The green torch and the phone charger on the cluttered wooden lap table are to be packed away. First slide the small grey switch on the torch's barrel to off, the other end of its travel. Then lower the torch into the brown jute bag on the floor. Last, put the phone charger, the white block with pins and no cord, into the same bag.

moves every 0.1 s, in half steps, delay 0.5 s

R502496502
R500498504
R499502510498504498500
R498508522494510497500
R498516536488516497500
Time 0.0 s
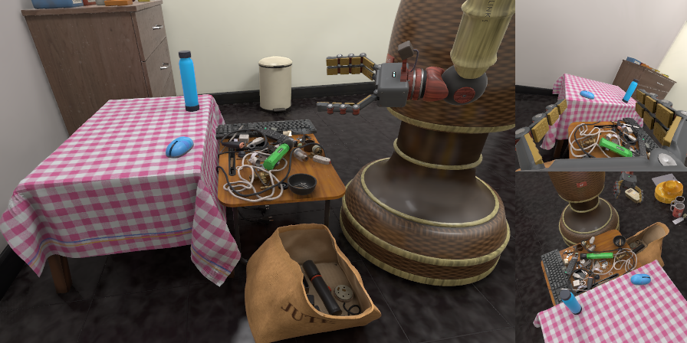C531 R534550425406507534528461587132e591443385

R499526550483520496500
R501534564481528494500
R506540574475534493500
R511548581471540493500
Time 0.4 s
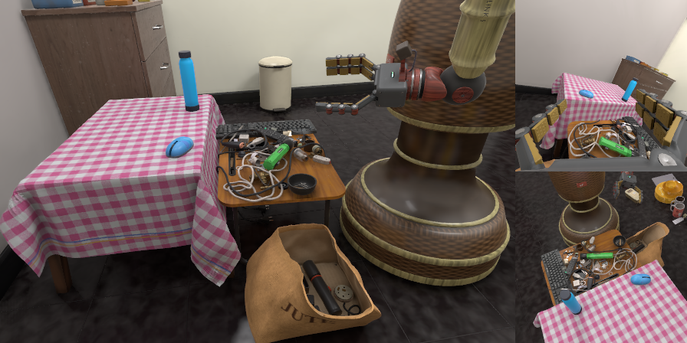C531 R534551428407509537531462587132e590443386

R519556586467546493500
R527562588463552494500
R537566585459558496500
R545570580456564501500
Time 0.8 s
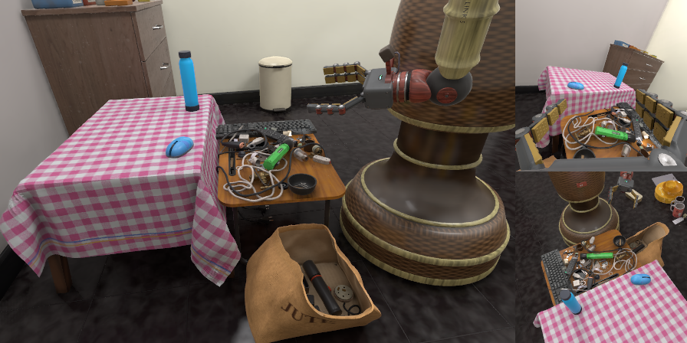C531 R533558439415517550544471585132e585443389

R552572569454570503500
R556574554452574507500
R556576538451578511500
R553574523451580513500
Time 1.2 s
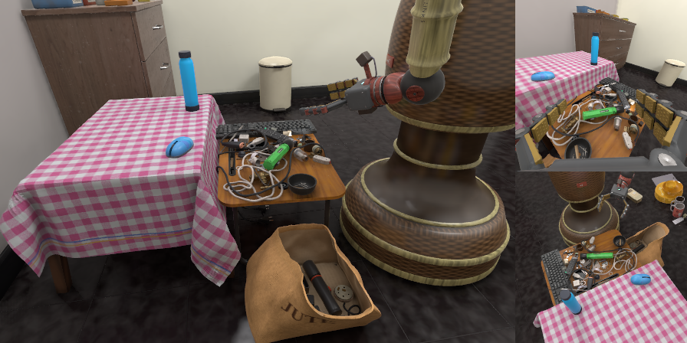C531 R538573459442539572575492565132e570443400

R543570506452584517500
R531564493454586519500
R514558480456586521500e447498592
R497552470456586523500e450498594
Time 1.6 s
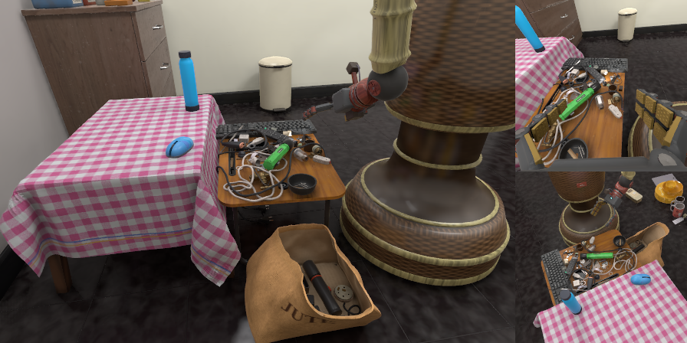C531 R550591472480563575598513515132e557443415

R479544468458586525500e456498595
R461534470463586526500
R445524474465582526500
R434514481467578526500
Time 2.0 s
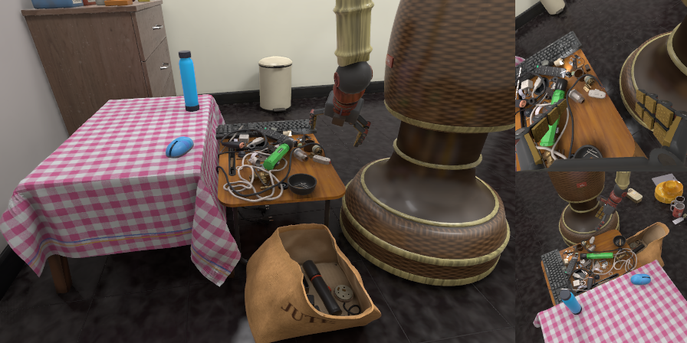C531 R556604472508583556587521456132e549443429

R425506492469574525500
R420498502471568525500
R419494511474562525500
R423490518478556522500
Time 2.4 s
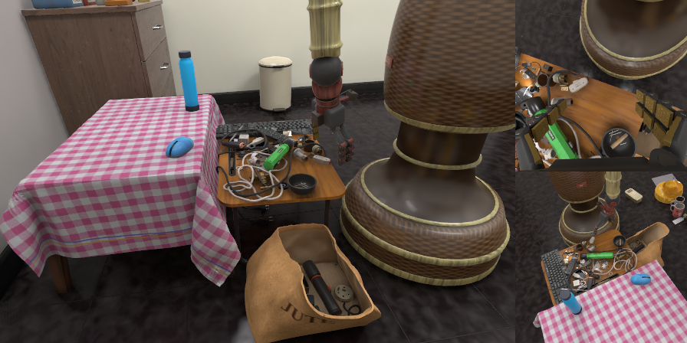C531 R549614464515597516531511405132e539442453

R430486522480548520500
R438484525482540518500
R448484526486534516500
R460486522491526513500
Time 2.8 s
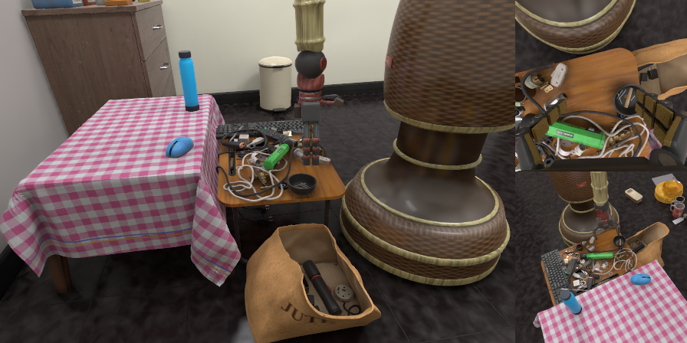C531 R531615464499600491478491403132e536442471

R474490517493518509500
R483492512496510504500
R492494505498504502500
hold
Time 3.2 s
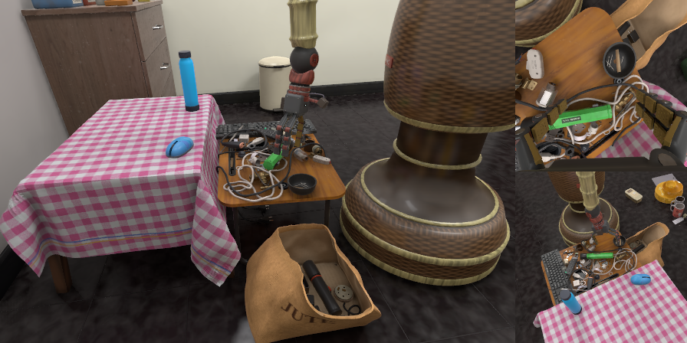C531 R517612469481596481450474417132e535441483

R502498500
hold
hold
hold
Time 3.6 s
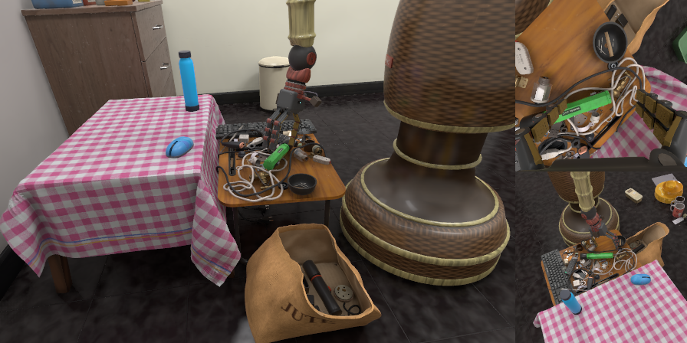C531 R513611472476595479444469423132e535441486

R502496502
R502494502
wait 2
R502496500
hold
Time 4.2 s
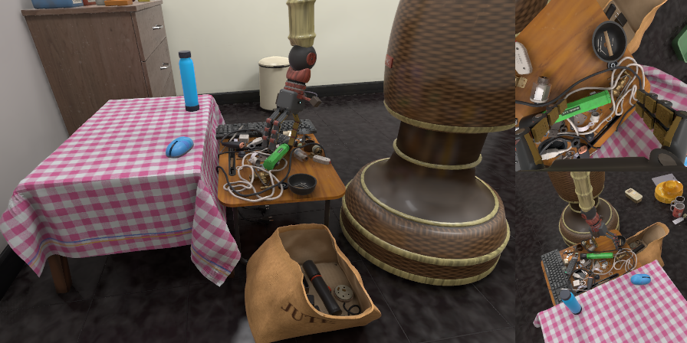C531 R513611472475595479444469423132e535441486

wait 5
R502514496500500504460
R499530492501502508460
R499538490499502510460
R495536488499500510500
R495530492499500506460
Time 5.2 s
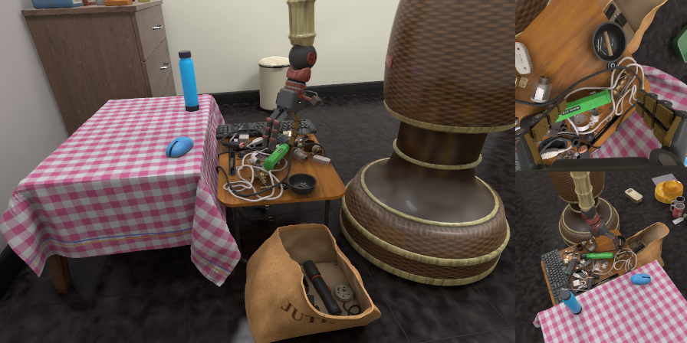C531 R513611472475595479444469423132e535441486

R495522494500500504460
R494516497500500502461
R496512496
R496504500
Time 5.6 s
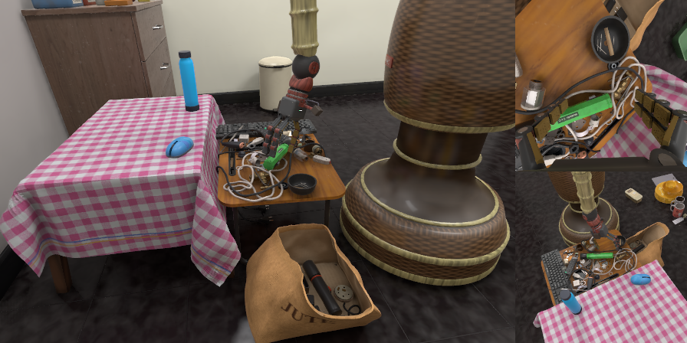C531 R512619470470593479446465424122e536450484

hold
hold
R500496500500500502466
hold
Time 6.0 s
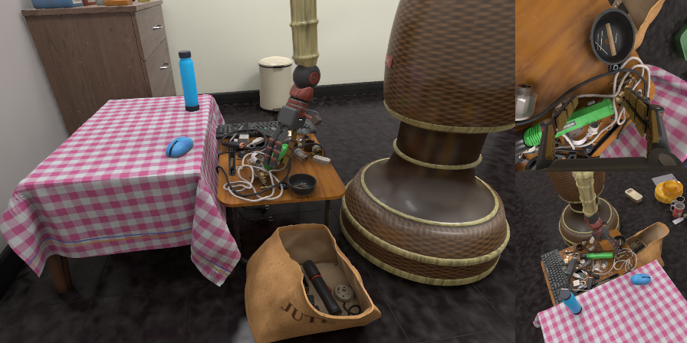C531 R511623468469593479446465424086e535455483

hold
hold
hold
hold
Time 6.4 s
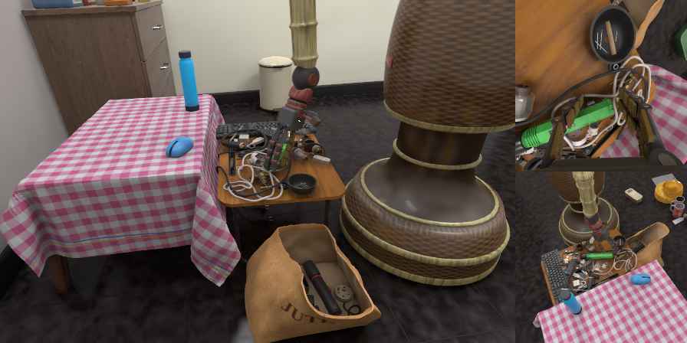C531 R511624469468592479446464424072e535455483

hold
R502498500500500500492
hold
R502498498
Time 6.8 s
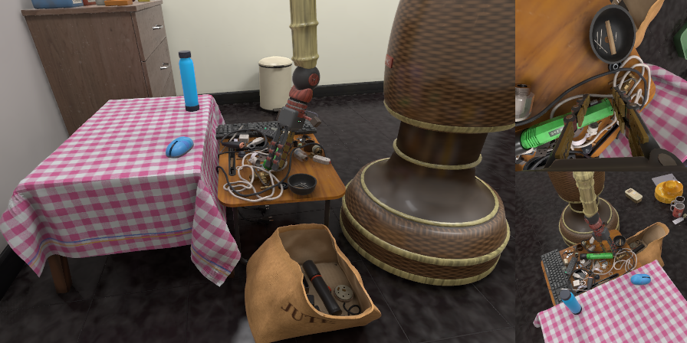C531 R510624469468592479446464424048e535455483

R503496494e517504494
Re517504494
hold
hold
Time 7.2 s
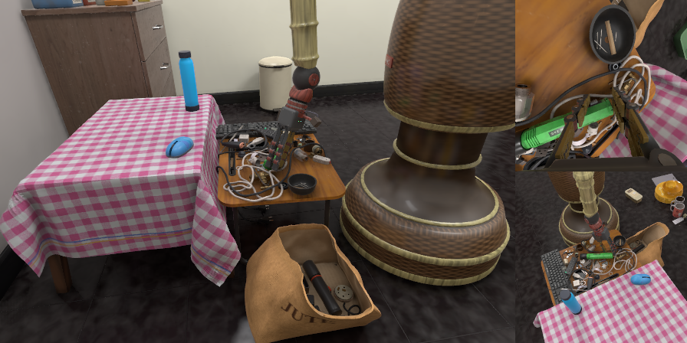C531 R511624468468592479446464424047e535455483

hold
hold
hold
R500494500500500500516
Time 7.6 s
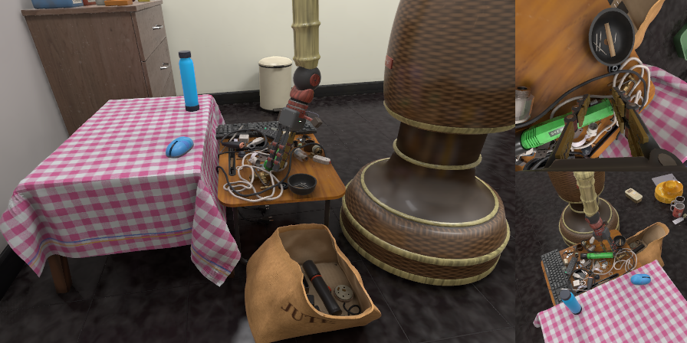C531 R511624468468592479446464424047e538455482

R502492502
R504486504
R507480505
R511468509500506500500
R516460514498514498505
R512466521496522496500
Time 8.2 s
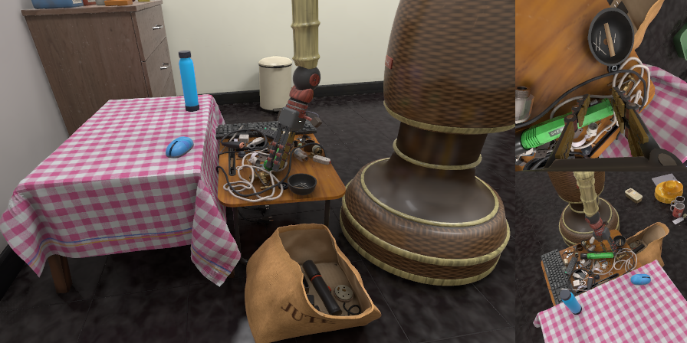C531 R511623468468592479446464424047e538455482

R508480521495530494500
R506488521495534494500
R504492520493536495500
R504494520493536495500
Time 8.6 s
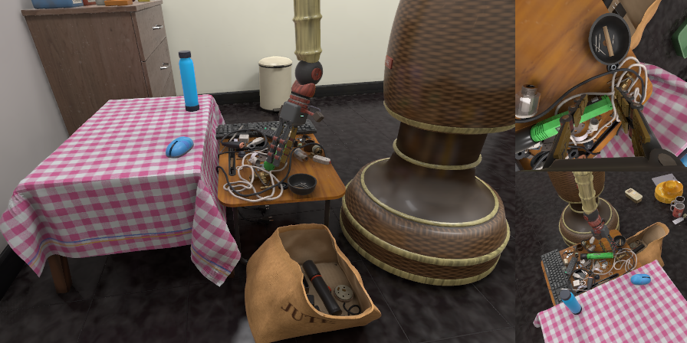C531 R513618469468592480444464426061e538451482

R504494520495534494500
R504494520495534494500
R504496520496534496500
R504496520496534496500
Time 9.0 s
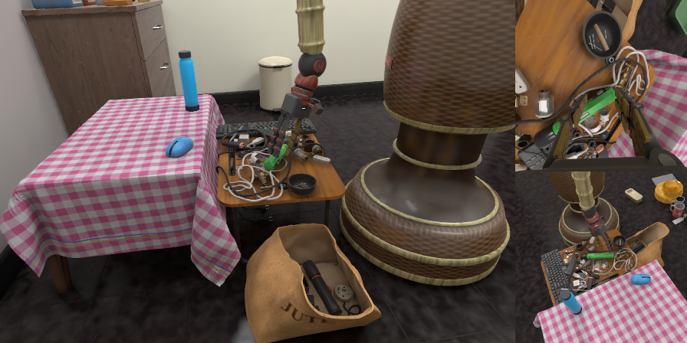C531 R514615474467593484425464445056e539446485

R504496520495536494500
R502496520493536495500
R504496518493534495500
R504496518495534494500
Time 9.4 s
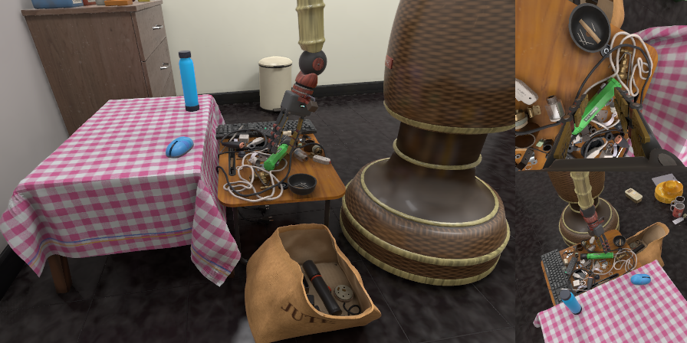C531 R515614478467594489413465465056e539445486

R504494520495534494500
R504496520495534494500
R504496520496536496500
R502496518496536496500
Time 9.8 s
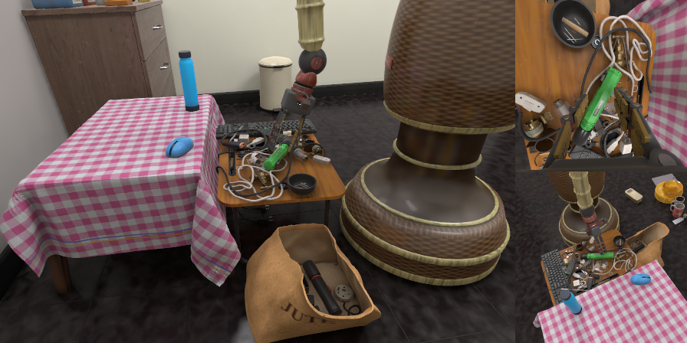C531 R516614483469595493405468494056e539444487

R504496518495532494500
R501496514496526496500
R501496510498518498500
R503496506
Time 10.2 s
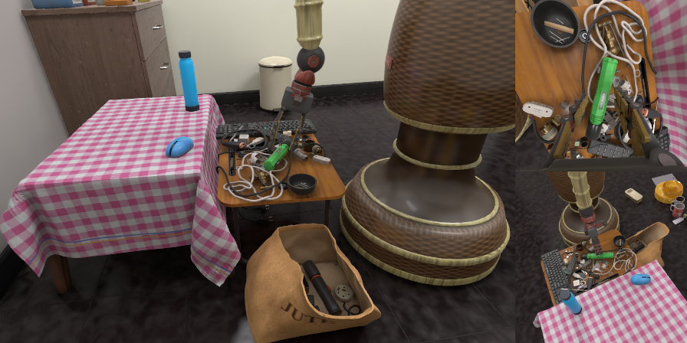C531 R516614486471596497406472517055e538443488

R502496502500502500500
hold
hold
R496510500
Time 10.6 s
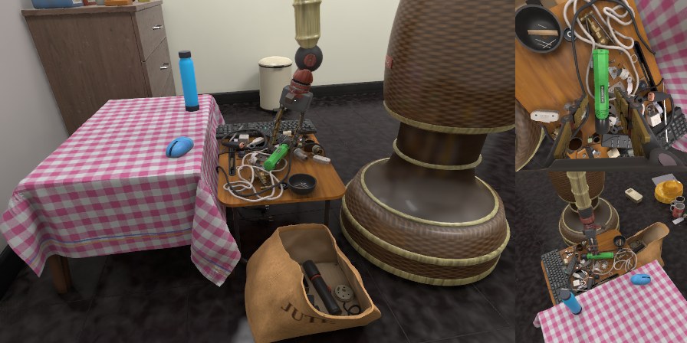C531 R516613489473596500411475539056e538442489

R492524501
R492530501
R490528501500498500500
R492526501
R494522501
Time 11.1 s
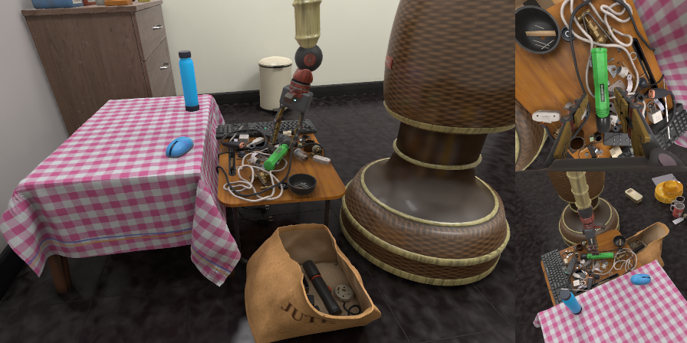C531 R517613490474596501412476540056e538443489

R496516500
R496512500
hold
R500500500
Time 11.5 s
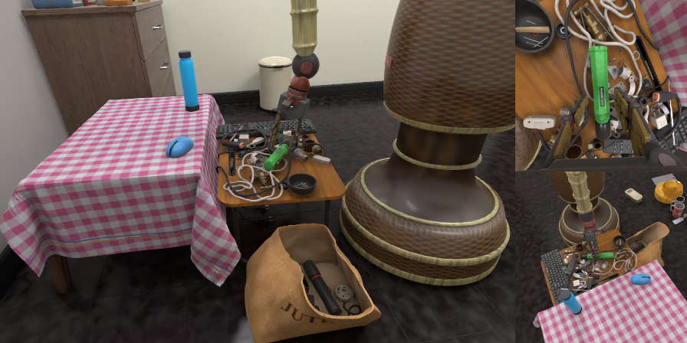C531 R514621490474597500411476540056e537450489

R500498502500500500470
hold
hold
R502496500
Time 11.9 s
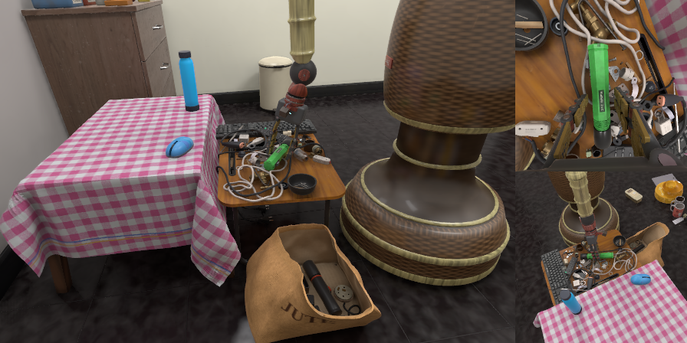C531 R513624490474597500411476540056e537453489

hold
hold
hold
hold
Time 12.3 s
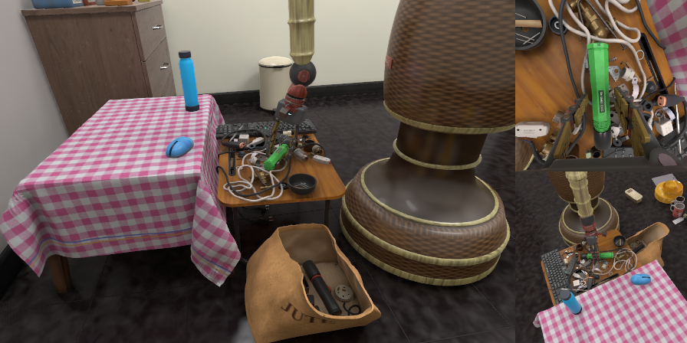C531 R513625490474597500411476540056e537454489

hold
hold
hold
hold
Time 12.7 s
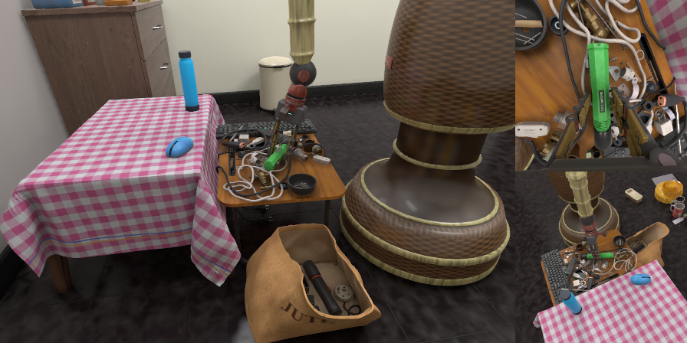C531 R513625490474597500411476540036e537454489

R500476500
R500452498
R501426492500498504500
R506414477499496508500
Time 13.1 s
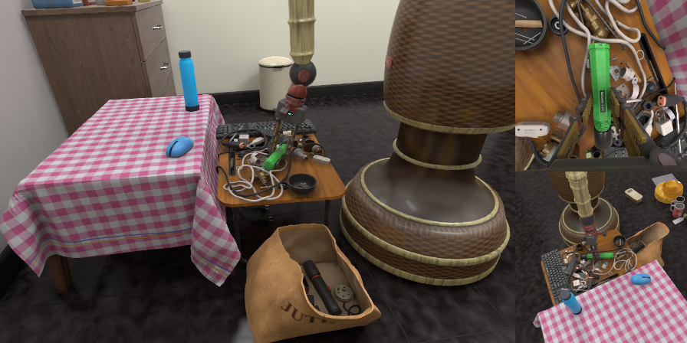C531 R513625490474597500411476540035e537454489

R510426447498492516500
R515450418499486524500
R519476399499484528500
R519490393499482526500
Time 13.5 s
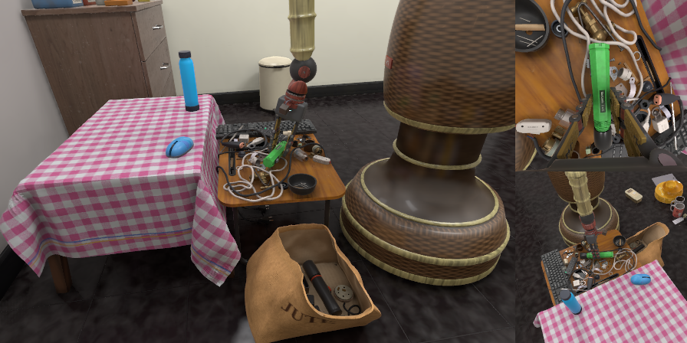C531 R513618490474596500411476539035e537445488

R523496391500480518500
R523496391501480510500
R523496391502480502500
R523496391504480496500
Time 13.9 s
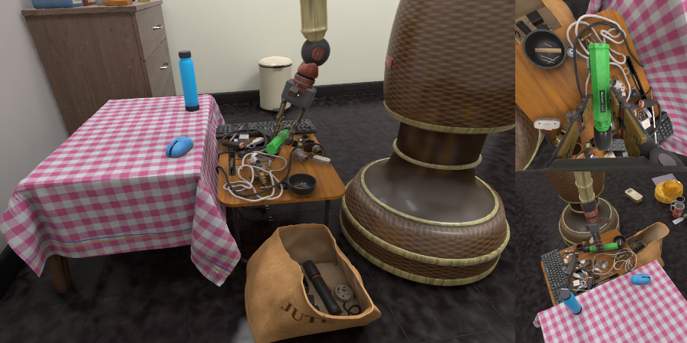C531 R516605476460592498413463533035e541438475

R523496391507480487500
R523494393510480483500
R523494393510480479500
R523496393510480477500
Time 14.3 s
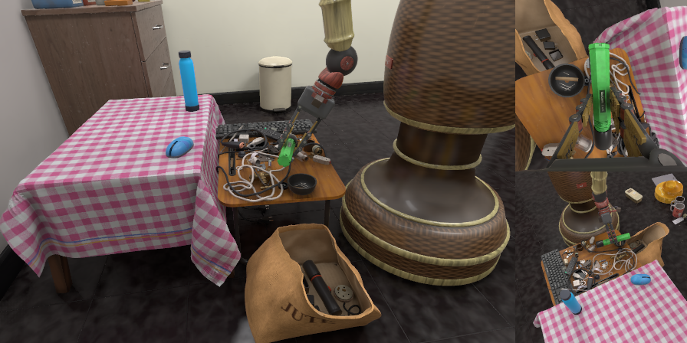C531 R520604452451587492414453521035e545441453

R523506393510480477500
R521518397508482479500
R519536412506488485500
R515546430503492492500
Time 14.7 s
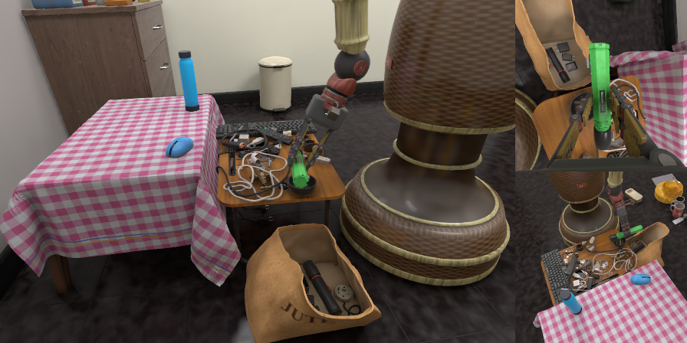C531 R526604429461592492408461505035e552436431

R511542457500496496500
R504526477
R501512494
hold
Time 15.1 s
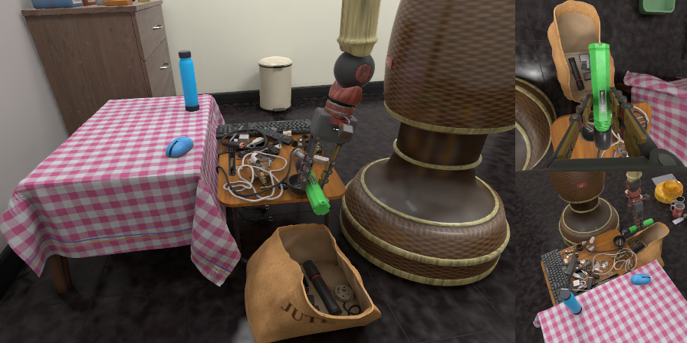C531 R530608406477597495403476490035e556438414

R500496502500500500500
hold
hold
hold
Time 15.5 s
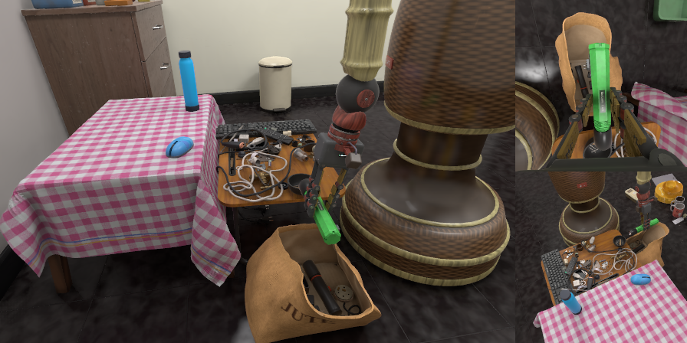C531 R532616397479598496403479487035e557445409

hold
hold
hold
hold
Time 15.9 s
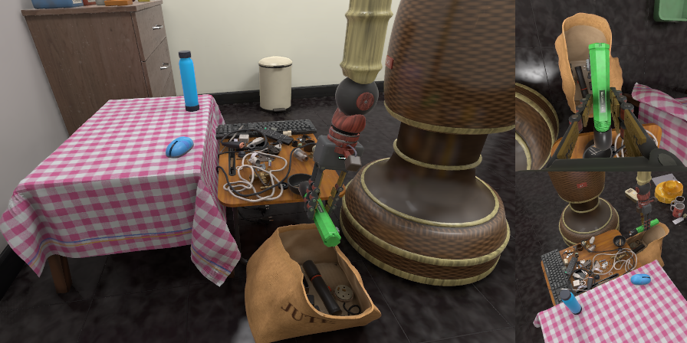C531 R532617397480598496403479487035e557445409

R502512504
R502534504
R502560504
R500578502
R500590502
R500594502
R498594502
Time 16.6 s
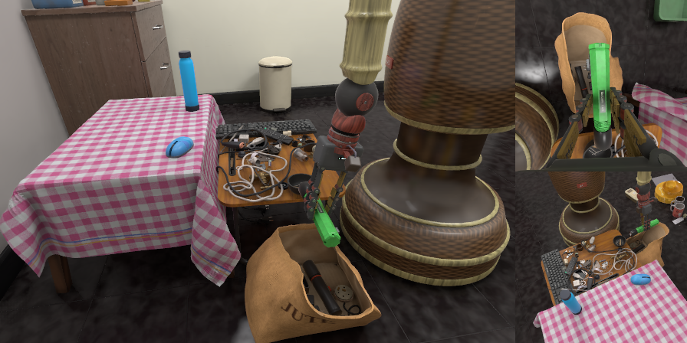C531 R532618397480598496403479487035e557446409

R496596500
R492596499
R492594499
R490592499
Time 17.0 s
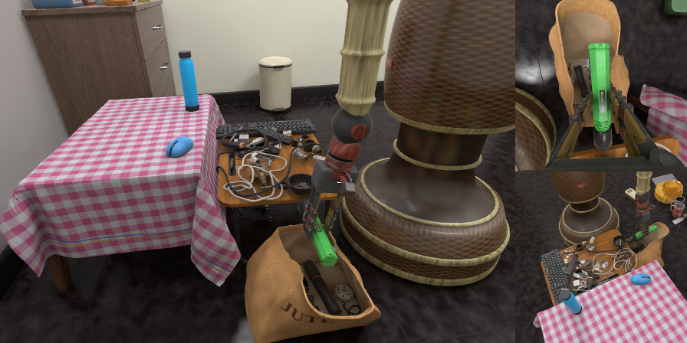C531 R532635397480598496403480487035e556463409

R490590499
R490578499
R492562499
R492544499
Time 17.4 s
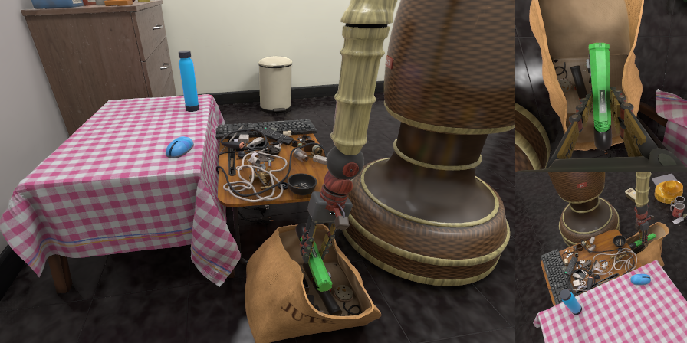C531 R531660397480598496403480487035e558491411

R494530501e520548516
R496522498e520540520
R498518498e522538520
R498518500e524538520
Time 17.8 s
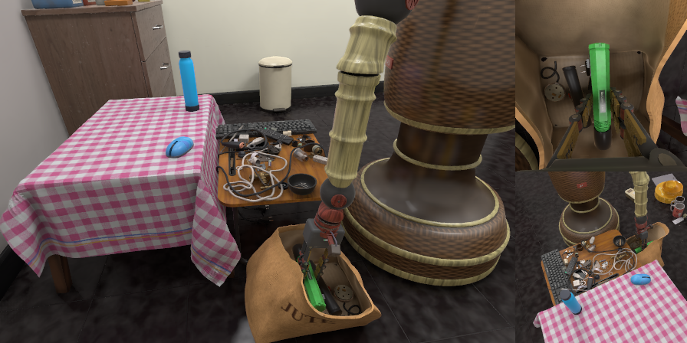C531 R529679397480598496403480487035e560511414

R496514500e527536523
R498512502500500500523e529534523
R502506502e522524516
R506504503e511516507
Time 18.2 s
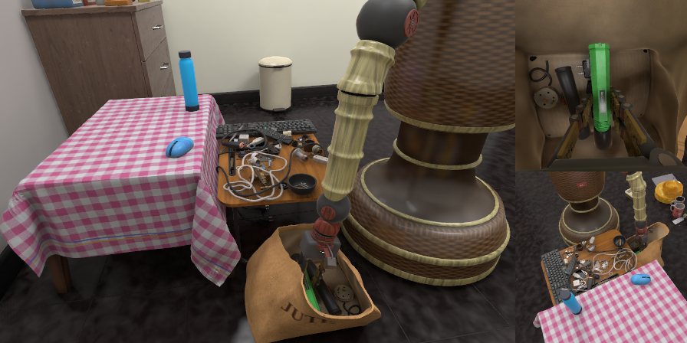C531 R527687397480598496403480487035e564519418

hold
hold
hold
hold
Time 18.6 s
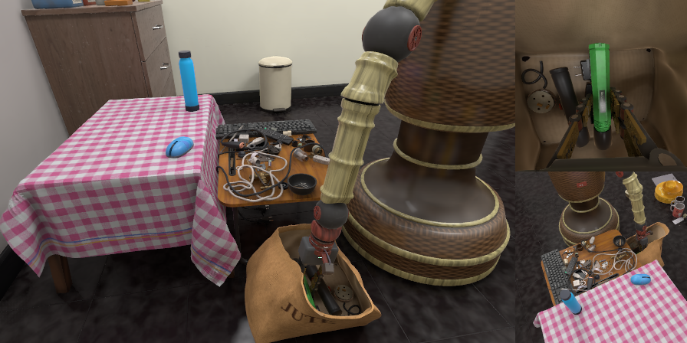C531 R526690396480598495403480487035e569525423

hold
hold
hold
hold
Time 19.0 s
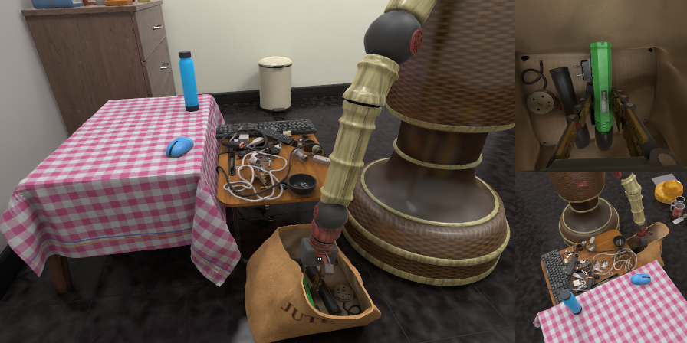C531 R527692397480598496403480487045e569526423

hold
R502492500
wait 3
R504476504
R508454503
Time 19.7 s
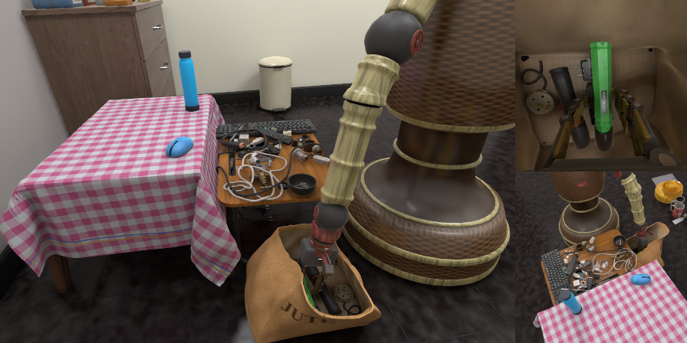C531 R527691397480598496403480487058e570526423

R510438503
R515432504
R512420503500500500500
R510410503
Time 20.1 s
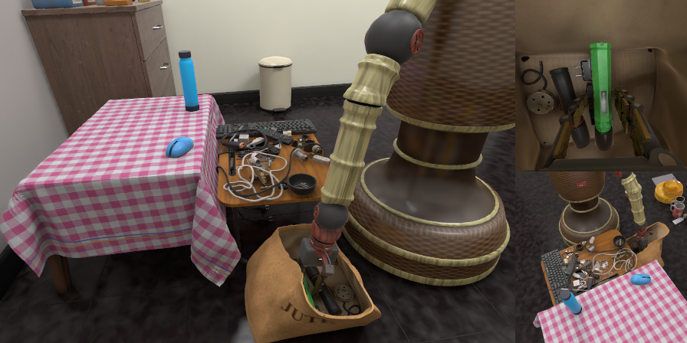C531 R527690397480598496403480487058e570524423

R510402503
R508400501
R504394502
R504390504
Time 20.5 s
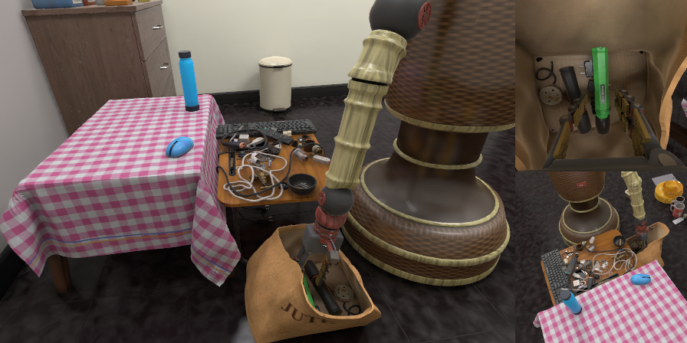C531 R529678397479598496403479487058e570514423

R503388506
R503388508500502498500
R501388512
R498390514
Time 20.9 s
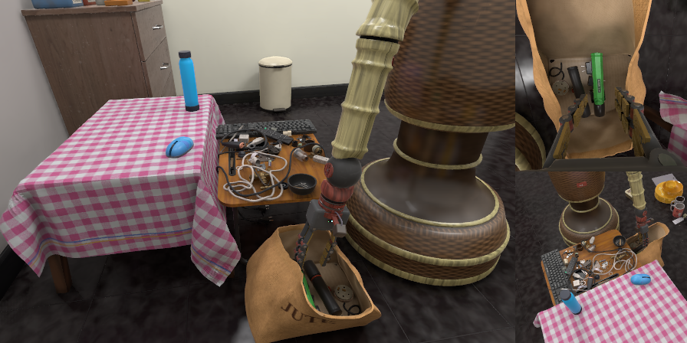C531 R530655397479598495403479487058e572488423

R493392525500502498500
R488398537498502498491
R484416558498502498500
R476438579498504498500
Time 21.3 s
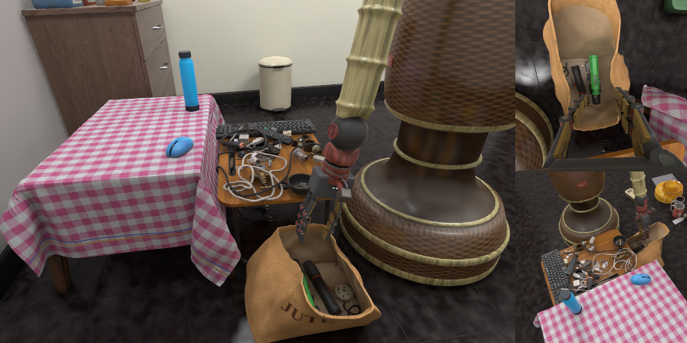C531 R530631399479598495403479488058e572465425

R470464596498504498500
R467486602498504498500
R469500604498504498500
R467502602498504500500
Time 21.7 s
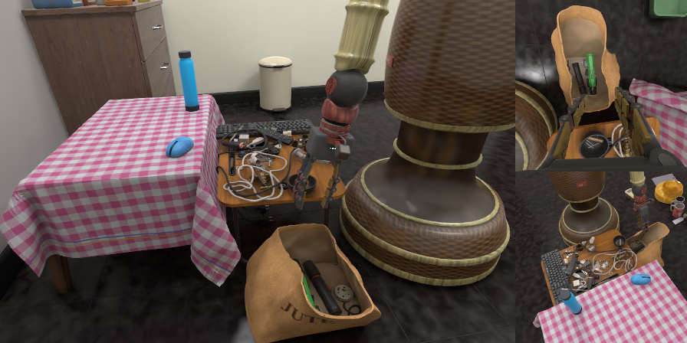C531 R528610407479598493403479490058e571444431

R467502604498504500500
R467502602498504500500e461510570
R467504602498504500500
R469506602498504500500
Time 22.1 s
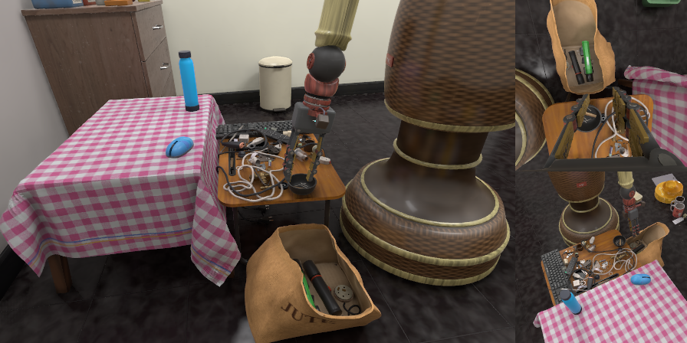C531 R520606428481598491402480493049e564439447

R467504602498504500500
R465502602498504500500
R467504602498504500500
R467504602498504500500
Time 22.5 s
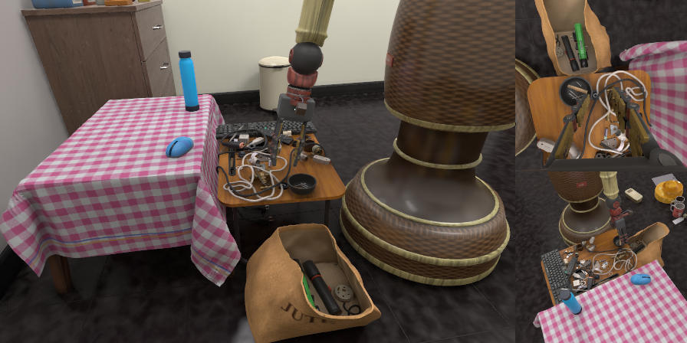C531 R513608451481598489402481496049e557440463

R467504602498504500500
R467502602498504500500
R467504602498504500500
R467504602498504500500
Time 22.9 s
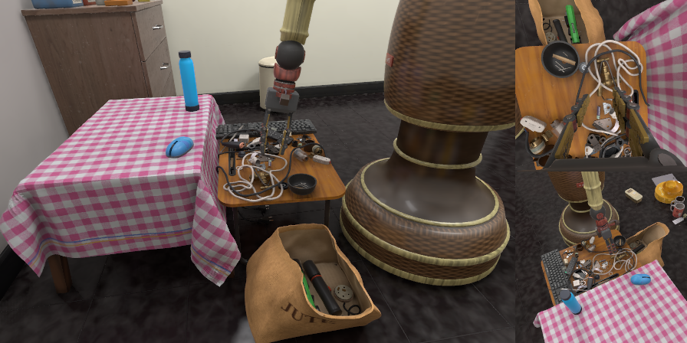C531 R505609473481597487402481499049e549442480

R467504602498504500500
R467504602498504500500
R467504602498504500500
R466504600498504500500
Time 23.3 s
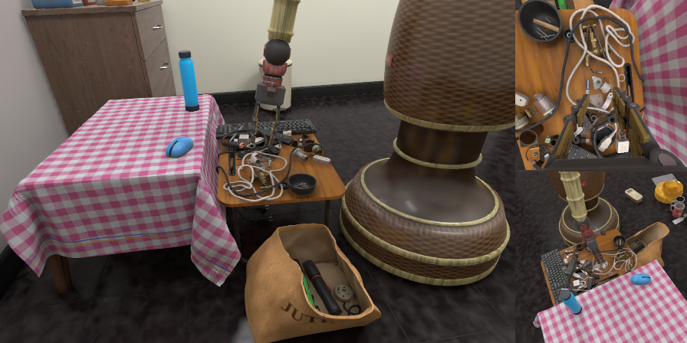C531 R497611496481597485402481502049e541444498

R470502594498504500500
R473500583498504500500e496530555
R479500565e494524541
R487500544500502500500
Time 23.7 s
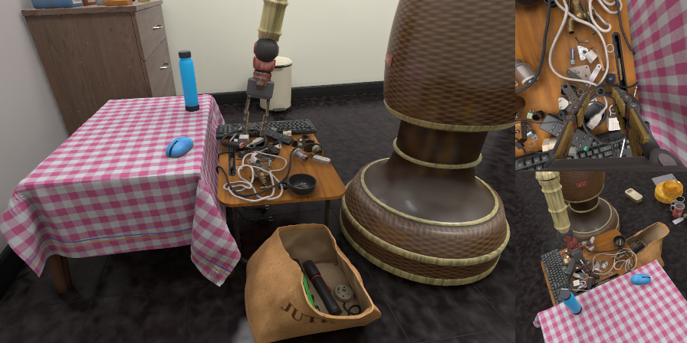C531 R489613518481597483402482505049e537448516

R491496525
hold
hold
hold
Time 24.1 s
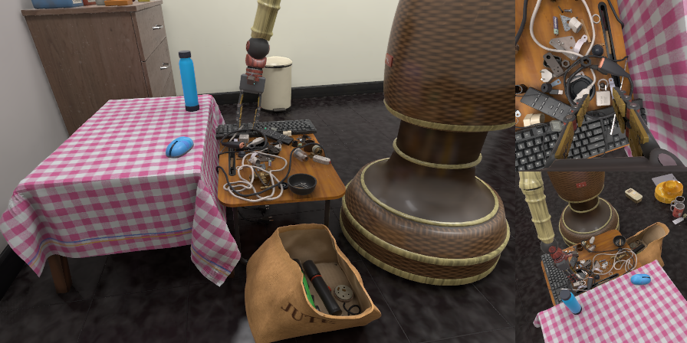C531 R483614536481596481402483508049e537453528

hold
hold
R500498496
hold
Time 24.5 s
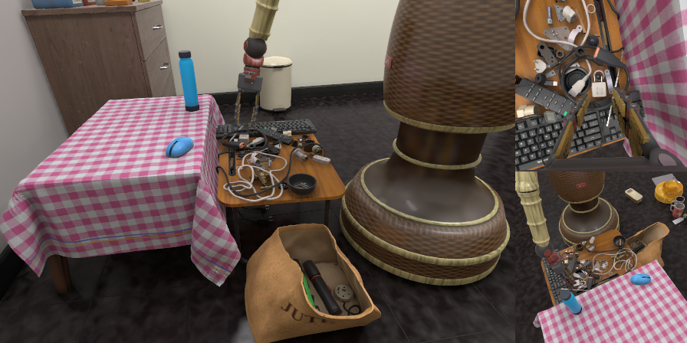C531 R482614540481597482402483509049e537454529

hold
R502496498
hold
R502500498
R501514494
R501528490
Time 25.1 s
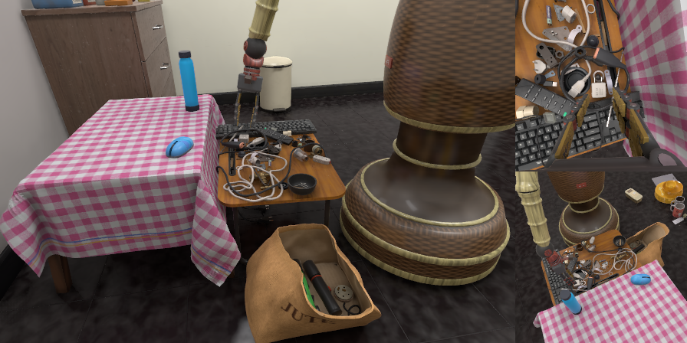C531 R482614539481597482402483508049e537454529

R499536486500500498500
R497534488
R499530492
R499522494
R497516494
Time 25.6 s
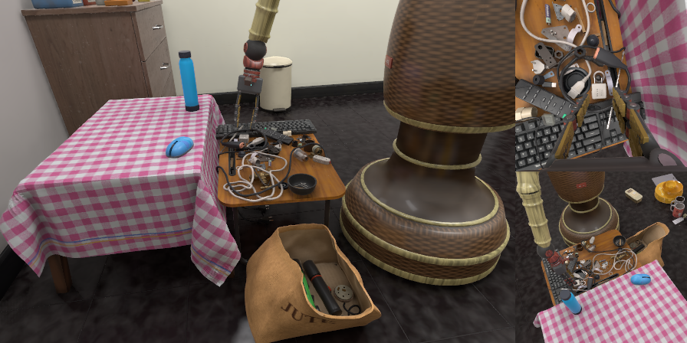C531 R482618538481597482402483508049e537458528

R498512496
R500506498
hold
hold
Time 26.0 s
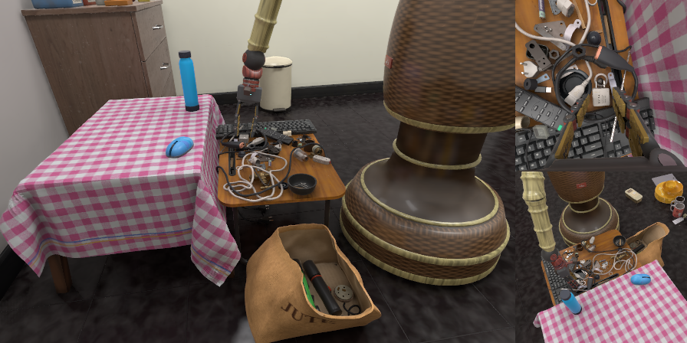C531 R481625536482597481402484508049e536465527

R502496500500500500481
hold
hold
R502496498
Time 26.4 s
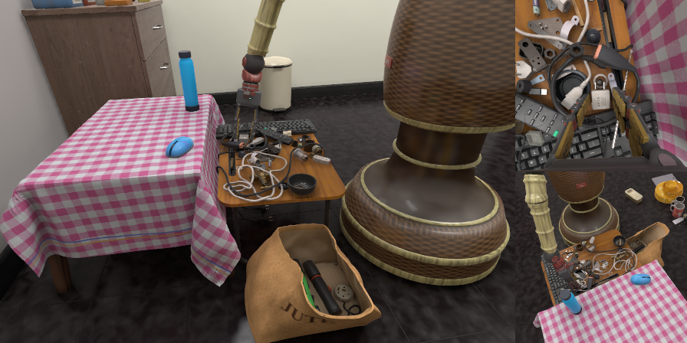C531 R481628536482597482402484508049e536468526

hold
hold
hold
hold
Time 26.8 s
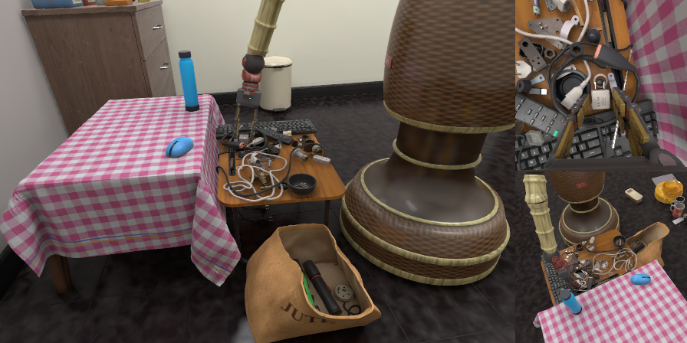C531 R481628536482597482402484509043e536468526

hold
hold
R502476498
R502452498
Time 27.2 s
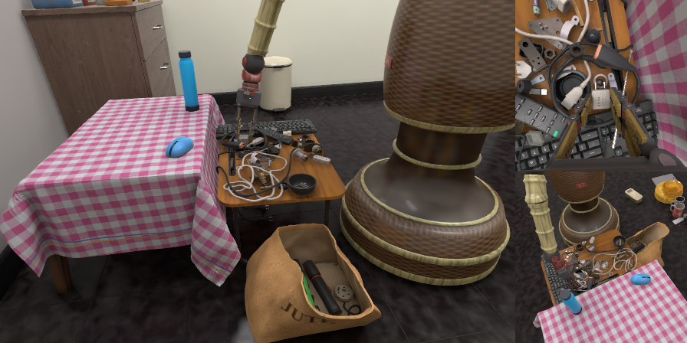C531 R481628536482597482402484509038e536468526

R500424500
R503410494502500500500
R511408475508500499500
R521420452514502499500
R532450424520502498500
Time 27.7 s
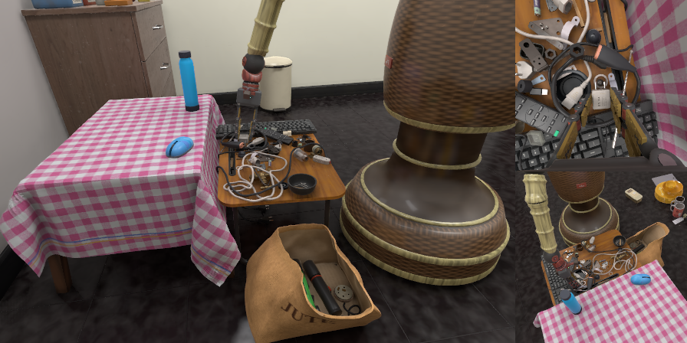C531 R481626536482597481402484508038e536466526

R540476405526502497500
R546492399530500499500
R546494399528500499500
R550496400524500499500
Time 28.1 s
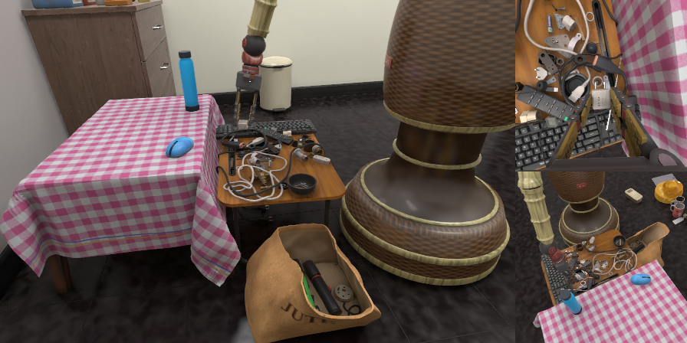C531 R482607533481597486402482508038e535442521

R550498400518498502500
R546496401512496503500
R544496401506496503500
R544498401500496504500
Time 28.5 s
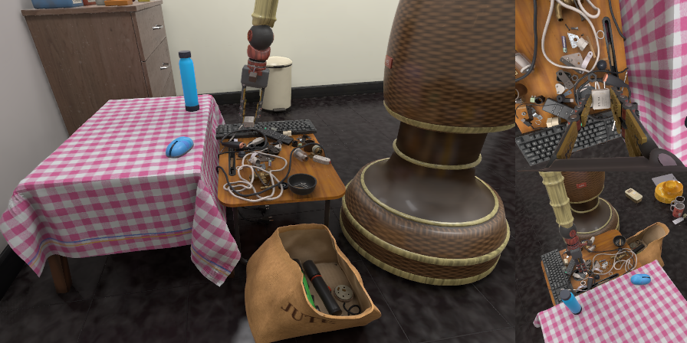C531 R488602516482598503402482507038e532434505

R544498401497494506500
R542496401493492507500
R542496401491490507500
R542496401487490507500
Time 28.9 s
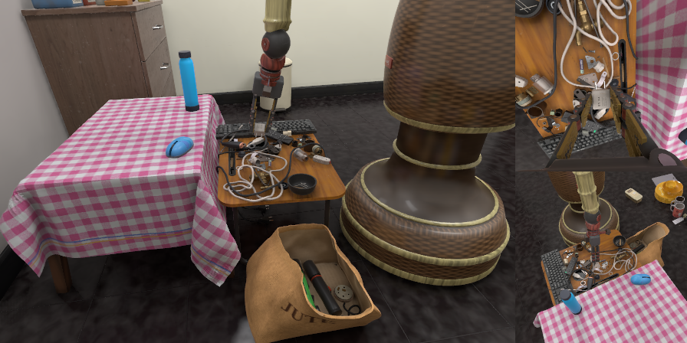C531 R499602491480596518402479502038e530432476

R542496399483490506500
R540496399481488508500
R540496399481488508500e533506446
R542496399481488508500e526508445
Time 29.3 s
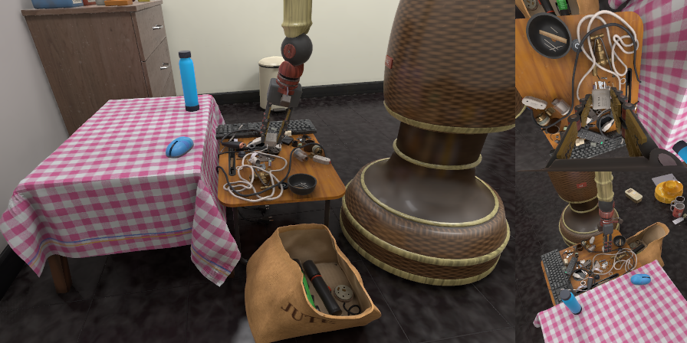C531 R509602469475596515403475498038e537432458

R540498399481488508500
R540510401481488506500
R538520405483490506500
R532538420487492505500
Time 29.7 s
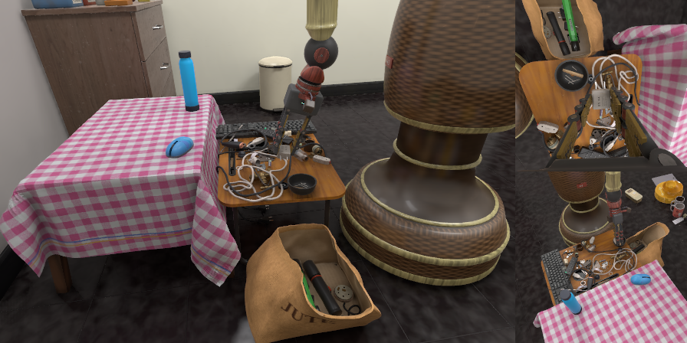C531 R518602447468595502405468493038e546432445

R526550439
R516544462496498500500
R508528479
R503512492
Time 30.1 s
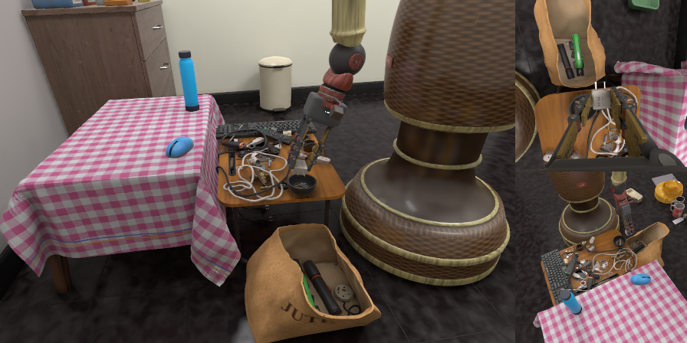C531 R527603425464592488408462490038e553436431

hold
hold
hold
hold
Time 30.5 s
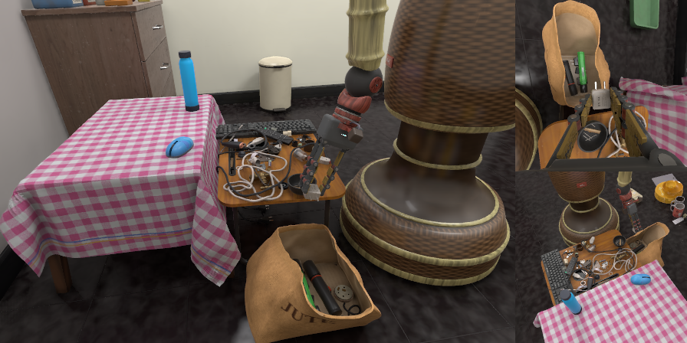C531 R532613413462591482409460489038e556446423

hold
R498498504
hold
hold
hold
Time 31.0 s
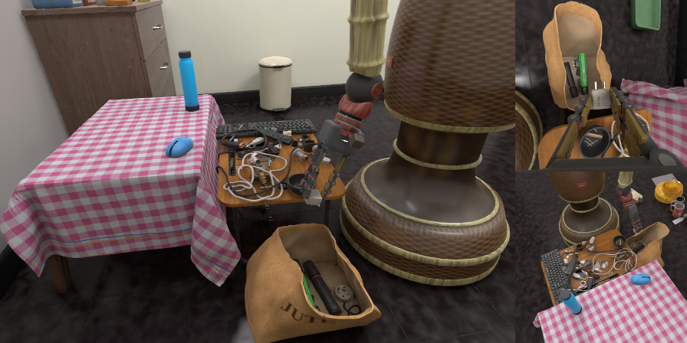C531 R532614412463591482409460489038e556447423

R502500500
R502514500e500522500
R502532502e498538500
R502544504e498550498
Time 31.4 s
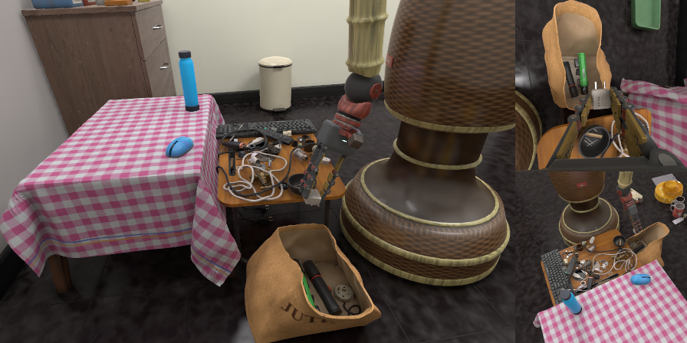C531 R531615412463591482409460489038e556447424

R500542502e498550498
R502536500e500542500
R502522500e502530500
Re500512500
hold
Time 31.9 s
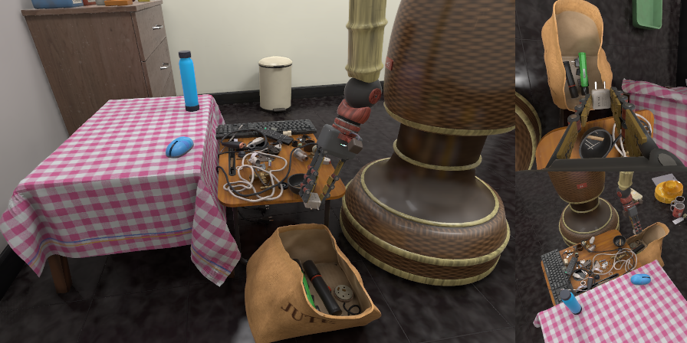C531 R532619412463591482409461489038e556451424

hold
Re500506500
hold
R500502500
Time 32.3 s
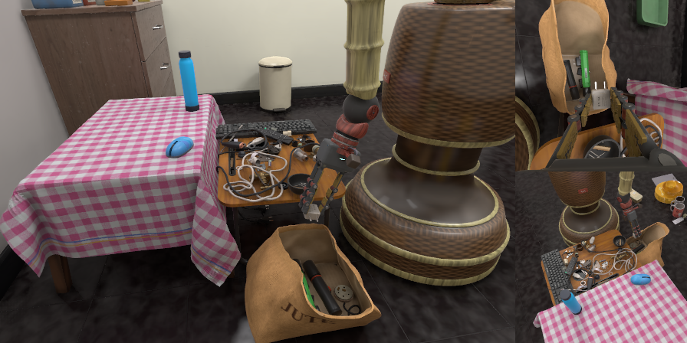C531 R532627412463591482409460489038e556460424

R500520498502500502500
R500542498504500502500
R496566496506502503500
R489584495506502503500
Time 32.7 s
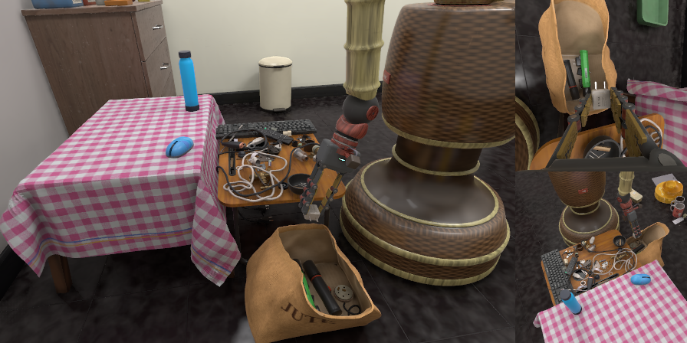C531 R532627412463591482409460489038e556460424

R481592494506502501500
R471592493
R461588494502500502500
R455586497
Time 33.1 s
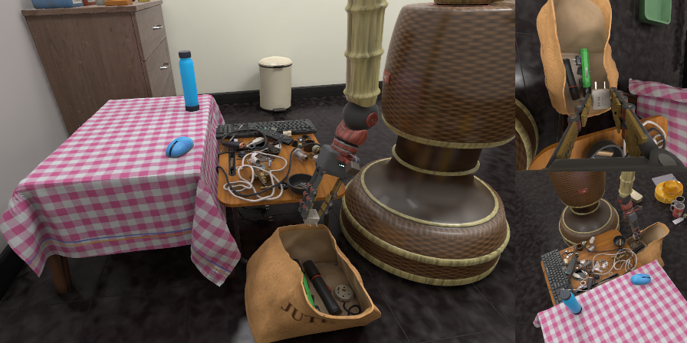C531 R531632412462591484409460489038e556465422

R451584495
R449584495
R449582495
R453578495
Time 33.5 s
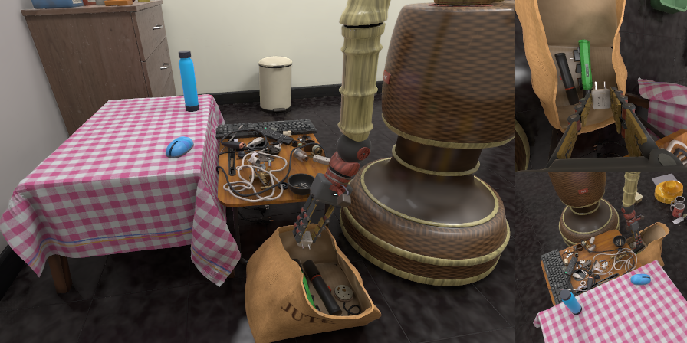C531 R526655410461591489409460488038e557490421

R459566496
R468552497
R477538496
R486530498
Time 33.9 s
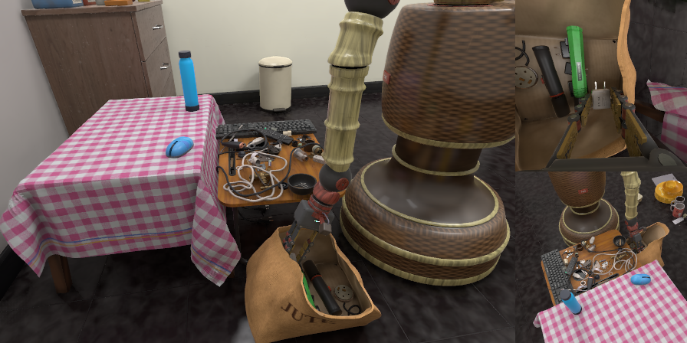C531 R515675409461591489409460488038e557511427

R490526497
R492526497
R494522499
R494514499498500500510
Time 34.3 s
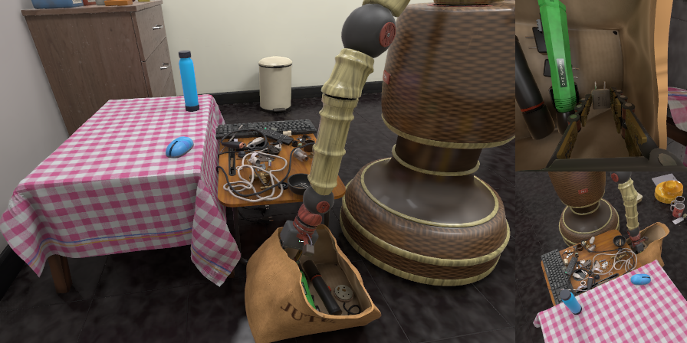C531 R507690408461591489409460488038e560527431

R496504500
R506504503
hold
hold
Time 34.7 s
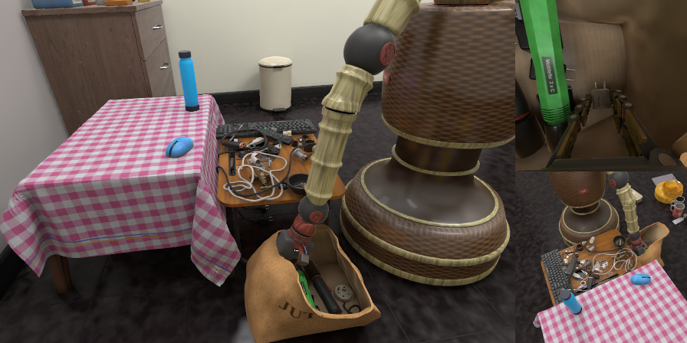C531 R505696408461591489409459488038e562534433

hold
hold
hold
hold
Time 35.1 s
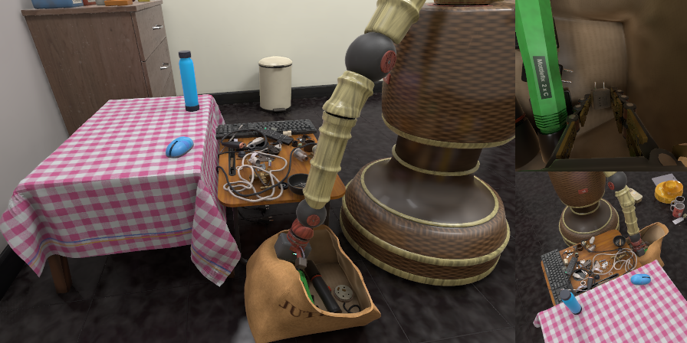C531 R504698407461591488409459488048e563537434

hold
R502496502
hold
R502494502
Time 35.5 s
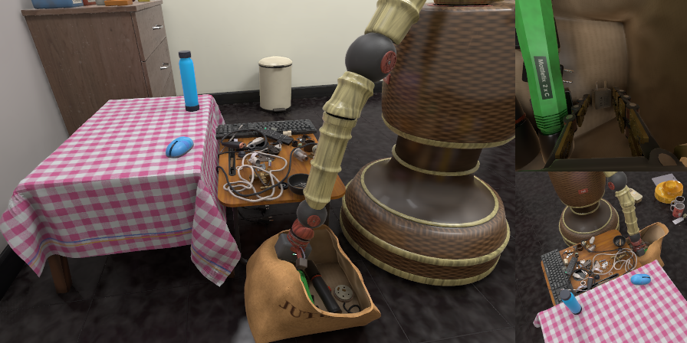C531 R504698407460591489409459488048e563537434

hold
hold
R508478503
R517460506
R519446506
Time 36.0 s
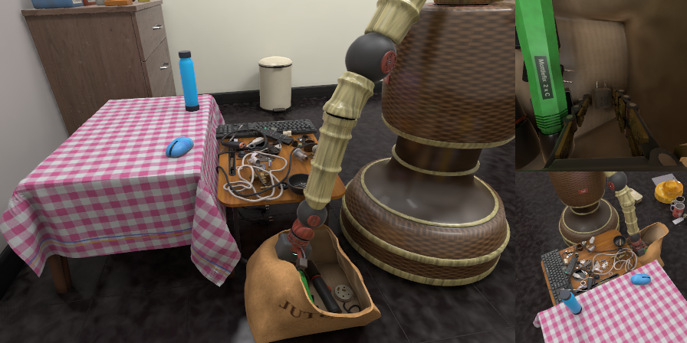C531 R504698407460591489409459488048e563537434

R525440507
R531430507
R535420504
R541412504
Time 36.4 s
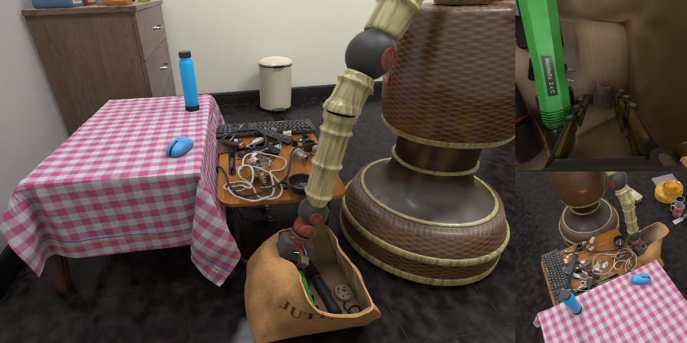C531 R506694408460591488410459488048e562532433

R545406505
R547402505
R545402503
R541400504
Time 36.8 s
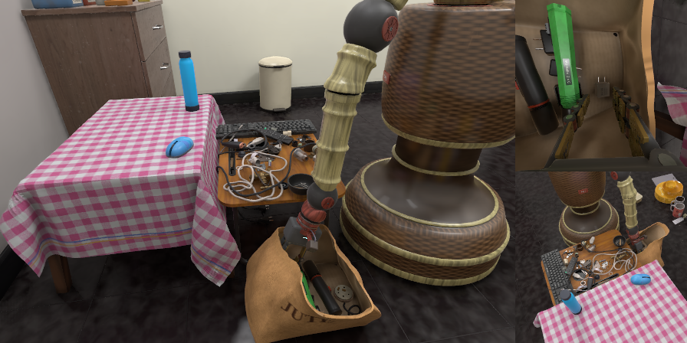C531 R512680409460591488410459488048e559515429

R535400504502500500537
R526396503
R518396502
R508402501
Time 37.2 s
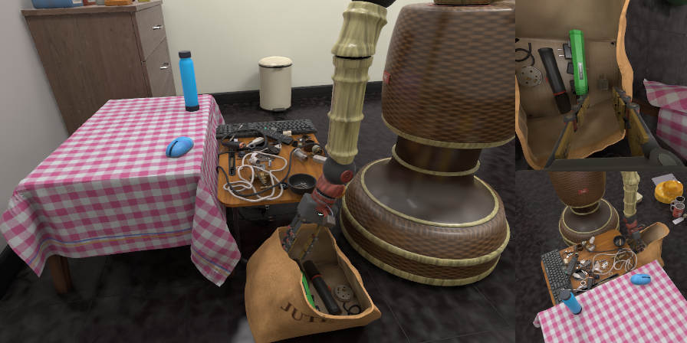C531 R521663410460591488410459488048e558499425

R504414500
R502436500
R500458500
R500480500
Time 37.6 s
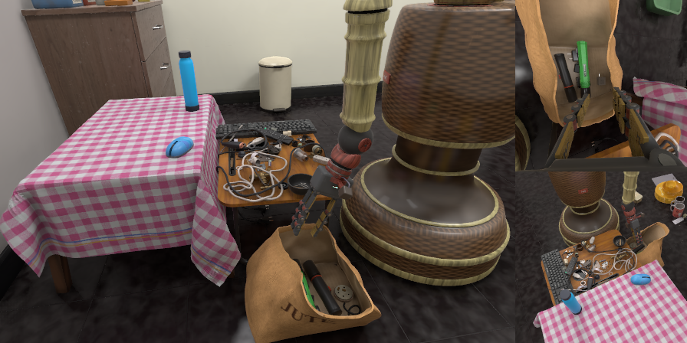C531 R528639411460591489410459488051e559471421

Re485496492
Re483502492
hold
hold
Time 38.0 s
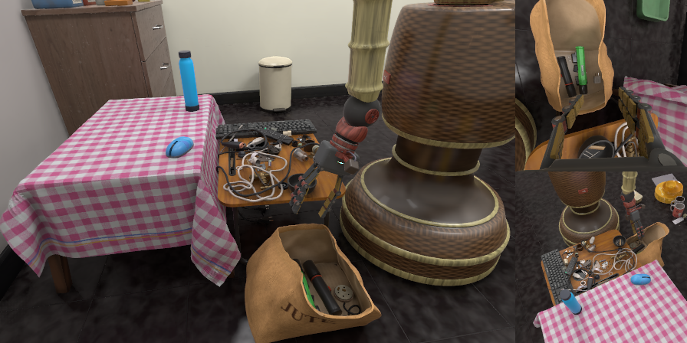C531 R529626411460591489410459488078e560459421

hold
hold
hold
hold
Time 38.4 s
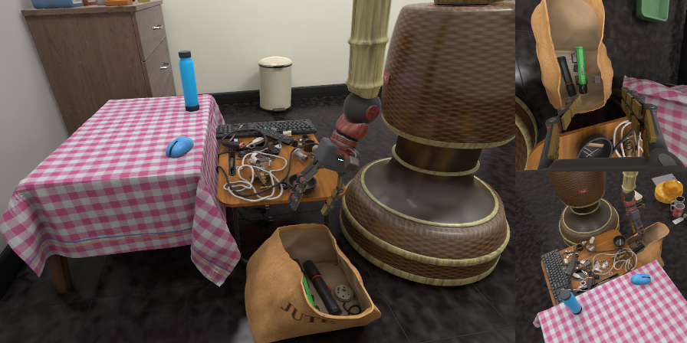C531 R529625411461591489409459488085e559457421

hold
hold
hold
hold
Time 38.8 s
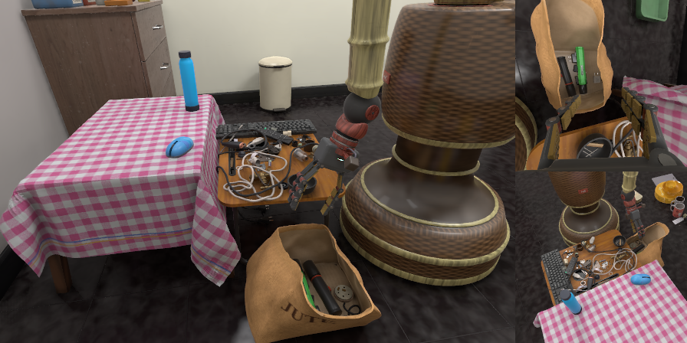C531 R529624411461591489409459488085e559457421

hold
hold
hold
hold
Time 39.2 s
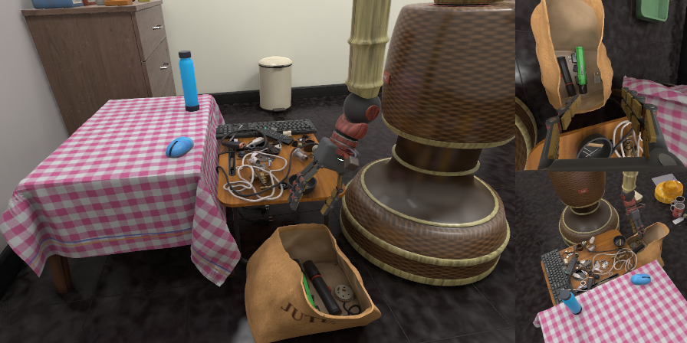C531 R529625411461591489409459488085e559457421

done
